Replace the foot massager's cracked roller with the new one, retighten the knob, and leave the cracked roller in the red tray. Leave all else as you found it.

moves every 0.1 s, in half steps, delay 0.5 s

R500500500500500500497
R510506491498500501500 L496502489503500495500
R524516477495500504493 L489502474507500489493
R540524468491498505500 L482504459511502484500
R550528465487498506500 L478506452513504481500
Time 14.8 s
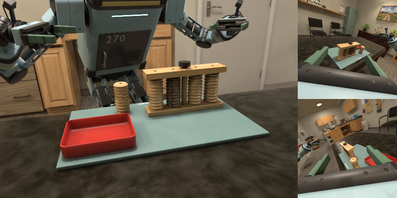C522 R442516419598507480480513403110e354554485 L578521479448507415415501552110e589544597

R553528464486498509494 L477506451515502480495
R552522472489498510500 L477506455515502480500e538456450
R551516483491498511500 L477506457513502481500e523494436
R549512488492498513500 L477506455513502481496e513522424
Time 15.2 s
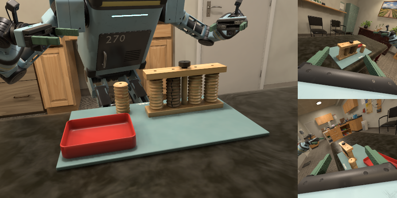C522 R446518416598508480480510403101e355554483 L577521476448513415415504553103e592540596

R536510494494496521500 L472506452518504477500e511528406
R523510499497494530500 L466508448522504476496e509520392
R518508503499494534497 L464508447524504475500e507504386
R518508503499492534500 L463506451526504477496
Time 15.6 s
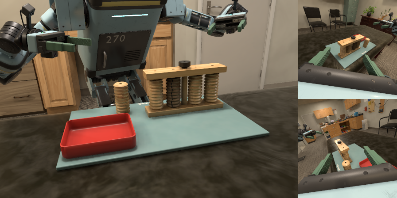C522 R457524409598512482482500402095e356551472 L572522465450529419417511555098e602527587

R516508503499492536500 L462508456526504477500
R514506504501492535497e527466447 L461508458526506477496
R515504506500492534500e544494448 L459508459526506477500
R517504507500492534500e553500445 L457506459526506477496
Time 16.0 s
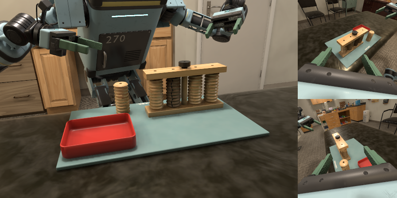C522 R465526408594529485486494401094e355540460 L565524454454548425421516559090e605532567

R515502508501490535500 L457506459527506479500
R516500510501490535497 L458506461525506479496
R516500510500490534500 L456506462527508479500
R516500511500490534500 L456506462527508479496
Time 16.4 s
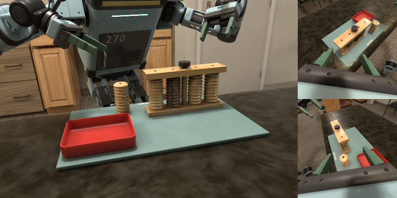C522 R469528409584553490494491401089e357527448 L557526445462569439426518565082e604529542

R514498510500490534500 L456504462527506481500
R514496512502488533497 L456506462527506481496
R515496514504488532500 L456504462527508481500
R513496513504490530500e563468469 L457504464527508481496
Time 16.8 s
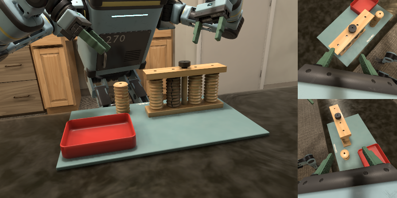C522 R473528411566575497505492400086e373526433 L547527435474587458433515573074e595520515

R509494510502492525500e541464478 L457504466525508481500e427438438
R506494506501494516500e527470485 L459504465524508484500e427430450
R502498506501496508500e513484494 L470500472519506487500e435444462
R501500502 L479500482512504492500e452464476
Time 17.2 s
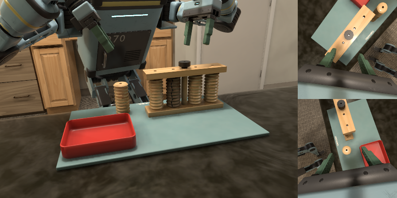C522 R475528414548588503513496401083e385524426 L538528427485596476438510578066e585513501

L491500492505502496500e477482489
Le495498497
L500500500500500500500
hold
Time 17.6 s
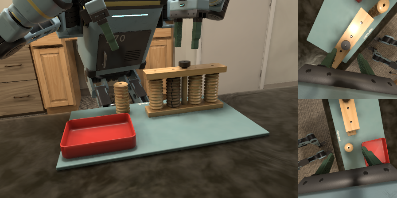C522 R477527416533594506519500402083e395517421 L530529420497600496443502582062e569500487

hold
L505518496500498500494
L510536492500496500491
L511546494500496500500
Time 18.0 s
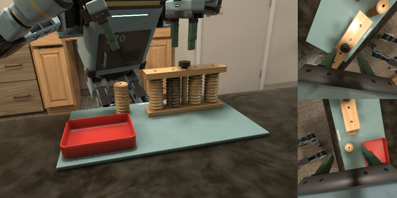C522 R477527416533594507520500402083e395517421 L528529418500600500444500583062e562496484

L507544496
L502540499500498500500
L500534500
L500518500
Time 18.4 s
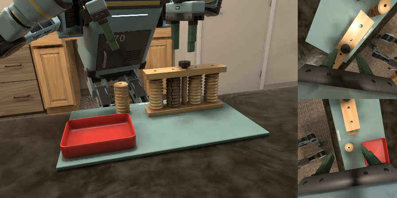C522 R477527416533594507520500402083e395517421 L529533417500600500443500582053e562498484

hold
hold
L500500500500500500460
L500500500500500500460
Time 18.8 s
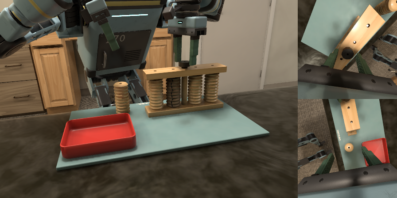C522 R477527416533594507520500402083e395517421 L530541417500600501442500582053e563502484

L500500500500500500460
L500500500500500500466
hold
hold
L500500500500500500515
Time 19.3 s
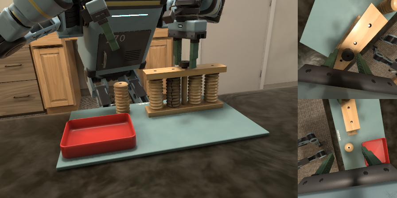C522 R477527416533594507520500402083e395517421 L530542417500600500442500582048e563503485

hold
hold
hold
L500500500500524500500
L500500500498566501500
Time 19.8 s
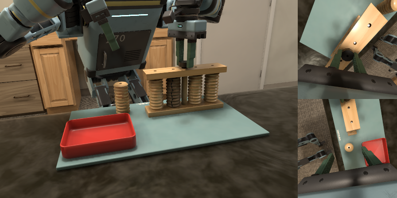C522 R477527416533594507520500402083e395517421 L530542417500600500442500582035e564503485

L500500500498594501500e503490501
L500500500498602501500
L499500498498604501500
L499500498499604503500
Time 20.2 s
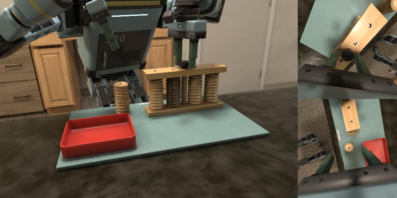C522 R477527416533594507520500402083e395517421 L530542417500600500444500583048e564503485

L500500500499604503500e503494501
L501500502498604501500
L500500500498604501500
L500500500498604501500
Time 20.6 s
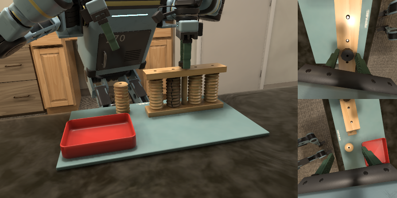C522 R477527416533594507520500402083e395517421 L530542417500600500509500600048e564502485

L500500500498604501500e503494503
L500500500498604501500
L500500500498604501500
L500500500499604503500
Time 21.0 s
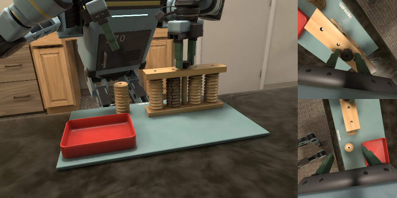C522 R477527416533594507520500402083e395517421 L530542417500600500583500556048e564502485

L500500500499604503500e499494498
L500500500498606501500
L500500500498604501500
L500500500498604501500
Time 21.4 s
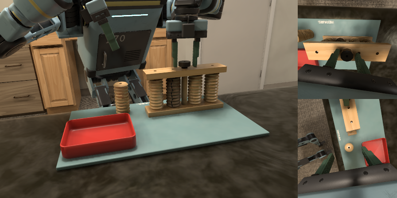C522 R477527416533594507520500402083e395517421 L530542417500600500598500481048e564501485

L500500500498604501500e500494500
L500500500498604501500
L500500500498604501500
L500500500499604503500
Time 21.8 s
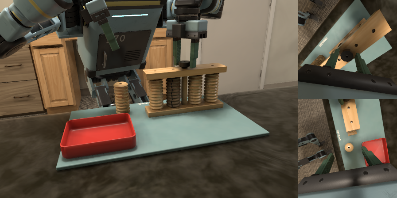C522 R477527416533594507520500402083e395517421 L530542417500600500564500423048e564500485

L500500500499604503500e503494503
L500500500496604501500
L500498500496606501500
L500500500498604501500
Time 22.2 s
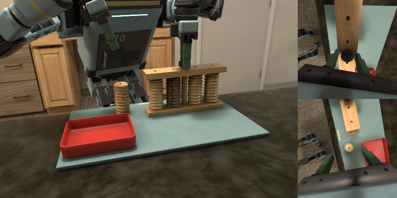C522 R477527416533594507520500402083e395517421 L530542417500600500491500400048e564500485

L500500500498604501500e500496500
L500500500498604501500
L502500499498580501500
L500502500500540500500
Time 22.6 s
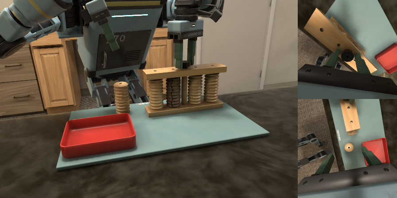C522 R477527416533594507520500402083e395517421 L530542417500600500423500436048e564499485

L500500500
hold
L500498500500500500460
L500500500500500500460
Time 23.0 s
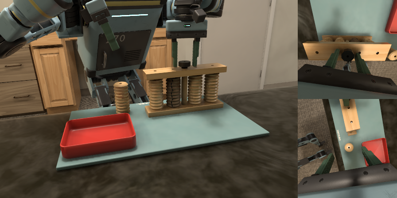C522 R477527416533594507520500402083e395517421 L530542417500600500400500507048e564499485

L500500500500500500460
L502500499500498500490
L502502499500498500490
L502504499500500500490
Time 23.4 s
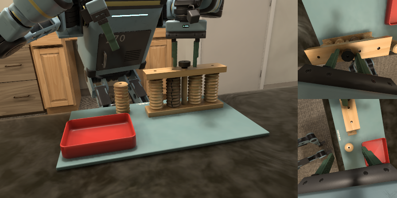C522 R477527416533594507520500402083e395517421 L530542417501600500401501517042e564499485

L502504499500488500500
L502504499500466500500
L502504499500444500500e502500499
L502504499502428499500
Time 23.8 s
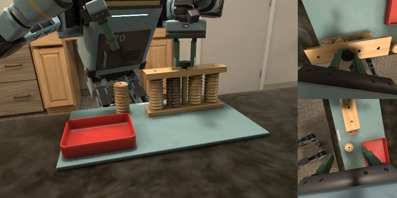C522 R477527416533594507520500402083e395517421 L530542417500600500401500517033e564499485

L502504499502422499500
L502504499502420499500e500500500
L502504499502436499500
L502504499502468499500
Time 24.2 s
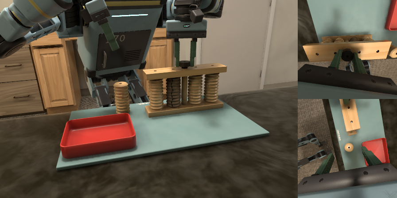C522 R477527416533594507520500402083e395517421 L530542417500600500400500500033e564500485

hold
hold
L503504501502456499500
L503504501504412499500
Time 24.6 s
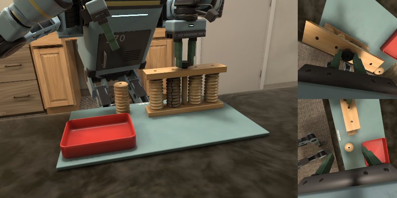C522 R477527416533594506520500402083e395517421 L530542417500600499415500447033e564499485

L503504501504396499500e500500500
L501504502504396501500
L501504502506394500500
L503504501506394500500
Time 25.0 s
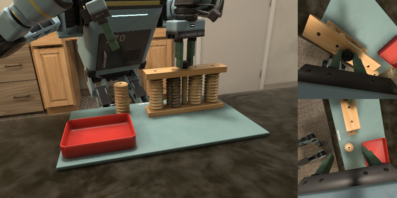C522 R477527416533594507520500402083e395517421 L530542417500600499422499438033e564499485

L501504502506396500500e495500497
L501504504504394501500
L501504504504394501500
L501504504507394502500e498502501
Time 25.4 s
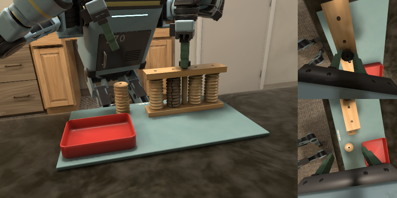C522 R477527416533594507520500402083e395517421 L530542417500600498487498401033e565500485

L501502502505394503500
L501502502505394503500
L501502504505394503500
L501502504505396503500e500502500
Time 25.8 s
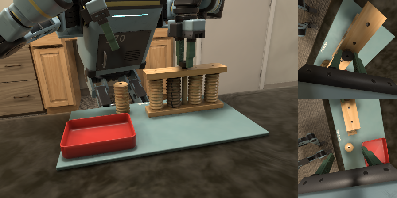C522 R477527416533594507520500402083e395517421 L530542417501600498568498427033e564500485

L501502502503396503500
L501502502503394503500
L501502502503394503500
L501502502503396503500e500502500
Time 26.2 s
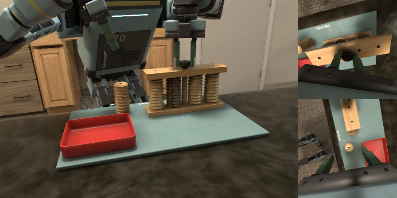C522 R477527416533594507520500402083e395517421 L530542417502600499600498497033e564501485

L500502500503396503500
L500500500503394503500
L501500502503394501500
L501500502503396501500e499504498
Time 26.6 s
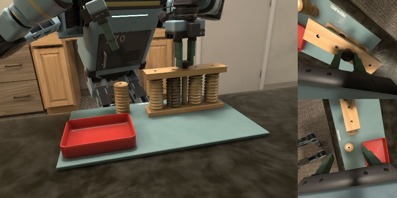C522 R477527416533594507520500402083e395517421 L530542417502600499579499561033e564501485

L501500502503396501500
L501500502503404501500e499500498
L500500500503440501500
L500500500503478503500
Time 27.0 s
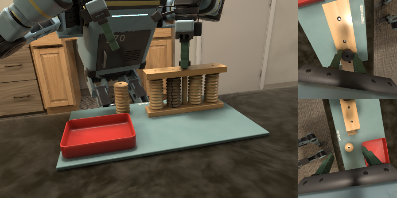C522 R477527416533594507520500402083e395517421 L530542417501600499513501599033e564502485

hold
L501500502
L501500502501500502515
hold
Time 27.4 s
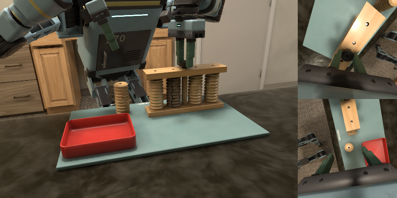C522 R477527416533594507520500402083e395517421 L530542417501600499444502583033e564503485

hold
hold
L498502501503508501500
L500500500501544502500
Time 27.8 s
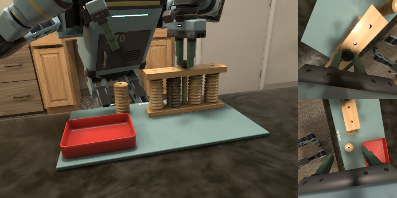C522 R477527416533594507520500402083e395517421 L530542417501600499441501580033e564503485

L500500500498584501500
L500500500498600501500
L500500500498604501500e503492501
L500500500498604501500
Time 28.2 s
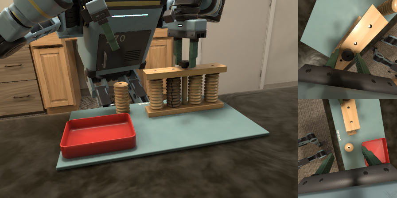C522 R477527416533594507520500402083e395517421 L530542417500600500442500582048e564503485

L500500500498604501500
L500500500499604503500
L500500500499604503500e503490501
L500500500498604501500
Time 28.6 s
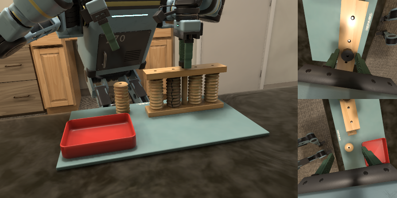C522 R477527416533594507520500402083e395517421 L530542417500600500497500600048e564503485

L500498500498604501500
L500500500499604503500
L500500500498604501500
L500500500498604501500e500494500
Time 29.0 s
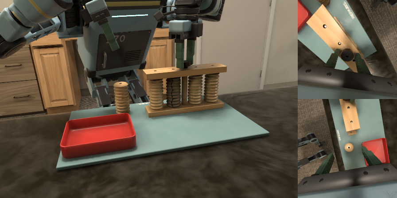C522 R477527416533594507520500402083e395517421 L530542417500600500576500565048e564501485

L500500500498604501500
L500500500498604501500
L500500500498604501500
L500500500498604501500e500494500
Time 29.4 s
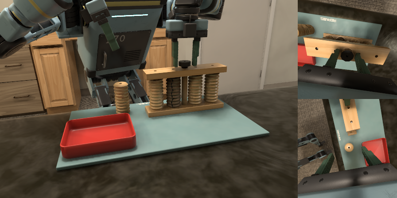C522 R477527416533594507520500402083e395517421 L530542417500600500600500492048e564501485

L500500500498604501500
L500500500498604501500
L500502500499604503500
L500500500499604503500e499494498
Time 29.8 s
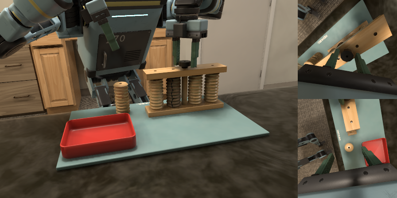C522 R477527416533594507520500402083e395517421 L530542417500600500572500431048e564501485

L500500500498604501500
L500498500496604501500
L500500500496604501500
L500500500498604501500e500494500
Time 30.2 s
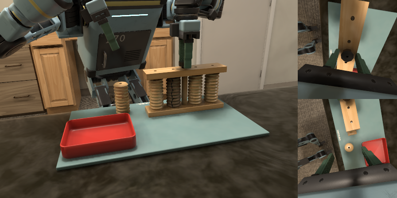C522 R477527416533594507520500402083e395517421 L530542417500600500503500400048e564500485

L500500500498604501500
L499498498498604501500
L500502500498596501500
L500500500501562502500
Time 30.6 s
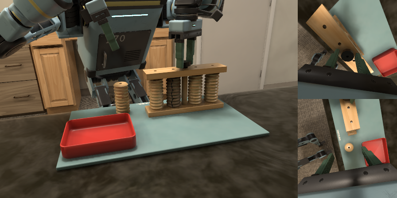C522 R477527416533594507520500402083e395517421 L530542417500600500431500428048e564500485

hold
hold
L500500500498500501460
L500500500498500501460
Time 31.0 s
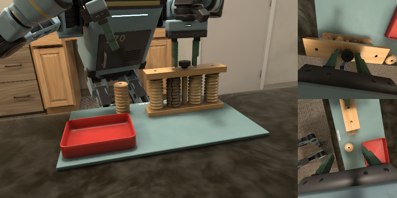C522 R477527416533594507520500402083e395517421 L530542417500600500400500497048e564499485

L500500500500500500460
hold
hold
hold
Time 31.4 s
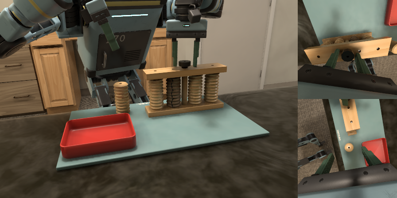C522 R477527416533594507520500402083e395517421 L530542417500600501401500515048e564500485

L500500500500498500462
hold
L500500500499492498500e503492503
L500500500501458497500e497492499
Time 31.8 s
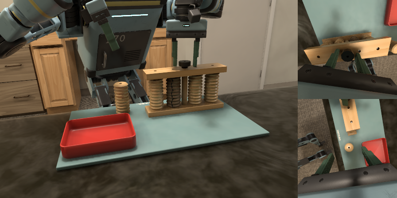C522 R477527416533594507520500402083e395517421 L530542417500600500401500516045e564500485

L502500499502418499500
L500500500501400497500
L501500502503396497500e497500497
L500500500504394499500
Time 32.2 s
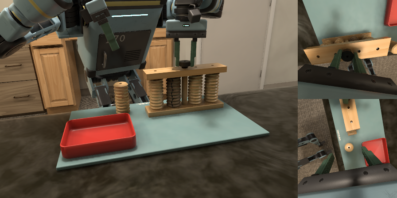C522 R477527416533594507520500402083e395517421 L530542417500600500401500514033e564500485

L500500500504396499500
L501500502506396498500e495496497
L501500502506396498500
L501500502506396498500
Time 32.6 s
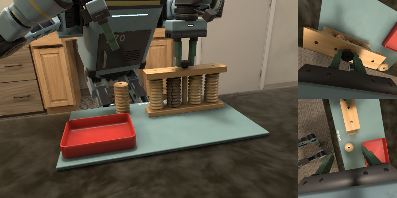C522 R477527416533594507520500402083e395517421 L530542417499600499410499456033e565499485

L501500502506394498500
L499502503506396500500e496498499
L499502503506396500500
L499502503504396501500
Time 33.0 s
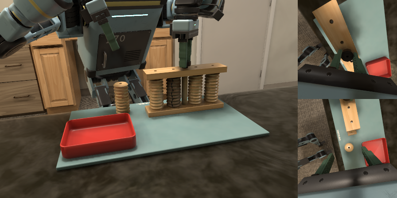C522 R477527416533594507520500402083e395517421 L530542417500600499477499403033e565499485

L499502503505396503500
L499502503505396503500e497502499
L499500503505394503500
L501500502505394503500
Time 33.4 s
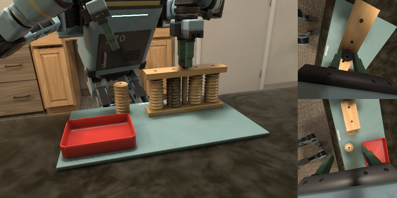C522 R477527416533594507520500402083e395517421 L530542417501600498544498410033e565500485

L501500502506396504500
L501500502503396503500e500502500
L501500502503394503500
L500500500503394503500
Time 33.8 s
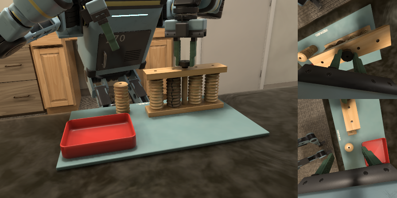C522 R477527416533594507520500402083e395517421 L530542417502600498597498477033e564500485

L500500500503396501500e500502500
L500500500501396502500
L500500500501396502500
L502500499503394501500e501502502
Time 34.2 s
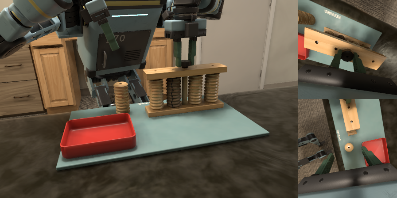C522 R477527416533594507520500402083e395517421 L530542417502600499590499544033e564501485

L502500499503396501500
L503500501503396501500
L501500502503404501500
L501500502503438501500
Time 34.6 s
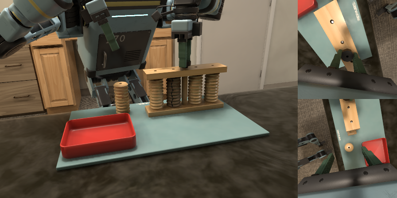C522 R477527416533594507520500402083e395517421 L530542417501600499532500595033e564501485

hold
hold
hold
L501500502501500504515
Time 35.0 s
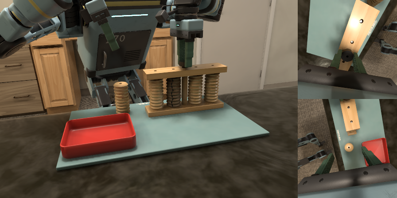C522 R477527416533594507520500402083e395517421 L530542417501600499457501590033e563502484

hold
L500500500
hold
L500500500500524500500e499494498
L500500500500566500500
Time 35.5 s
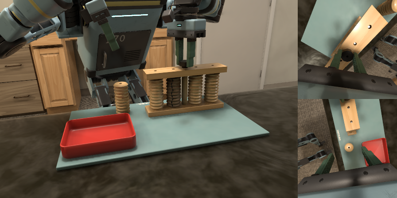C522 R477527416533594507520500402083e395517421 L530542417501600499441501581033e563503484

L500500500498594501500
L500502500498602501500e503492501
L500500500498604501500
L500498500499606503500
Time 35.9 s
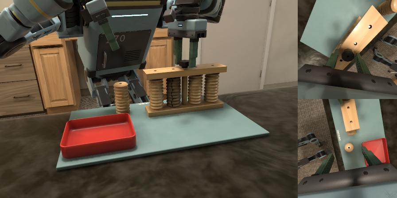C522 R477527416533594507520500402083e395517421 L530542417500600500441500581048e564503485

L500500500499604503500
L500500500498604501500e503494503
L500500500498604501500
L500500500498604501500
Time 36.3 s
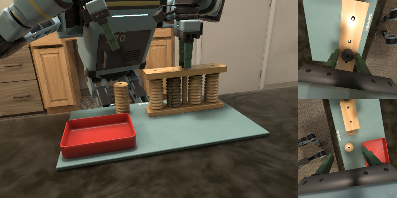C522 R477527416533594507520500402083e395517421 L530542417500600500497500600048e564502485

L500500500499604503500
L500500500498606501500e503494503
L500500500498604501500
L500500500498604501500
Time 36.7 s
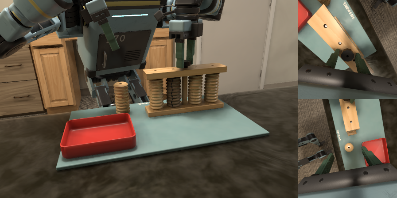C522 R477527416533594507520500402083e395517421 L530542417500600500569500572048e564501485

L500500500498604501500
L500500500498604501500e500494500
L500500500499604503500
L500500500499604503500
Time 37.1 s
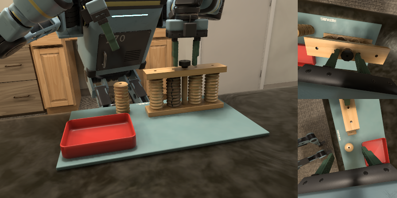C522 R477527416533594507520500402083e395517421 L530542417500600500600500502048e564501485

L500502500498604501500
L500500500498604501500e500494500
L500500500498604501500
L500498500496604501500
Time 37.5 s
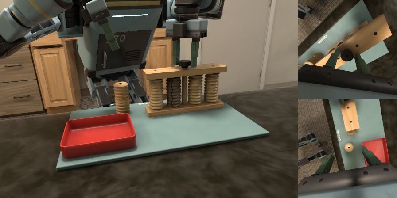C522 R477527416533594507520500402083e395517421 L530542417500600500572500431048e564500485

L500500500496606501500
L500500500498604501500e500494500
L500500500498604501500
L499498498499604503500
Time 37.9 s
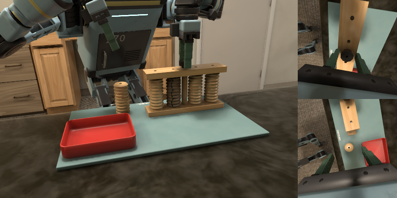C522 R477527416533594507520500402083e395517421 L530542417500600501502501400048e564500485

L500500500498604501500
L500500500498604501500e500494500
L500500500498580501500
L500500500498540501500
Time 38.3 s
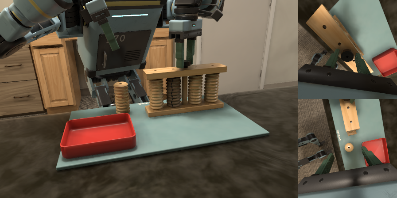C522 R477527416533594507520500402083e395517421 L530542417500600500431500428048e564499485

hold
hold
L502500499500500500460
L500500500500500500460
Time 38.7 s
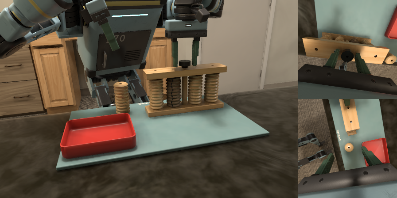C522 R477527416533594507520500402083e395517421 L530542417500600500400500498048e564499485

L500500500502498499460
L502500499502498499467
L500500500500500500500
hold
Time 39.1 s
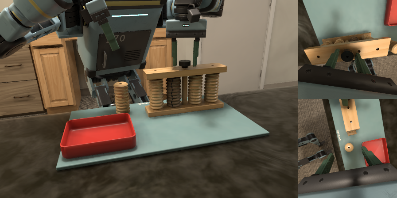C522 R477527416533594507520500402083e395517421 L530542417500600500401500515048e564499485

L500500500502476499500
L502500499502436499500
L500500500502406499500e499496498
L500500500504396499500
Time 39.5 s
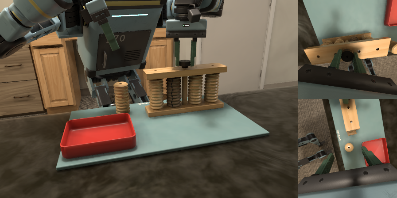C522 R477527416533594507520500402083e395517421 L530542417500600500401500515033e564499485

L500500500504396499500
L501500502504398499500
L499500503504396499500
L499500503504394501500e497498497
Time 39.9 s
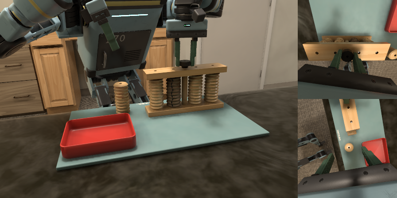C522 R477527416533594507520500402083e395517421 L530542417500600500400500493033e564499485

L499500503504394501500
L498500501504394501500
L498500501506396500500
L498500501505396503500e494500496
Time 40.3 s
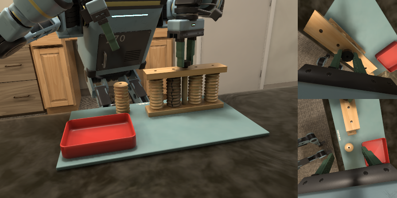C522 R477527416533594507520500402083e395517421 L530542417500600499434499425033e565499485

L499500503505396503500
L499500503505396503500
L499500503505394503500e497498497
L499500503505394503500
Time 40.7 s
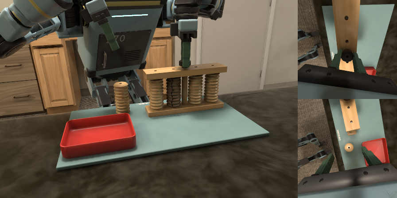C522 R477527416533594507520500402083e395517421 L530542417501600498507498400033e565500485

L499500503503396503500
L498500501503396503500
L500500500503396503500e501502502
L500500500503394503500
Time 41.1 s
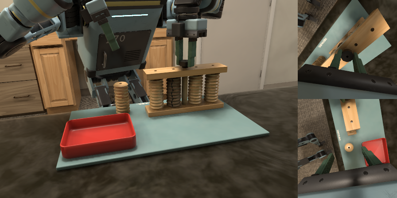C522 R477527416533594507520500402083e395517421 L530541417501600499575498434033e564500485

L500500500501394504500
L501500502501396504500
L500500500501396504500e503502501
L502500499501394502500
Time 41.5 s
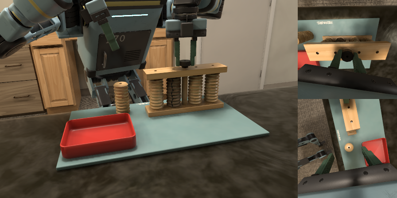C522 R477527416533594507520500402083e395517421 L530541417502600499600498506033e564500485

L502500499501396502500
L502500499503396501500
L502500499503394501500e500502500
L503500501503394501500
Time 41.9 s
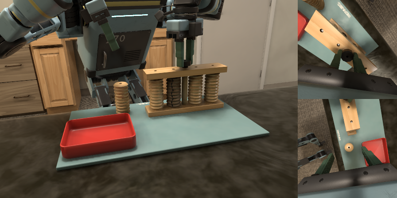C522 R477527416533594507520500402083e395517421 L530541417502600500566499575033e563501484

L503500501501418502500
L503500501501460502500
hold
hold
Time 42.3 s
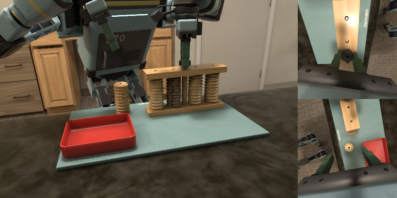C522 R477527416533594507520500402083e395517421 L530541417501600500494500600033e563502484

L502500499501500502515
hold
L500500500
L498500501501502502500
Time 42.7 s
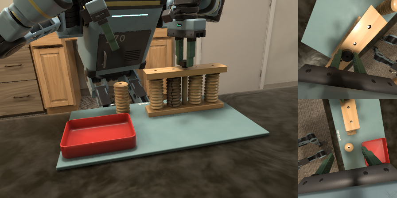C522 R477527416533594507520500402083e395517421 L530541417501600499441501580033e563503485

L498500501501508502500
L500500500500544500500
L500500500498584501500e503492501
L500500500498602501500
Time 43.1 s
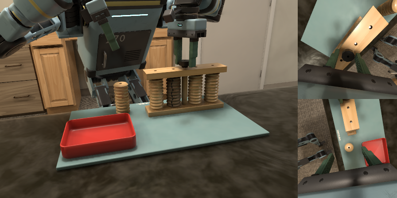C522 R477527416533594507520500402083e395517421 L530541417501600499440501580048e564503485

L500500500498604501500
L500500500498604501500
L500500500498604501500e503492501
L500500500499604503500
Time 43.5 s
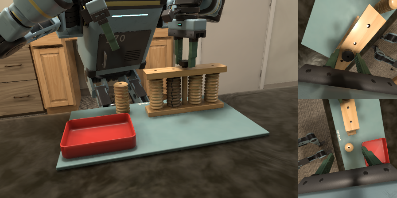C522 R477527416533594507520500402083e395517421 L530541417500600500452500588048e563503485

L500498500499604503500
L500500500498604501500
L500500500498604501500e500494500
L500500500498606501500
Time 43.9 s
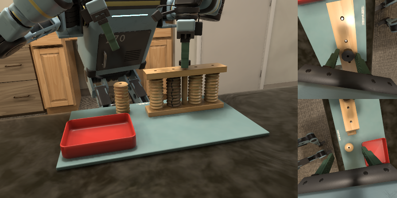C522 R477527416533594507520500402083e395517421 L530541417500600500527500596048e564502485

L500500500498604501500
L500502500498604501500
L500500500498604501500e500494500
L500500500498604501500
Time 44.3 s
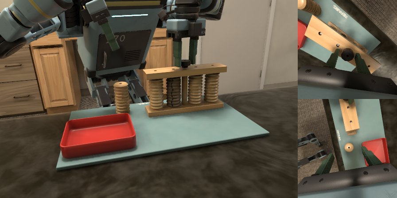C522 R477527416533594507520500402083e395517421 L530541417500600500587500550048e564501485

L500500500498604501500
L500500500498604501500
L500500500498604501500e499494498
L500500500499604503500
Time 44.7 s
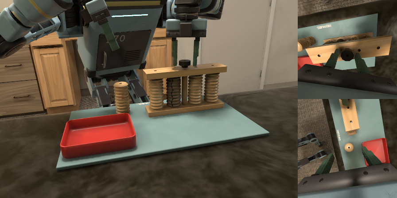C522 R477527416533594507520500402083e395517421 L530542417500600500593500463048e564500485

L500500500499604503500
L500500500498604501500e500496500
L500500500498604501500
L500498500496604501500
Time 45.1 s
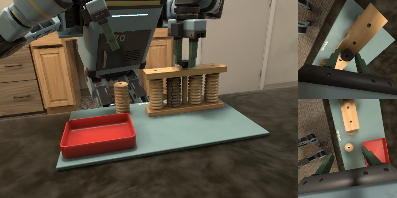C522 R477527416533594507520500402083e395517421 L530541417500600500540500408048e564500485

L500500500496604501500
L500500500498604501500e500494500
L500500500498604501500
L500498500498604501500
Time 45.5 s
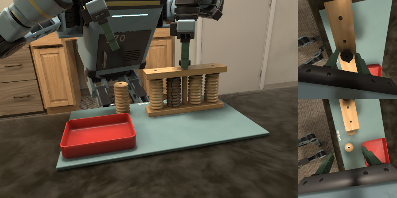C522 R477527416533594507520500402083e395517421 L530542417500600500473500404048e564499485

L500502500498598501500
L500500500501562502500
L500500500
L500500500500502500500
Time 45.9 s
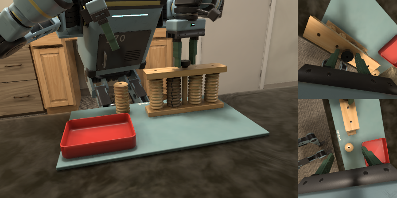C522 R477527416533594507520500402083e395517421 L530542417500600500413500451048e564499485

L500500500498500501460
L500500500500500500460
L500500500500500500460
L500500500500500500467
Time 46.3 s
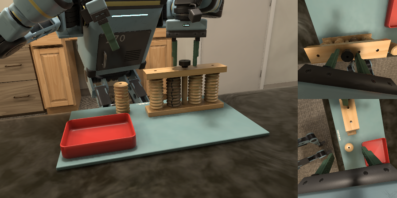C522 R477527416533594507520500402083e395517421 L530542417500600500401500514048e564499485

L500500500500492500500e499494498
L500500500500456500500e502490499
L500500500502418499500
L500500500502398499500
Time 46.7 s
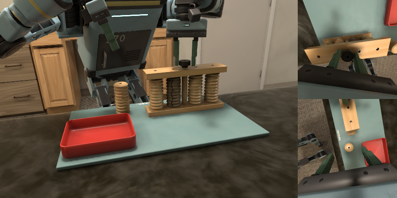C522 R477527416533594507520500402083e395517421 L530541417500600500401500515033e564499485

L500500500504396499500
L500500500504396499500
L500498500504396499500e497496499
L498498501504396499500
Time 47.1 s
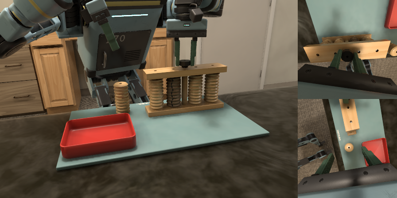C522 R477527416533594507520500402083e395517421 L530541417500600500400500502033e564498485

L498498501504394499500
L499498503504396499500
L499498503504396501500e497498499
L498498501504396501500
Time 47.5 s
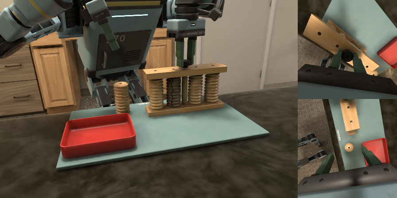C522 R477527416533594507520500402083e395517421 L530541417500600499427499432033e565500485

L498498501504396501500
L496498501504396501500
L497498503505396503500e497498499
L499498503503396503500
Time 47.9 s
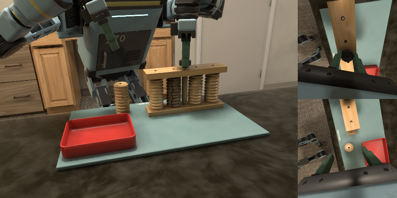C522 R477527416533594507520500402083e395517421 L530541417500600498497499400033e565500485

L498498501503396503500
L498498501503394503500
L498498501503394503500e500498500
L498498501501396504500
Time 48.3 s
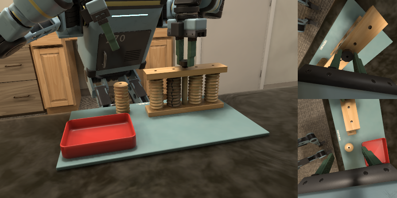C522 R477527416533594507520500402083e395517421 L530541417501600499569498427033e564500485

L500498500501396504500
L500498500501396504500
L500498500501394504500
L501498502501396504500e504498501
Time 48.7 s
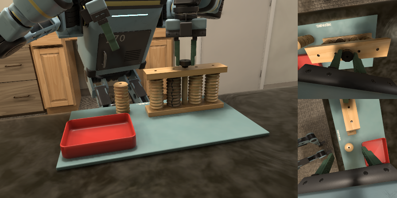C522 R477527416533594507520500402083e395517421 L530541417502600499600498497033e564500485

L501498502501396502500
L502496499501394502500
L502496499503396501500
L500498500503396501500
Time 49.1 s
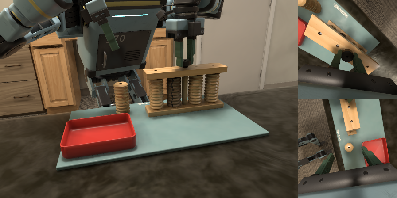C522 R477527416533594507520500402083e395517421 L530541417502600500573499568033e563501484

L501498502502402499500e503500503
L501498502500438500500
L503496501501478502500
hold
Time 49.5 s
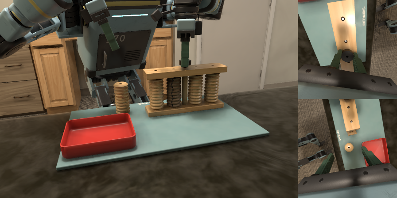C522 R477527416533594507520500402083e395517421 L530541417501600500503500600033e564501485

hold
L500498500501500502515
hold
hold
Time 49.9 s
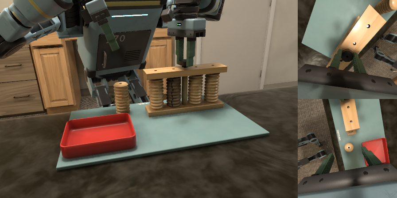C522 R477527416533594507520500402083e395517421 L530541417501600499442501582033e564502485

hold
L500500500500508500500
L500500500500544500500
L500500500498584501500
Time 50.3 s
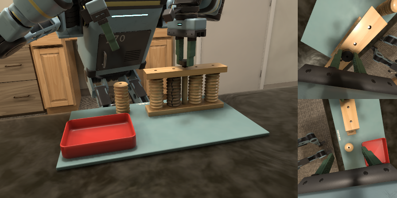C522 R477527416533594507520500402083e395517421 L530541417501600500441501580034e564502485

L500500500498602501500
L500502500498604501500e503494501
L498502501498604501500
L500500500499604503500
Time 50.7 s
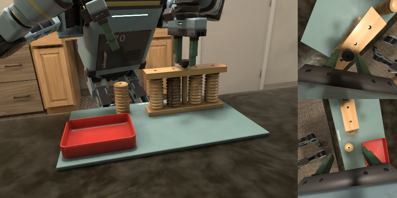C522 R477527416533594507520500402083e395517421 L530541417500600500442500582048e564502485

L500500500499604503500
L500500500498604501500e500494500
L500500500498604501500
L500500500498604501500
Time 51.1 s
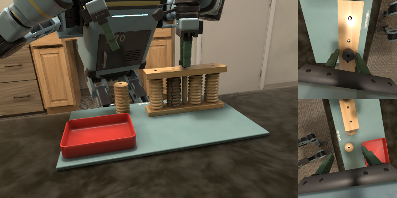C522 R477527416533594507520500402083e395517421 L530541417500600500508500600048e564501485

L500502500498604501500e499496498
L500500500498604501500
L500500500498604501500
L500500500499604503500
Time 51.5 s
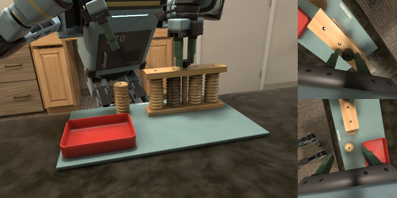C522 R477527416533594507520500402083e395517421 L530541417500600500576500565048e564501485

L500500500499604503500e500494500
L500500500498604501500
L500500500498606501500
L500502500498604501500
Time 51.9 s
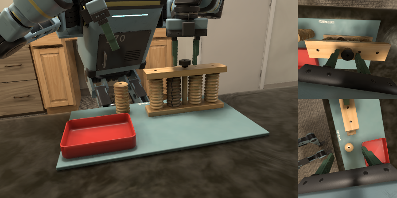C522 R477527416533594507520500402083e395517421 L530541417500600500600500492048e564500485

L500500500498604501500e503492503
L500500500498606501500
L500500500496604501500
L500500500497604503500
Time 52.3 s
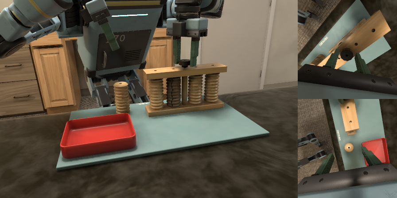C522 R477527416533594506520500402083e395516421 L530541417500600500565500424048e564499485

L500500500498604501500
L500500500498598501500e500494500
L500500500500560500500
L502500499500522500500
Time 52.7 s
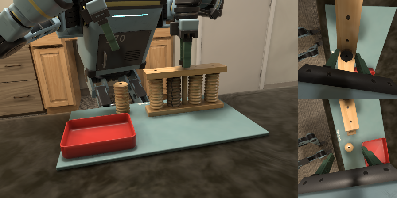C522 R477527416533594507520500402083e395517421 L530541417500600500492500400048e564499485

hold
L500500500500500500460
L500500500500500500460
L500500500500500500460
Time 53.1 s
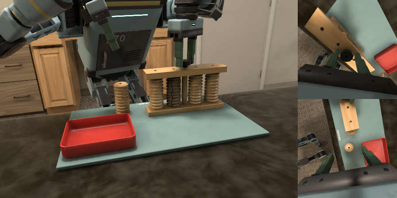C522 R477527416533594507520500402083e395517421 L530541417500600500425500434048e564499485

L497500499498498501467
L497500499500492500500
L497500499500456500500
L497500499500416500500
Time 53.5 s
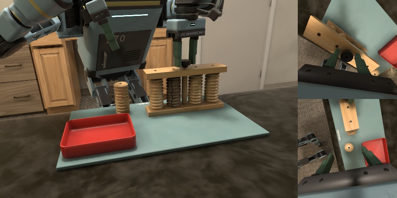C522 R477527416533594507520500402083e395517421 L530541417500600500419500441047e564499485

L497500499502396499500e501498502
L497500499502392499500
L497500499502394499500
L496500499504392499500
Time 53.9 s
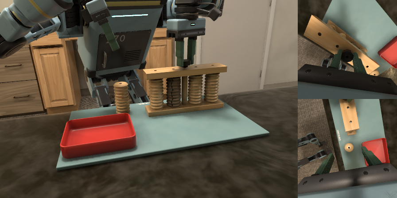C522 R477527416533594507520500402083e395517421 L530541417500600500421501439033e564499485

L496500499504392499500e495498497
L496500499504392499500
L496500499504394499500
L496500499502392499500
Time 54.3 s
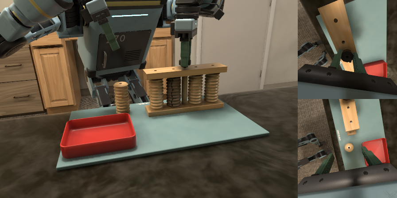C522 R477527416533594507520500402083e395517421 L530541417500600500488500401033e565499485

L496500501502392499500e500500500
L496500501503392501500
L497500499503394501500
L497500499503394501500
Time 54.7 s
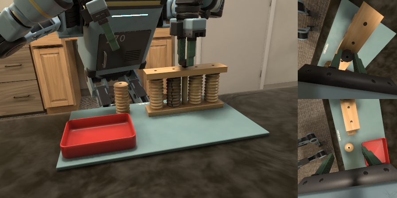C522 R477527416533594507520500402083e395517421 L530541417500600500555500416033e564499485

L498498501501392504500e501500497
L500498500501394504500
L500498500501394504500
L500498500501394504500e503502501
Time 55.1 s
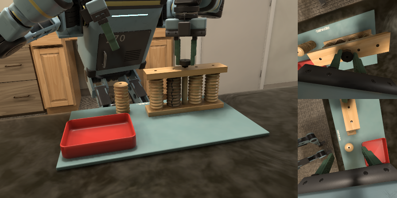C522 R477527416533594507520500402083e395517421 L530541417501600499598499482033e564500485

L502500499502394499500
L502500499501400497500
L502502499501438497500
L504500499500478500500
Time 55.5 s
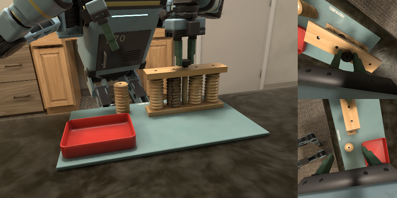C522 R477527416533594507520500402083e395517421 L530541417502600500582499557033e564500484

L504500499
L504500499499500498500
L504498499
L504486499
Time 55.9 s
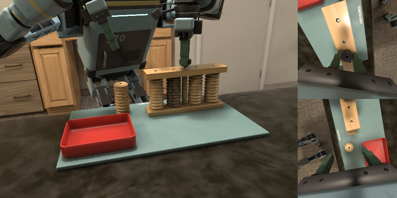C522 R477527416533594507520500402083e395517421 L529541417500600500512500599033e563501485

R504500501 L504468501
R521502501e513490494 L513450502492502496500
R542504501e528482489 L525444505488502496500e528466514
R565506500e553488487 L556460515487500494500
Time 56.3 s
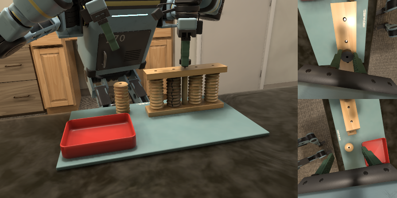C522 R477527416533594507520500402083e395517421 L529541417499600500508500600033e564501485

R580506501e572496487 L585484527487500494500
R591508502 L599500533486500496500
R593508501500498500500 L601502532486500496500
R592506499 L599498531485500494500
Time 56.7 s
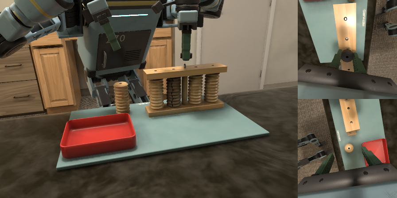C522 R479527416533594507520500402083e396516420 L531535417501600498508502600033e564498485

R590506500 L597498533485500492500
R587506501 L595500532487500494500e558504569
R580506501 L590500530487500494500e552502569
R563506500499500498500 L573498522490500495500
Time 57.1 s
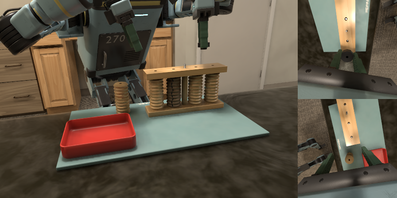C522 R496529416532594507520500402083e411514417 L547529422505599488508512599033e579496494

R542504501 L549500515492500496500
R521500499 L523498507
hold
hold
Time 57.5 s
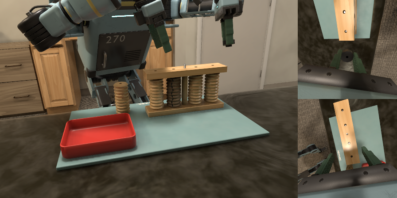C522 R515530416532594507521501402083e429512418 L568529429509597477509522597033e594499509

hold
R507524502500500500495
R512548504500502500492
R515560506 L500500500
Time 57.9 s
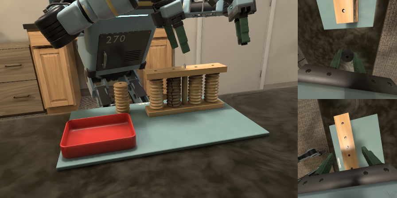C522 R525531416533594507521500402083e438511419 L579529433512595471510528596033e600499518

R514556504
R511550503
R509540501
R504524501
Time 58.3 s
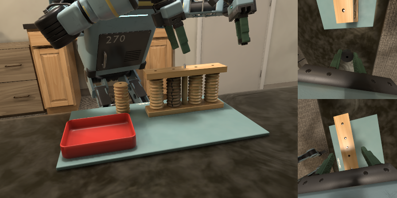C522 R526533416533594507521500402078e438512420 L579529433512595471510528596033e600499517

R500508500500502500500
R500500500
R500500500500500500460
R500500500500500500460
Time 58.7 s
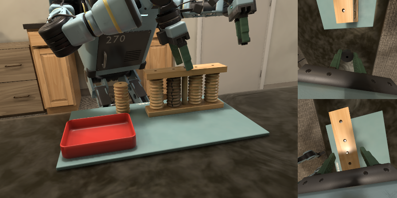C522 R529545417533594507520500402075e438518421 L579529433512595471510528596033e600499518

R500500500500500500460
R500500500500500500460
R500500500500500500490
R500500500500500500490
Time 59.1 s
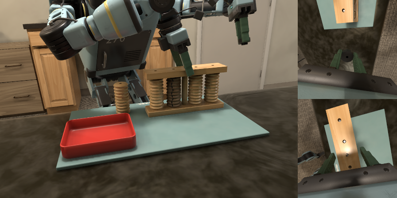C522 R529548417533594507519500402075e439520421 L579529433512595471510528596033e600499518

R500500500500500500490
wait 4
R500480500
R500460500
R500448500
R499448496
R498452475
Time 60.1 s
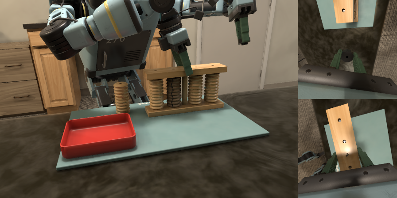C522 R529548417533594507519500402058e439520421 L579529433512595471510528596033e600499518

R498460450
R497478427
R495494413
R495514407
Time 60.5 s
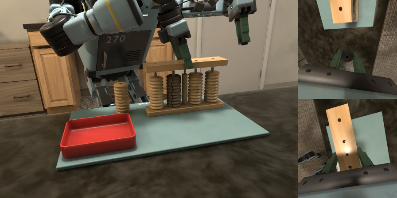C522 R529542417533594507519500402058e440516421 L579529433512595471510528596033e600499518

R495534413
R498562435
R498582463
R499594484
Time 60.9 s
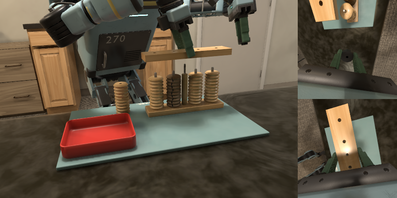C522 R529534407533594507519501402058e441510420 L579529433512595471510528596033e600499518

R500596494
R500598500
R500594500
R500580500
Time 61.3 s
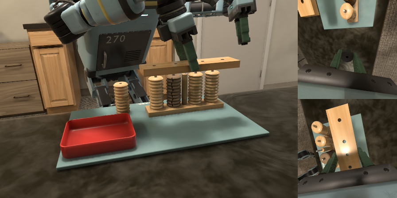C522 R528541390533594507519501402058e444509421 L579529433512595471510528596033e600499518

R500560500
R501542502
R500530500
R500518500
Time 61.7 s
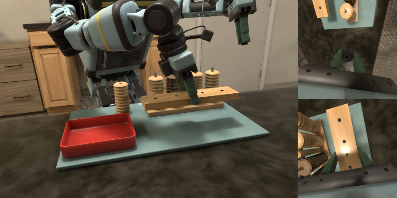C522 R528562387533594506519500402058e444519423 L579529433512595471510528596033e600499518

hold
hold
R501502502500500500519
hold
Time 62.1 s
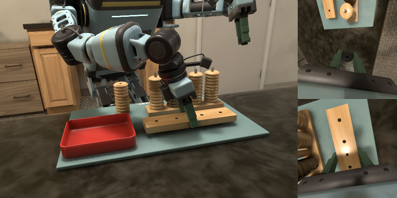C522 R528576387533594506519500402058e444525425 L579529433512595471510528596033e600499518

R500500500
hold
R500488500
R500468500
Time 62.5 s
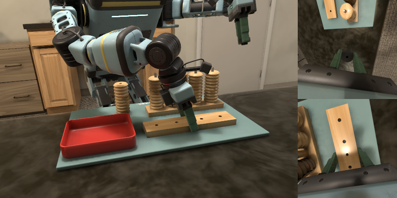C522 R528578387533594506519500402058e445526425 L579529433512595471510528596033e600499518

R500442500
R498422501
R498410501500500500497
R497406503
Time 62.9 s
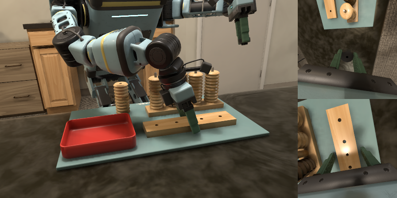C522 R528578387533594506519500402077e445526425 L579529433512595471510528596033e600499518

R494408515
R489412531
R480426549
R473446566501500502500
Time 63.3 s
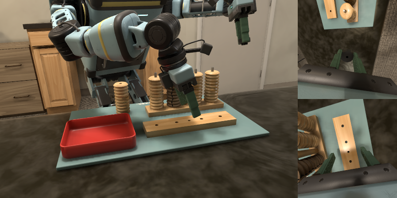C522 R527562387533594506519500402077e443519422 L579529433512595471510528596033e600499518

R471468577501500502497e462514493
R470488581
R473500572
R480504555
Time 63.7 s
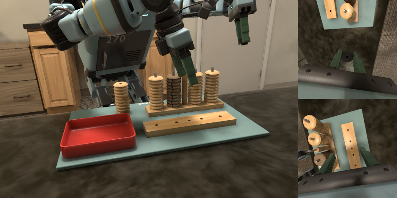C522 R526545392533594506519499402074e441513421 L579529433512595471510528596033e600499518

R488504533
hold
hold
R500500500
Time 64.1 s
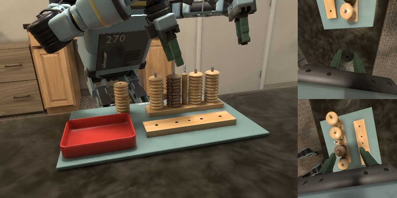C522 R520539409532594506519499402071e433515419 L579529433512595471510528596033e600499518

hold
R503510501500500500496
R506528500
R509544501500500500497
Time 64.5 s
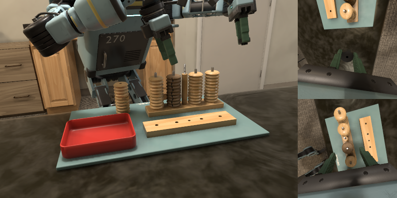C522 R517539415532594506519500402071e429517419 L579529433512595471510528596033e600499518

R509550503
R509550503
R509548503
R509544501
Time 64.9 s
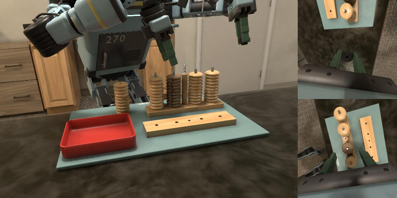C522 R518541415532594506519500402067e429517419 L579529433512595471510528596033e600499518

R509536501
R504524501
hold
R500502500
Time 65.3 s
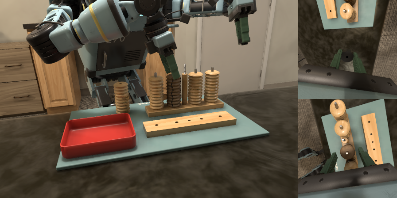C522 R520551415532595506519500402064e429522420 L579529433512595471510528596033e600499518

R500500500500500500460
R500500500500500500460
R500500500500500500460
R500500500500500500460
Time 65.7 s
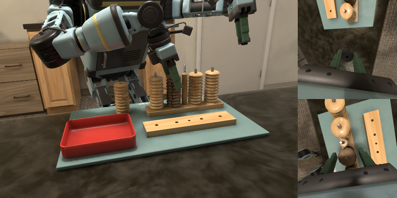C522 R521558415532595506519500402064e430526421 L579529433512595471510528596033e600499518

R500500500500500500490
R500500500500500500490
R500500500500500500490
hold
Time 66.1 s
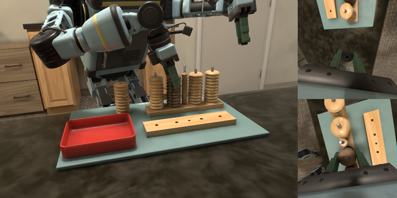C522 R521558415532595506519500402045e430526421 L579529433512595471510528596033e600499518

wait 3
R500478500
R500452500
R500432500
R500426500
R500422500
R500422500
R500422500
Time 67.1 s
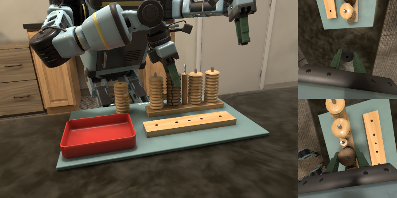C522 R521553415532594506519500402045e430523420 L579529433512595471510528596033e600499518

R497426497
R479446473
R462468447
R446490431
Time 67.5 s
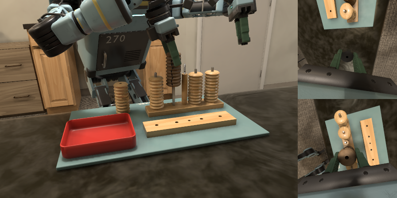C522 R521539415532594506519500402045e432517419 L579529433512595471510528596033e600499518

R438504428
R432518434
R427530444
R422538450
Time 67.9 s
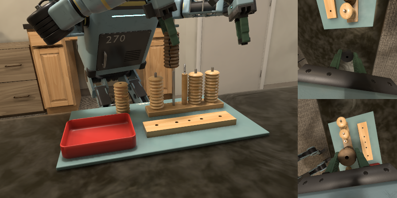C522 R517525410532594506519500402045e432508418 L579529433512595471510528596033e600499518

R422542454
R423544458
R424544460
R423544458
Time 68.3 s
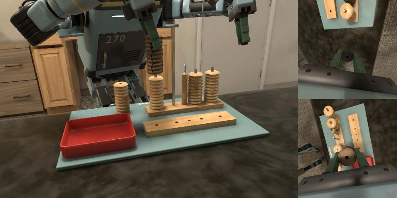C522 R504527397532594506519500402045e423509417 L579529433512595471510528596033e600499518

R425546457
R436556464
R448568471
R464570480
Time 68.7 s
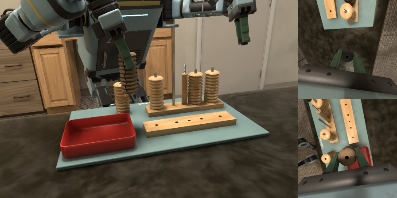C522 R487536387532594506519500402045e409513417 L579529433512595471510528596033e600499518

R479562488
R492548494
R497534499
R498518501
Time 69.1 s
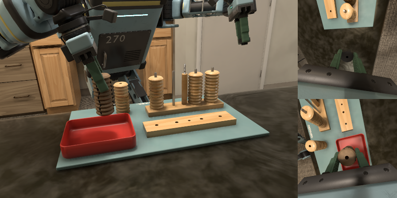C522 R472548379532594506519500402045e397517420 L579529433512595471510528596033e600499518

R500504500
hold
hold
R500502500500498500523
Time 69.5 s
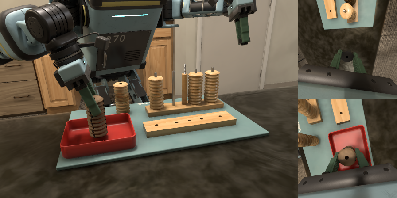C522 R468560376532595506519500402045e393522422 L579529433512595471510528596033e600499518

hold
hold
hold
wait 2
R500486500
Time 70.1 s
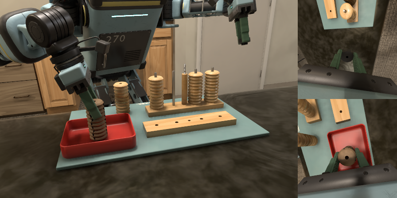C522 R468562376532595506520500402053e393523423 L579529433512595471510528596033e600499518

R500462500
R501434504
R502414512501500502500
R505424534501500502503
R514454567499500503500
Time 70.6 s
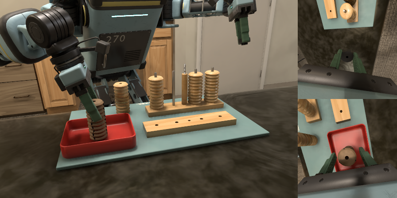C522 R468562376532595506520500402068e393523423 L579529433512595471510528596033e600499518

R519484591
R520502601
R521510603
R522510600501500502500
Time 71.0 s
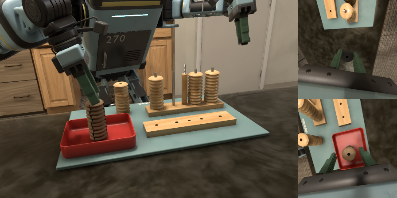C522 R468549378532595506520500402068e394518421 L579529433512595471510528596033e600499518

R517508585
R512508563
R509506539
hold
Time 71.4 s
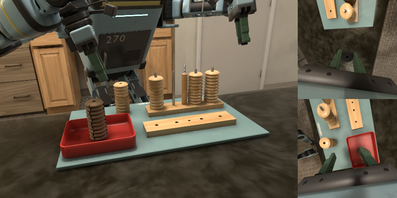C522 R472543395530595505519499402071e390518422 L579529433512595471510528596033e600499518

R501500504
hold
hold
R504518501500500500496
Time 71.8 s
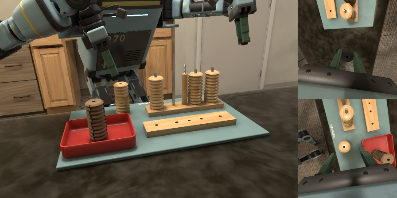C522 R476545414530595505519499402071e389521423 L579529433512595471510528596033e600499518

R508534499500500500493
R511544501
R511544501
R509546501
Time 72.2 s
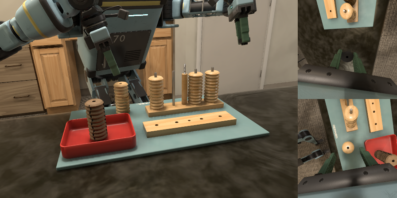C522 R476545416530595506520500402071e389521423 L579529433512595471510528596033e600499518

R509542501
R507536502
R505530503
R502516499
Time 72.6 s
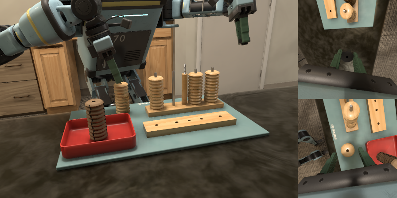C522 R478554416529595506520500402064e390524424 L579529433512595471510528596033e600499518

hold
R500500500
R500500500500500500460
R500500500500500500460
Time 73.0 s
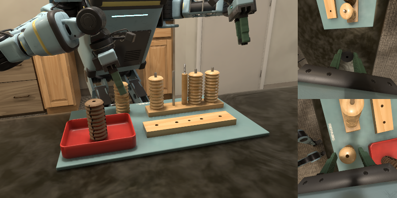C522 R480561416529595506520500402064e390527425 L579529433512595471510528596033e600499518

R500500500500500500460
R500500500500500500460
R500500500500500500490
R500500500500500500490
R500500500500500500490
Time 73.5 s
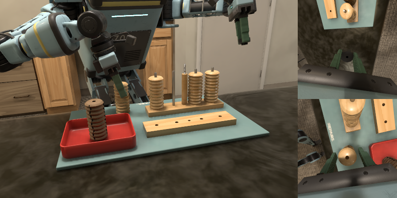C522 R480562416530595506520500402063e390528425 L579529433512595471510528596033e600499518

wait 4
R500476500
R500448500
R500422500
R500406500e515456482
R502396499
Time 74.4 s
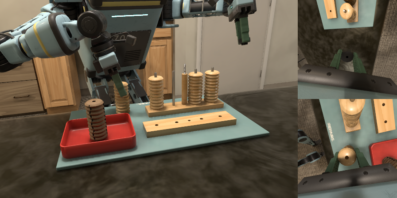C522 R480562416529595506520500402045e390528425 L579529433512595471510528596033e600499518

R509398501
R532410500
R554422499e564442477
R580450499e578448481
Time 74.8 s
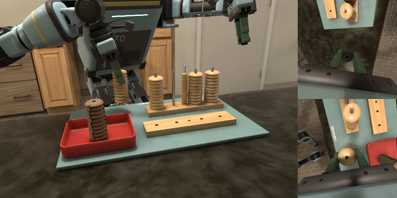C522 R480550416530595506520500402045e392525424 L579529433512595471510528596033e600499518

R594476499e591468487
R602494498
R602498498
R597500500
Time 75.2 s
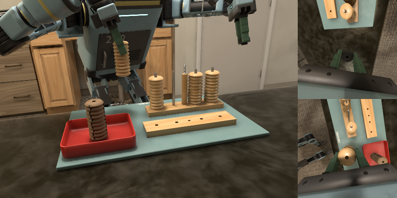C522 R485529416530595506520500402045e399515419 L579529433512595471510527596033e600499518

R584504500
R556514498
R529524499
R508520499
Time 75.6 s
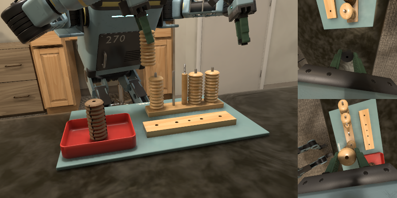C522 R505524415529595506520501402045e418507416 L579529433512595471510527596033e600499518

hold
R500500500
hold
hold
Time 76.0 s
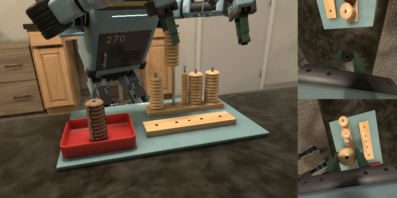C522 R520526415529595506520500402045e434505418 L579529433512595471510528596033e600499518

R500506500
R500512500
R500514500
R500512500
hold
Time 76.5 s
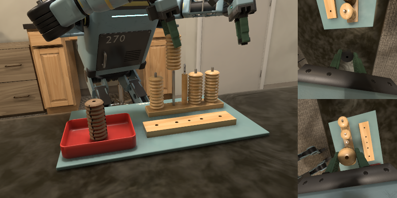C522 R521528415530595506520500402045e435506418 L579529433512595471510528596033e600499518

R500502500
hold
hold
R500520500
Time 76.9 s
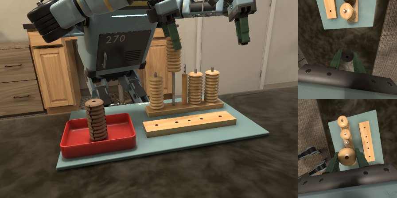C522 R521530415530595506520500402045e434507418 L579529433512595471510528596033e600499518

R500540500
R500554500
R500558500
R500560500
R500562500
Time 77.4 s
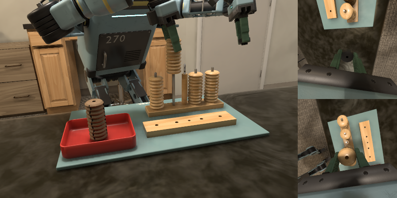C522 R521531415530595506520500402045e434508418 L579529433512595471510528596033e600499518

R500558500
R500550500
R500540500
R500530500
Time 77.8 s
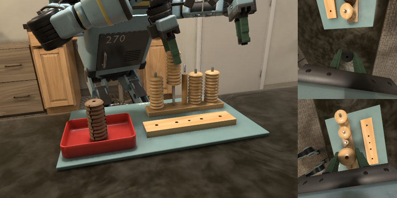C522 R521542415530595506520500402045e432514419 L579529433512595471510528596033e600499518

R500514500
hold
hold
R500502500500500500523
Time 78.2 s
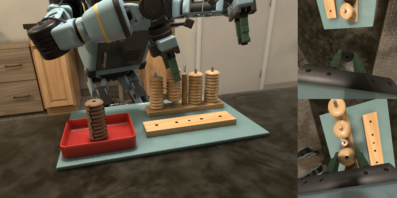C522 R521555415530595506520500402045e430521420 L579529433512595471510528596033e600499518

hold
hold
hold
R500488500
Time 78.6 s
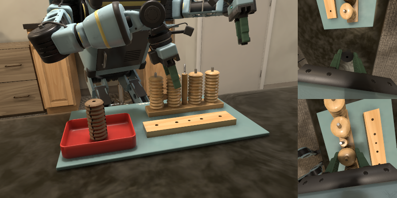C522 R521558415530595506520500402045e430522420 L579529433512595471510528596033e600499518

R500470500
R501446502500500500503
R501424502
R502420487499500498500
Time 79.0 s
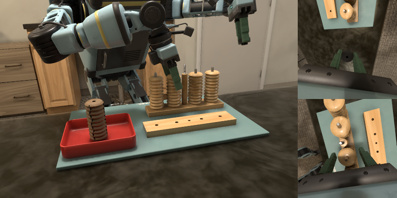C522 R521558415530595506520500402068e430522420 L579529433512595471510528596033e600499518

R501432464
R501454439502500499504
R504478421
R505504412501500497503
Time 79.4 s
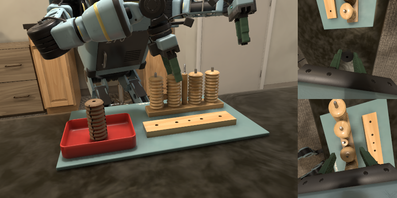C522 R521550415530595506520500402071e431519419 L579529433512595471510528596033e600499518

R505522414
R504544427
R502566449
R501582470499500498504
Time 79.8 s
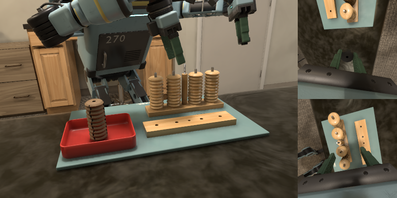C522 R521537406531595506519500402075e433511418 L579529433512595471510528596033e600499518

R502584487
R501574497
R500554500
R500532500
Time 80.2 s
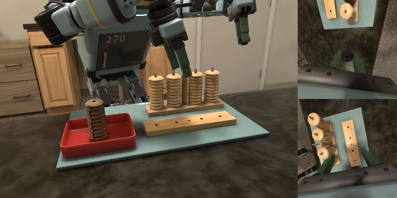C522 R522543389531595507520501402078e438509419 L579529433512595471510528596033e600499518

R500514500499500498500
hold
hold
hold
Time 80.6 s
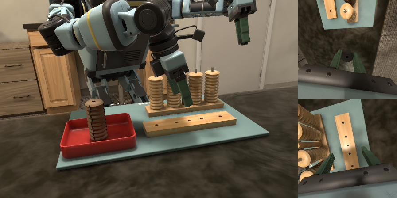C522 R522560386532594507520500402082e439517421 L579529433512595471510528596033e600499518

R509520501500502500495
R520540504500502500493
R523552505
R518552503
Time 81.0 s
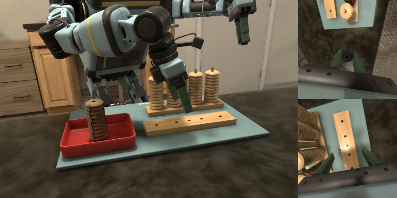C522 R522563386533594507520500402082e438519421 L579529433512595471510528596033e600499518

R513548502
R509538501
R506522500
hold
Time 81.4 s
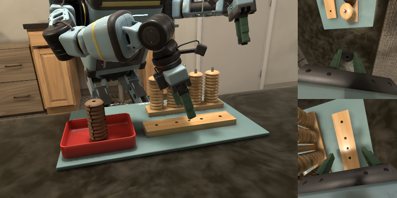C522 R525569387533594506519500402082e440521422 L579529433512595471510528596033e600499518

R500500500
R500498500500500500460
R500500500500500500460
R500500500500500500460
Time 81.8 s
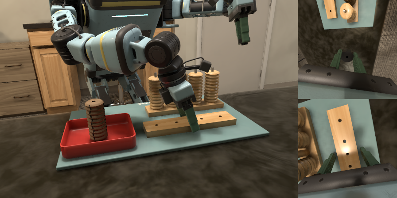C522 R527578387533594506519500402075e444525424 L579529433512595471510528596033e600499518

R500500500500500500490
R500500500500500500490
R500500500500500500490
hold
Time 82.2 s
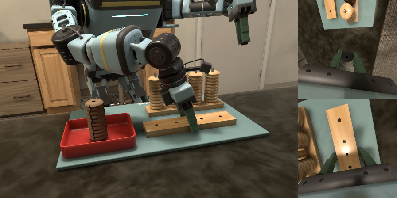C522 R528578387533594506519500402060e444525425 L579529433512595471510528596033e600499518

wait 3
R500478500
R500454500
R500426500
R498410501
R499402498
R500404500
R501404508
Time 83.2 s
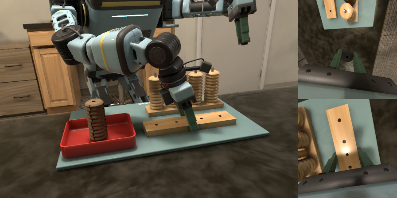C522 R528577387533594506519500402058e444524424 L579529433512595471510528596033e600499518

R500408519
R501422542
R503440566
R504468583
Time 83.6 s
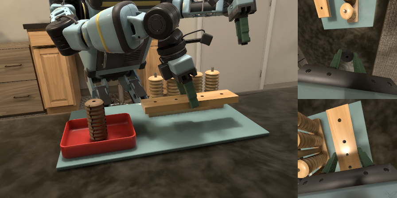C522 R527559387533594506519500402058e443516422 L579529433512595471510528596033e600499518

R505488591
R505500587
R503506573
R502518546
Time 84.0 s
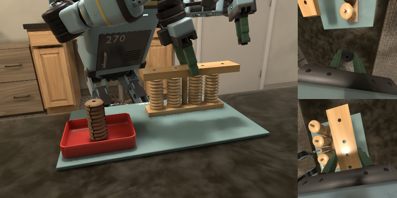C522 R528539392533594506519500402058e442507420 L579529433512595471510528596033e600499518

R501524523
R501518508
hold
hold
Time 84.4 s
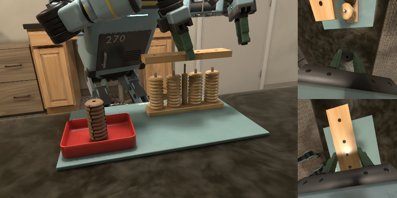C522 R529535410533594506519500402058e439509420 L579529433512595471510528596033e600499518

hold
R500504500
R502510499
R500512500
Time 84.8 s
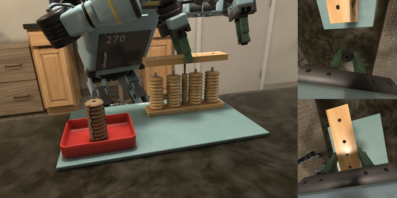C522 R529539417533594507519500402058e439512420 L579529433512595471510528596033e600499518

R500510500
R500506500
hold
hold
hold
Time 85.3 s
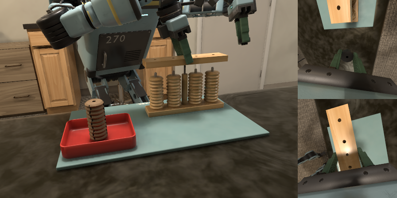C522 R529541417533594507519500402058e439513420 L579529433512595471510528596033e600499518

R500506500
R500516500
R500522500
R500520500
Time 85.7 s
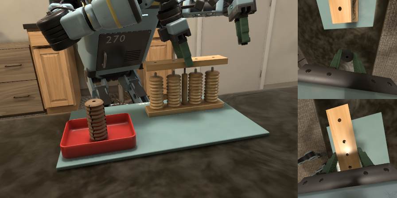C522 R529542417533594507519500402058e438513420 L579529433512595471510528596033e600499518

R500520500
R500518500
R500510500
hold
hold
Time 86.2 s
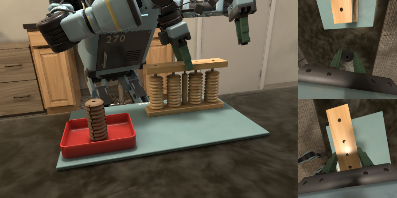C522 R530545417533594507519500402058e438515420 L579529433512595471510528596033e600499518

R500502500500500500521
hold
hold
hold
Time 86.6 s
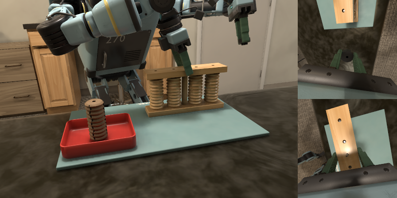C522 R530548417533594507519500402058e438517420 L579529433512595471510528596033e600499518

R496488499
R487468498
R473446496 L489500497503500501500
R459430497 L469500489505500503500
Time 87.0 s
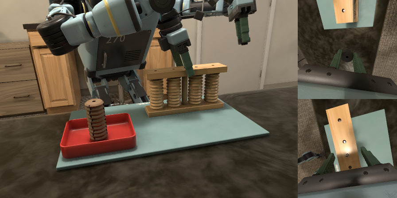C522 R530548417533594507519500402079e438517420 L579529433512595471510528596033e600499518

R437436500 L446502482509500503500
R417460504 L425504476512500504500
R406478508 L411504472515500506500
R400488510 L406504470515500506500e443488436
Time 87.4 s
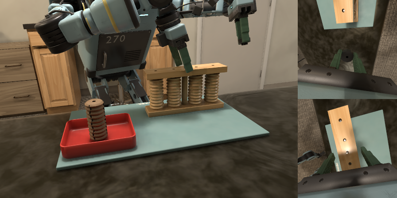C522 R528544417533594507519500402079e437515420 L579529433512595472510527596033e600499518

R398492510 L408504471515500506500
R398492510 L408504471515500508500
R401494512 L408504471515500508500
R404494510501498502500 L410504470515500506500
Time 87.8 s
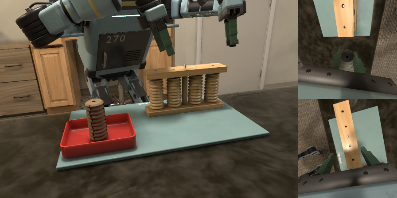C522 R513532417533594506519500402079e426511417 L566530429509597479509520597033e594499509

R416494508 L420508476513500506500
R439496507 L442518483510500505500
R464498506 L465526490
R486498502 L484532495503500501500
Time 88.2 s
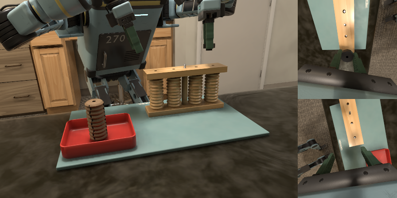C522 R491530420534594506519500402079e406511418 L546531422504599490508509599033e580497495

L495524497e497506499
L497512499
hold
hold
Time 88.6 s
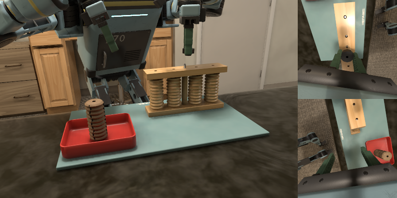C522 R475529421533594506520500402079e389511422 L531533418500600499508501600033e565497485

hold
L500504500
L501510502
L501514502
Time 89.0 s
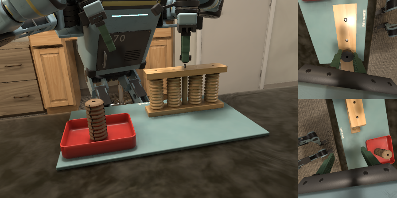C522 R474529422533594507520500402079e387511422 L529538417500600500508500600033e563499484

L500512500
hold
L500502500
hold
hold
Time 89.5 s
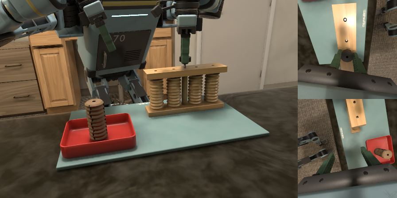C522 R474529422533594507520500402079e387511422 L529539417500600500508500600033e564500485

L500506500
L500510500500508500500
L500506500500546500500
L502504499498584501500
L502504499498604501500e502496499
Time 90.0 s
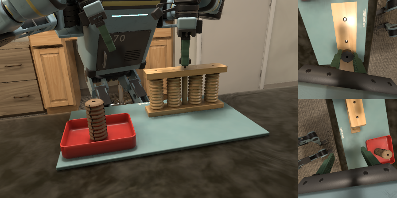C522 R474529422533594507520500402079e387511422 L529540417500600500508500600033e564501485

L501504497499608503500
L501504497499608503500
L499504498497608503500e506498504
L499504498497610503500
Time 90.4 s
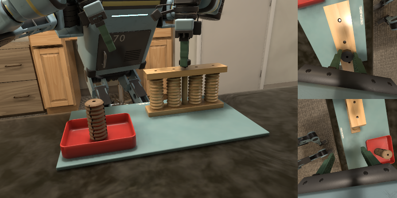C522 R474529422533594507520500402079e387511422 L529541417500600500530500595033e564501485

L499504496497608505500
L499504496497608505500
L497504497496608506500e507496502
L495504497498608507500
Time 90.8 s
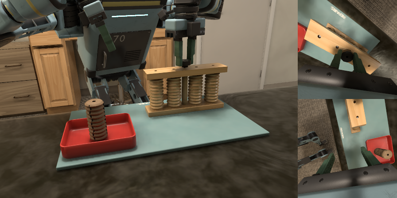C522 R474528422533594507520500402079e387511422 L530541418501600501593499536033e564500485

L495504497498610507500
L495504497498610507500
L494504500498608507500
L494504500499608504500e503496503
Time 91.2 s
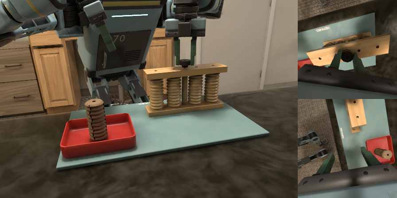C522 R474529422533594507520500402079e387511422 L530541418502600501594498467033e563500484

L494504500499610504500
L494504500499608504500
L494504500499608504500
L494504500499610504500
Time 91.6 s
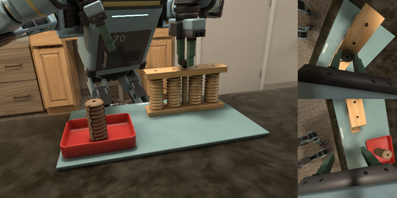C522 R474529422533594507520500402079e387511422 L530541417502600500541499409033e564499485

L494504502500608506500e503498501
L494504502500608506500
L494504502499608504500
L494504502499610504500
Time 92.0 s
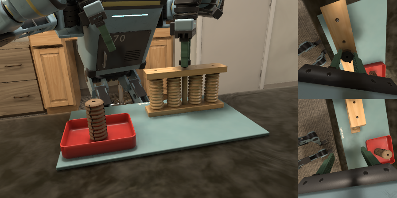C522 R474529422533594507520500402079e387511422 L530541417502600499463500407033e564499485

L496504501501602504500
L497504503501564504500e503498501
hold
hold
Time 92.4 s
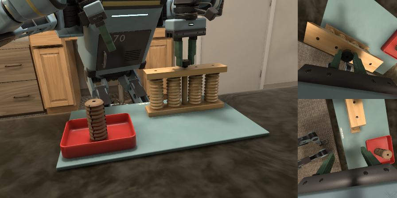C522 R474529422533594507520500402079e387511422 L530541417502600499407501463033e564498485

hold
L499504503502500506515
hold
hold
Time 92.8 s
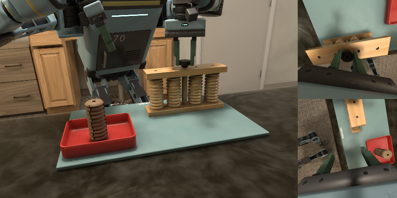C522 R474529422533594507520500402079e387511422 L530541417502600499402502520033e564498485

hold
L500500500500476500500
L500500500502436499500
L500500500502406499500
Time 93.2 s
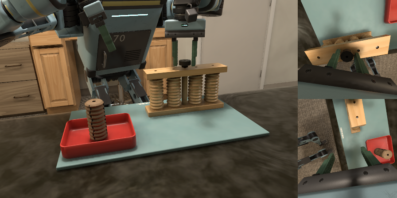C522 R474529422533594507520500402079e387511422 L529542417501600500402501521048e564498485

L500500500502396499500e499498498
L500498500502396499500
L500498500502396499500
L500500500504396499500
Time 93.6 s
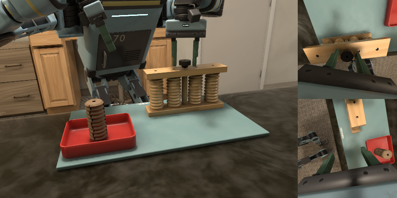C522 R474529422533594507520500402079e387511422 L529542417500600500400500507048e565499485

L500500500504396499500e497498499
L500500500501396497500
L500500500501396497500
L500500500502396499500e499500498
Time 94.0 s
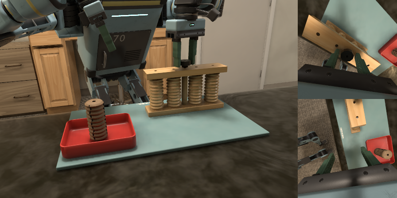C522 R474529422533594507520500402079e387511422 L529542417500600500424500436048e565499485

L500500500502396499500
L500500500502396499500
L500500500502396499500
L500500500502396499500e500500500
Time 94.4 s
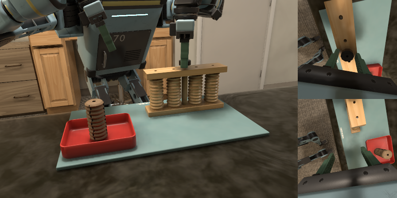C522 R474529422533594507520500402079e387511422 L529542417500600500491500400048e564499485

L500500500502396499500
L500500500502396499500
L500500500504396499500e497498499
L500500500504396499500
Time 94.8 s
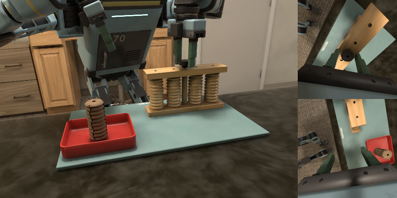C522 R474529422533594507520500402079e387511422 L529542417500600500565500424048e564500485

L500498500502396499500
L500500500502396499500
L500500500502396499500e500498500
L498500501501396497500
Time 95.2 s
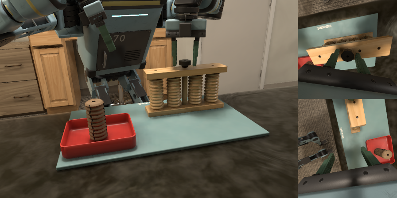C522 R474529422533594507520500402079e387511422 L529542417500600500600500491048e564501485

L500500500501396497500
L500502500502396499500
L500500500502396499500e499500498
L500498500502396499500
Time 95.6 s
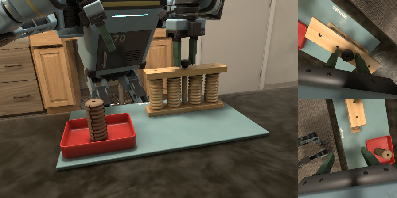C522 R474529422533594507520500402079e387511422 L529541417500600500577500564048e564501485

L500498500502394499500
L500500500502420499500
L500500500500462500500
L500500500500490500500
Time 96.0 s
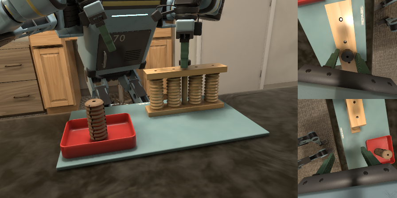C522 R474529422533594507520500402079e387511422 L529542417500600500509500600048e564502485

hold
L500500500500500500460
L500500500500500500460
L500500500500502500461
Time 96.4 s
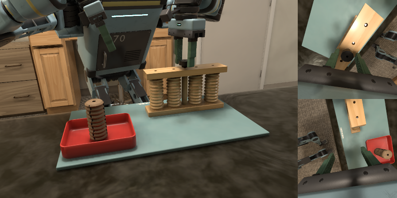C522 R474529422533594507520500402079e387511422 L529541417500600500447500585048e564502485

hold
L500500500500524500500
L500502500498564501500e503492501
L500502500498594501500
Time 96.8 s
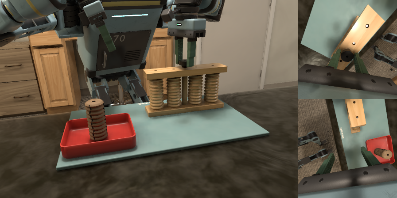C522 R474529422533594507520500402079e387511422 L529541417500600500445500584033e564502485

L500502500498604501500
L500502500496604501500
L499502498497604503500e505496503
L499502498497604503500
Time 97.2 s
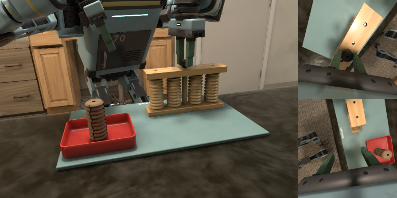C522 R474529422533594507520500402079e387511422 L529541417500600500457500591033e564502485

L499502498495604504500
L499502498496606506500
L499500498496604506500e508500504
L499500498497604505500
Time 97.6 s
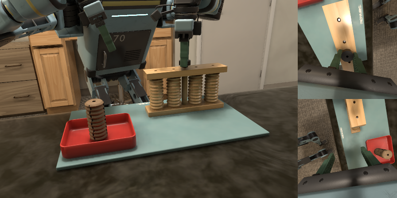C522 R474529422533594507520500402079e387511422 L529541417501600501542499591033e563501484

L497500497497604505500
L497500499498606507500e505498503
L497500499498606507500
L497500499498604507500
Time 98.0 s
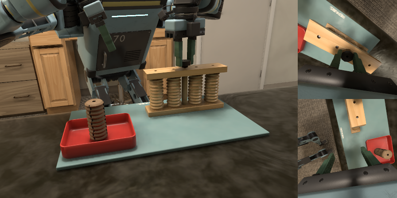C522 R474529422533594507520500402079e387511422 L530541417502600501590498544033e563501484

L496500499498604507500
L496502499498606507500e505498503
L496502499500606506500
L496500499499604504500
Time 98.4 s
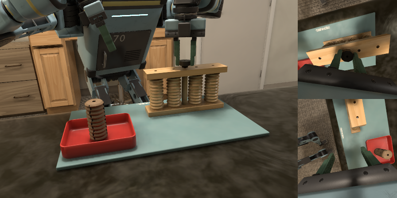C522 R474529422533594507520500402079e387511422 L530541417502600501595498467033e563500485

L496500499499604504500
L496500499499604504500e499498498
L496500499500604506500
L496500501500604506500
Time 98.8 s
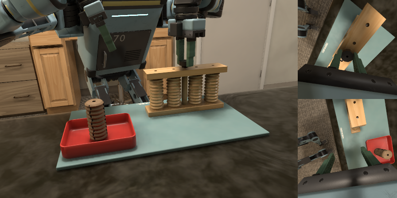C522 R474528422533594507520500402079e387511422 L530541417502600500543499410033e564499485

L496500501499606504500e503498501
L496500501499606504500
L496500501499604504500
L496500501499604504500
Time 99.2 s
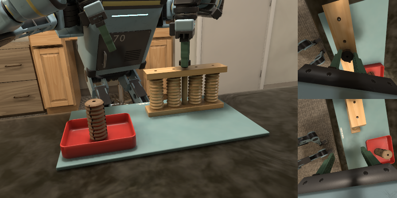C522 R474529422533594507520500402079e387511422 L530541417502600500467500405033e564499485

L496500501499606504500e503498501
L496500501499582504500
L496500501499540504500
hold
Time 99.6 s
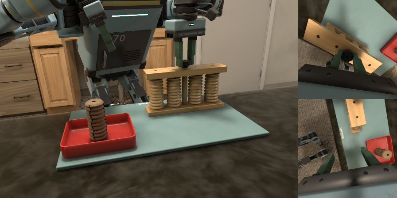C522 R474529421533594507520500402079e387511422 L530541417502600500410501456033e564498485

hold
L498500501502500506515
hold
hold
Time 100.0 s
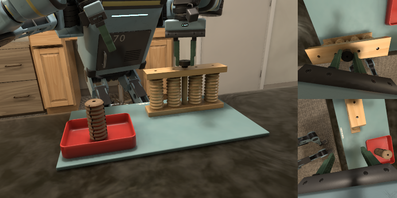C522 R474529421533594507520500402079e387511422 L530541417502600500402502520033e564498485

hold
L500500500500492500500
L500500500500456500500
L500500500502416499500
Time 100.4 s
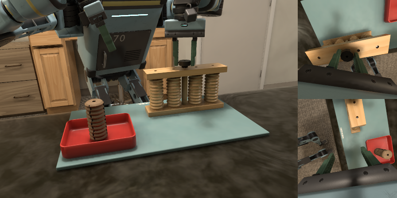C522 R474529422533594507520500402079e387511422 L529541417501600500403501522045e564498485

L503502501502398499500e502498499
L500500500501396497500
L500498500501396497500
L500500500502396499500
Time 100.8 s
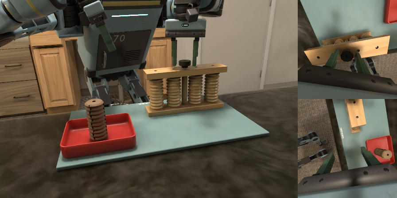C522 R474529422533594507520500402079e387511422 L529541417500600500401500516048e564498485

L500500500502396499500e499496498
L500500500502396499500
L500500500502396499500
L500502500502396499500
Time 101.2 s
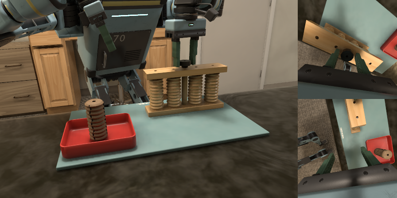C522 R474529422533594507520500402079e387511422 L529541417500600500423500436048e564499485

L500500500502394499500
L500500500504396499500e497496499
L500500500504396499500
L500498500502396499500
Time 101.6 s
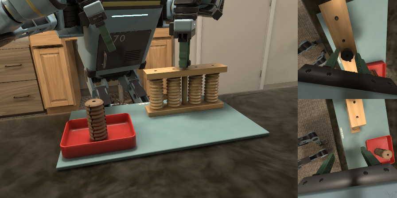C522 R474529422533594507520500402079e387511422 L529541417500600500480500402048e564499485

L500500500502396499500
L500500500502396499500e499500498
L500500500501396497500
L500500500501396497500
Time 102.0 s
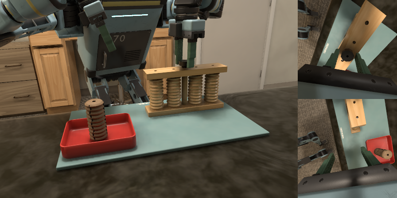C522 R474529422533594507520500402079e387511422 L530542417500600500556500417048e564500485

L500502500502396499500e500500500
L500500500502396499500
L500498500502396499500
L500500500502396499500
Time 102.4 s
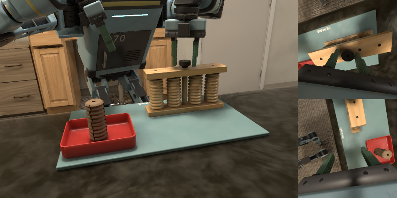C522 R474529422533594507520500402079e387511422 L529541417500600500598500481048e564500485

L500502500502396499500e500500500
L500502500502396499500
L500500500502396499500
L500500500502396499500
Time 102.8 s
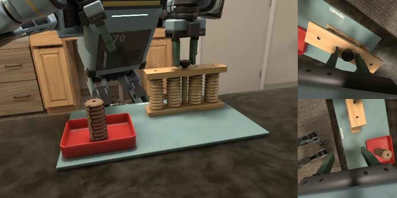C522 R474529422533594507520500402079e387511422 L529541417500600500583500556048e564500485

L500500500502396499500e499502498
L500500500502402499500
L500498500502440499500
L500498500500478500500
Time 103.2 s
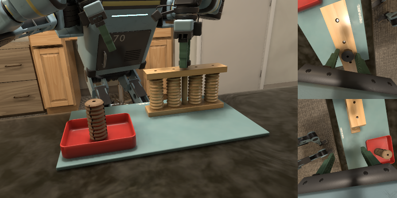C522 R474529422533594507520500402079e387511422 L529542417500600500519500598048e564501485

hold
L500502500500500500460
L500502500500500500460
L500500500500500500462
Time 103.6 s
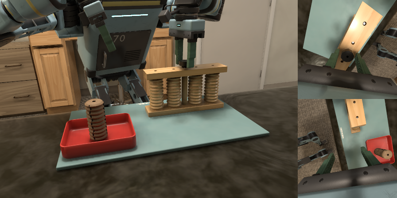C522 R474529422533594507520500402079e387511422 L529541417500600500448500585048e564502485

L500500500
L500500500500508500500
L500500500500544500500
L500500500498582501500e503492501
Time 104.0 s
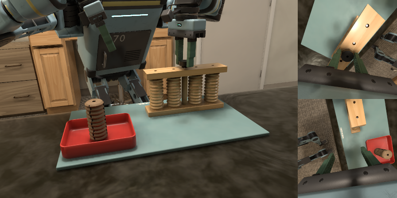C522 R474529422533594507520500402079e387511422 L529542417500600500446500584033e564502485

L500500500498600501500
L500500500498604501500
L500500500497604503500
L499500498497604503500e506494504
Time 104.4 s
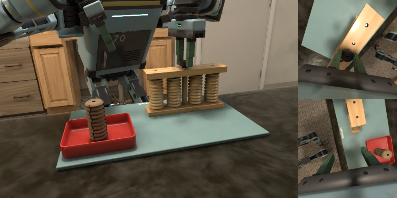C522 R474529422533594507520500402079e387511422 L529542417500600500452500588033e564502485

L499500498497604503500
L499500498495604504500
L499500498495604504500
L499500498496604506500
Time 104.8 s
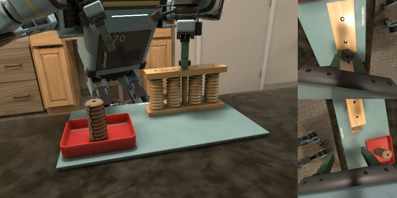C522 R474529421533594507520500402079e387511422 L529542417501600501524499597033e563501484

L499500498496606506500e507496502
L497500499497604505500
L497500499497604505500
L497500499498606507500
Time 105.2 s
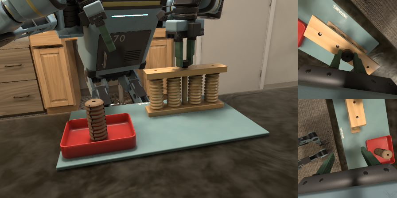C522 R474529422533594507520500402079e387511422 L530542417502600501590498544033e563500484

L497500499498606507500e504498501
L497500499498604507500
L496500499500604506500
L496500499500604506500
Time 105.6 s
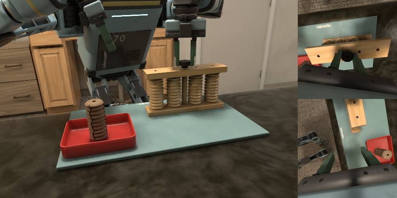C522 R474529422533594507520500402079e387511422 L530542417502600500595498468033e564500485

L496500499499604504500e503496503
L496500501499606504500
L496500501499606504500
L496500501499604504500
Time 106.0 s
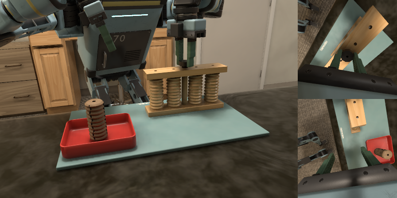C522 R474529422533594507520500402079e387511422 L530542417502600500552499415033e564499485

L496500501500604506500e503498501
L496500501499604504500
L496500501499604504500
L496500501499606504500
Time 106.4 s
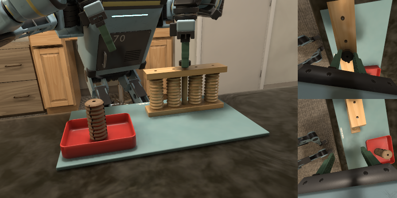C522 R474529422533594507520500402079e387511422 L530542417502600500476500403033e564499485

L496500501499604504500e503498501
L496500501499598504500
L498500501499562504500
hold
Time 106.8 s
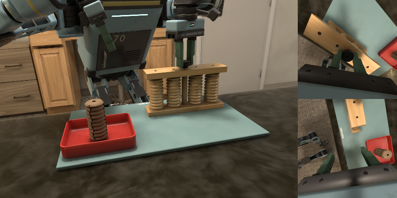C522 R474529421533594507520500402079e387511422 L530542417502600500415501448033e564498485

hold
hold
L498500501501500504515
hold
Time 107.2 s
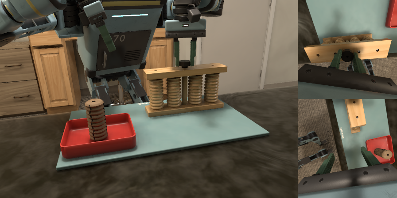C522 R474529421533594507520500402079e387511422 L530542417502600500402502517033e564498485

hold
hold
L500500500501476502500
L500500500500434500500
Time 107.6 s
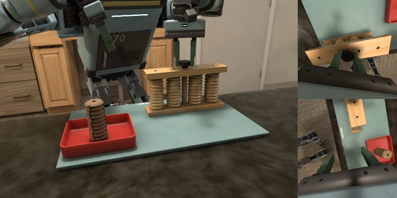C522 R474529421533594507520500402079e387511422 L530542417502600500402502521035e564498485

L500500500502406499500e503496503
L500500500502398499500
L502500499502396499500
L500500500502396499500
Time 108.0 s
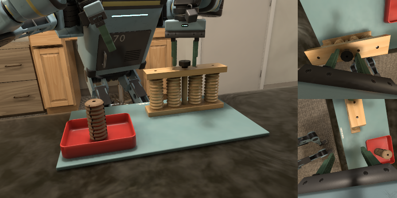C522 R474529422533594507520500402079e387511422 L529542417500600500402500519048e564499485

L500500500503396497500
L500500500503396497500e498496501
L500500500502396499500
L500498500502396499500
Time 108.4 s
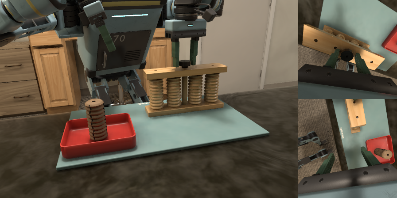C522 R474529422533594507520500402079e387511422 L529542417500600500412500453048e564498485

L500500500502396499500
L500500500502394499500e503500501
L500502500502396499500
L500500500501396497500
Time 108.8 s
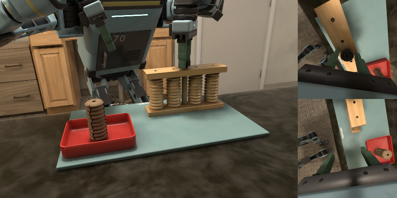C522 R474529421533594507520500402079e387511422 L529542417500600500472500404048e564499485

L498500501502396499500
L500500500502396499500e500498500
L502500499504396499500
L500500500502394499500
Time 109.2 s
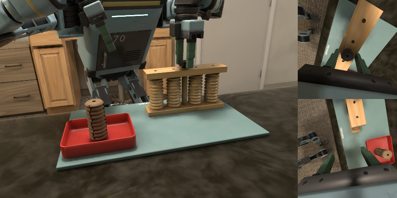C522 R474529422533594507520500402079e387511422 L529542417500600500548500412048e564500485

L498502501502394499500
L500500500502396499500e499498498
L500500500502398499500
L500498500502396499500
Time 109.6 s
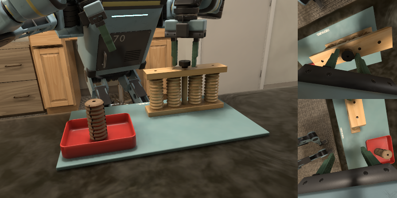C522 R474529422533594507520500402079e387511422 L529542417500600500596500471048e564500485

L500500500502396499500
L500500500502394499500e500500500
L500500500504396499500
L500500500502396499500
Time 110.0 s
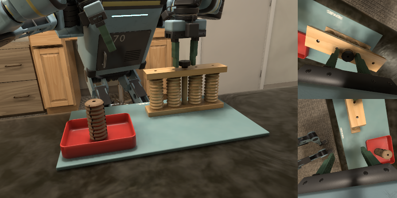C522 R474529422533594507520500402079e387511422 L529542417500600500588500548048e564501485

L500502500501396497500e500504500
L502500499501396497500
L500498500502420499500
L498500501500460500500
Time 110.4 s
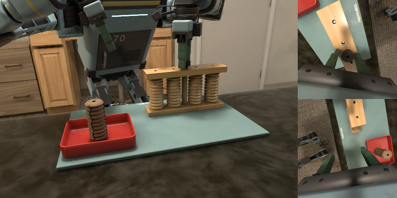C522 R474529421533594507520500402079e387511422 L529542417500600500528500596048e564501485

L500500500500490500500
hold
L500500500500502500460
L498500501500500500460
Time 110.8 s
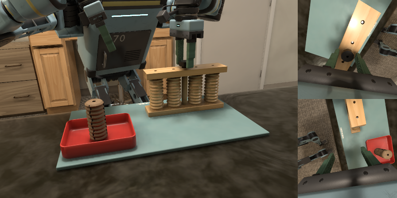C522 R474529422533594507520500402079e387511422 L530542417500600500454500589048e564502485

L500500500500500500460
L500500500500500500467
hold
hold
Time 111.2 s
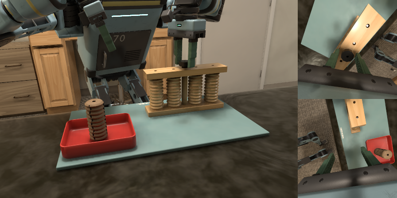C522 R474529422533594507520500402079e387511422 L529542417500600500446500584048e564502485

L500500500500524500500
L500502500500566500500e500492500
L500502500498594501500
L500502500499604503500
L500502500497604503500
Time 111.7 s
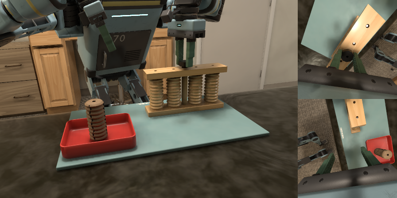C522 R474529422533594507520500402079e387511422 L529542417500600500446500584033e564502485

L500502500497604503500e504496501
L499502498497604503500
L499502498497604503500
L499502498497604505500
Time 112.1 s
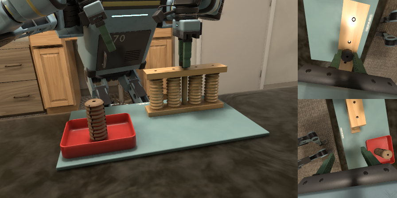C522 R474529422533594507520500402079e387511422 L529542417501600500494500600033e564501485

L499502498497604505500e508494506
L499502498497604505500
L499502498497604505500
L497500497498604507500
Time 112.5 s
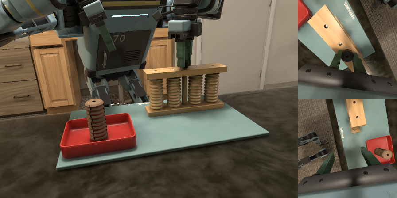C522 R474529422533594507520500402079e387511422 L529542417501600501567498575033e563501485

L497500497498606507500
L497502499498606507500e508498506
L496502499498604507500
L496502499498604507500
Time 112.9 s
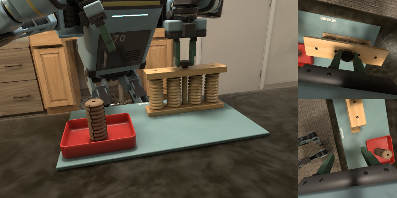C522 R474529422533594507520500402079e387511422 L530542417502600501600498506033e564499485

L496502499500606506500
L496502499500604506500
L496500499500604506500e503498503
L496500499499606504500
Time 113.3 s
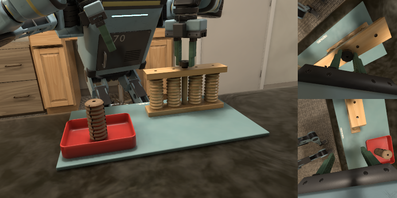C522 R474529422533594507520500402079e387511422 L530542417502600500575498434033e564499485

L496500499499606504500
L496500501499604504500
L496500501499604504500e503496501
L496500501499606504500
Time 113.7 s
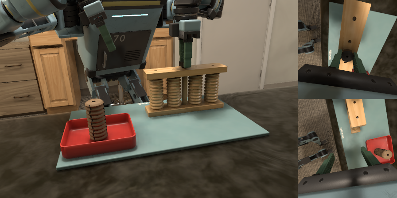C522 R474529422533594507520500402079e387511422 L530542417502600500506500400033e564500485

L496500501499604504500
L496500501499604504500
L496500501500606506500e502498499
L496500501502582506500
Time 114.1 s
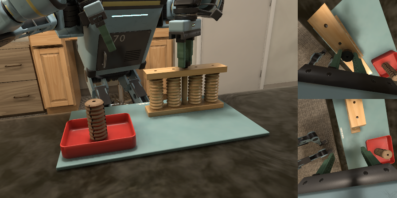C522 R474529421533594507520500402079e387511422 L530542417502600499434501425033e564499485

L499500503501540504500
hold
hold
L499500503501498504515
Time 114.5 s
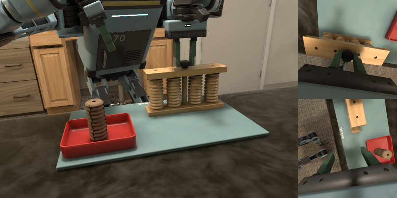C522 R474529421533594507520500402079e387511422 L530542417502600499400502494033e564499485

hold
hold
L500500500
L500500500501492502500
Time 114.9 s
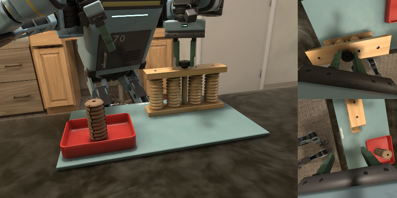C522 R474529421533594507520500402079e387511422 L530542417502600500402502522033e564498485

L500500500501456502500
L500500500502418499500
L500502500502400499500e499496498
L500500500501396497500
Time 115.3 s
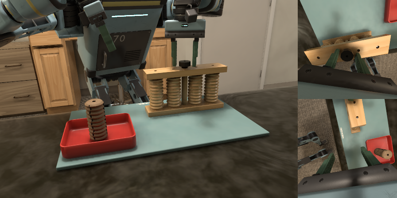C522 R474529422533594507520500402079e387511422 L529542417501600500402501521048e564498485

L502498499501396497500
L500500500502396499500
L500502500502396499500
L500500500502396499500e500498500
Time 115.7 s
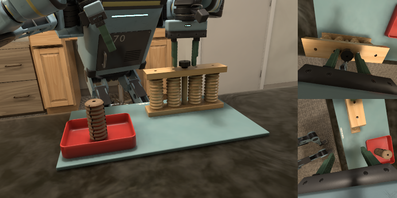C522 R474529422533594507520500402079e387511422 L529542417500600500402500480048e564499485

L500500500502396499500
L500498500502396499500
L500500500504394499500
L500500500502394499500e499498498
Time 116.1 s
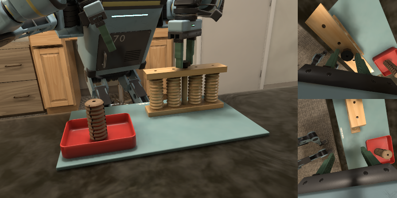C522 R474529422533594507520500402079e387511422 L529542417500600500445500417048e564499485

L500502500502396499500
L500500500502396499500
L500500500502396499500
L500500500502396499500e499500498
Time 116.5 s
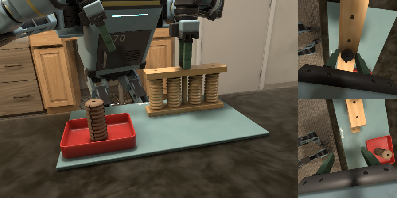C522 R474529422533594507520500402079e387511422 L529542417500600500530500405048e564500485

L500500500502398499500
L500500500502396499500
L500500500504394499500e498502501
L500500500504396499500
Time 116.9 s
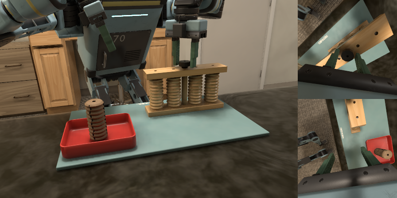C522 R474529422533594507520500402079e387511422 L529542417500600500584500445048e564500485

L500500500502396499500e499500498
L500502500502396499500
L500500500501396497500
L500500500501396497500e500500500
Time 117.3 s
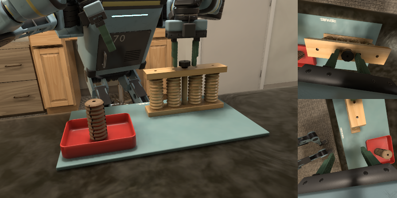C522 R474529422533594507520500402079e387511422 L529542417500600500598500520048e564501485

L500500500502396499500
L500498500502396499500
L500500500502396499500e500500500
L500500500502402499500
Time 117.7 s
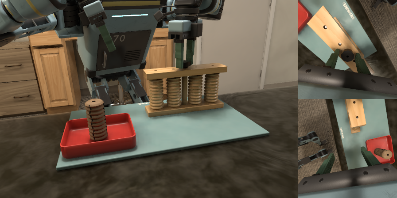C522 R474529422533594507520500402079e387511422 L529542417500600500547500588048e564502485

L500500500502438499500
hold
hold
L500500500500500500460
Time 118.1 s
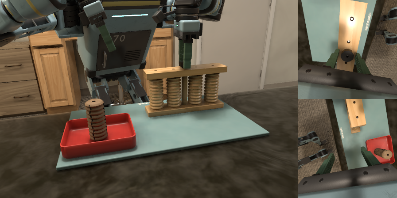C522 R474529422533594507520500402079e387511422 L529542417500600500480500598048e564502485

L500500500500500500460
L500500500500500500460
L500500500500500500467
L500500500498508501500
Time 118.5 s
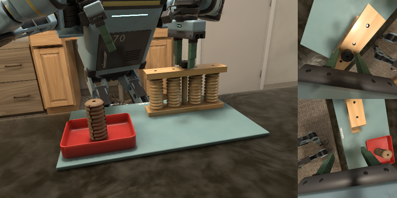C522 R474529422533594507520500402079e387511422 L529542417500600500446500584048e564502485

L500500500498544501500
L500500500498584501500
L500500500496602501500e504492501
L500500500497604503500
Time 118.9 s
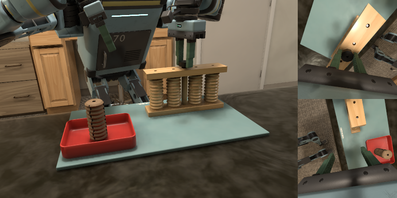C522 R474529422533594507520500402079e387511422 L529542417500600500446500584033e564502485

L499500498497604503500
L499500498497604503500
L499502498495604504500
L499502498495606504500e508496504
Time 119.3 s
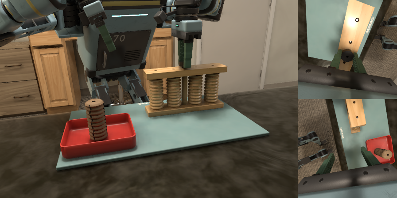C522 R474529421533594507520500402079e387511422 L529542417501600501485499599033e563502484

L499502498495606504500
L499502498496604506500
L499502498497604505500
L497502499497604505500e505498503
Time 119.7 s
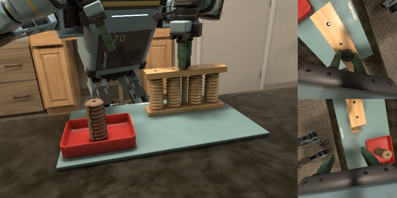C522 R474529422533594507520500402079e387511422 L529542417501600501559498581033e563501484

L497502499496606506500
L497502499498606507500
L497502499498604507500
L497502499498604507500e504498501
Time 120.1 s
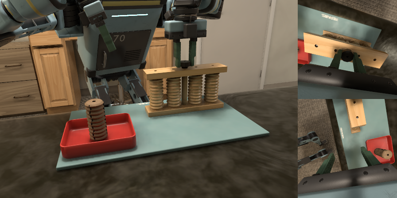C522 R474529422533594507520500402079e387511422 L530542417502600501599498515033e563500485

L497502499500606506500
L497502499499606504500
L496502501499606504500
L496504501500604506500e502496499
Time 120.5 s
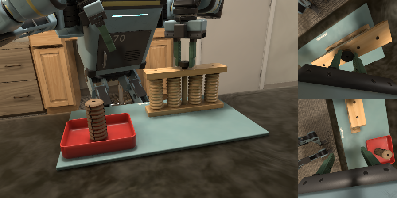C522 R474529422533594507520500402079e387511422 L530542417502600500580498440033e564500485

L496504499500604506500
L496504501499604504500
L498504501499594504500
L498504501499580504500
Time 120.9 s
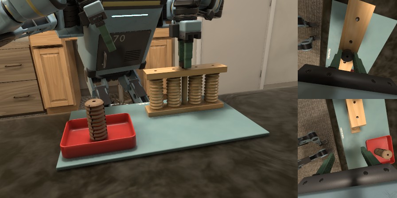C522 R474529422533594507520500402079e387511422 L530542417502600500514499401033e564500485

L496504501499564503500
L498504501499550503500
L498504501499532503500
hold
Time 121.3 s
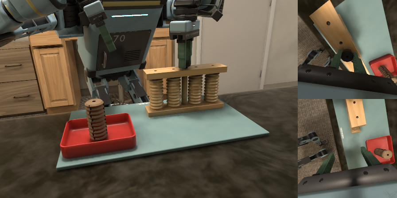C522 R474529422533594507520500402079e387511422 L530542417501600500442501418033e564499485

hold
L498504501501506502523
hold
hold
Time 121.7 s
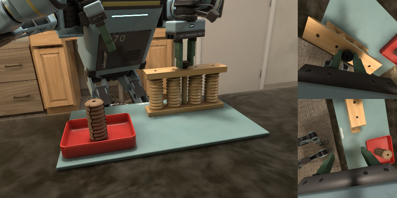C522 R474529422533594507520500402079e387511422 L530542417501600500415501447033e564499485

hold
L500496500
L500478500e501482502
L500456500498500501508e500470500
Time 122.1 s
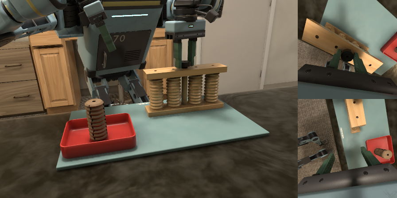C522 R474529422533594507520500402079e387511422 L529543417501600500413501450044e564500485

L504432501493500498500e506462504
L513424506488500496512e519462513
L532438527484500495500e553470533
L550462551482500495505
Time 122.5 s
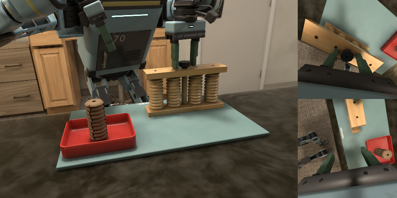C522 R474529421533594507520500402079e387511422 L529541417500600500413500451056e564498485

L561478564482498495500
L564486565484498497506
L564486565486500496500
L562486566485500494505
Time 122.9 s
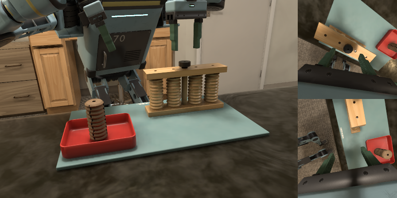C522 R474529421533594507520500402079e387511422 L531528418502600494413499451070e566492486

L559488565485500494500e565498582
L555488560486500496500
L542490545489500497500
L529494530493500498500
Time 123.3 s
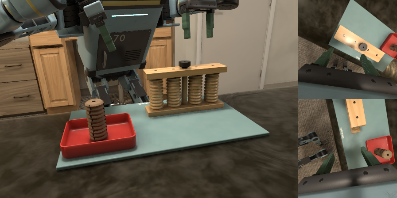C522 R474529422533594507520500402079e387511422 L544523432505598480413495451081e584491499

L516498516
L506500504500500500503
L500500500
hold
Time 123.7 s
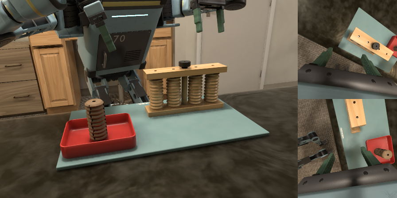C522 R474529422533594507520500402079e387511422 L556520446509595469412492452086e598492517

hold
hold
hold
hold
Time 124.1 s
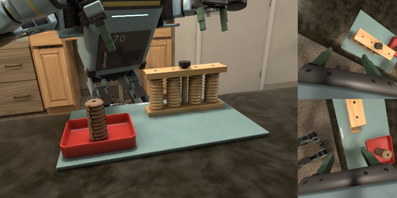C522 R474529421533594507520500402079e387511422 L559520449509594467412492453089e602492523

hold
hold
hold
hold
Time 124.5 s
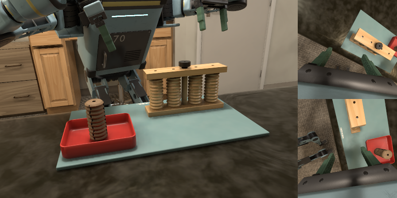C522 R474529422533594507520500402079e387511422 L559520449509594467412492453089e602492522

hold
hold
hold
hold
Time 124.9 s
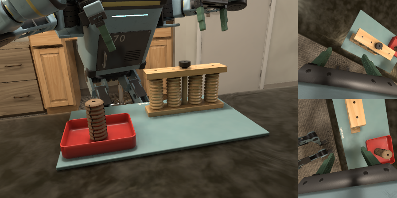C522 R474529422533594507520500402079e387511422 L559520449509594467412492453089e602492522

done
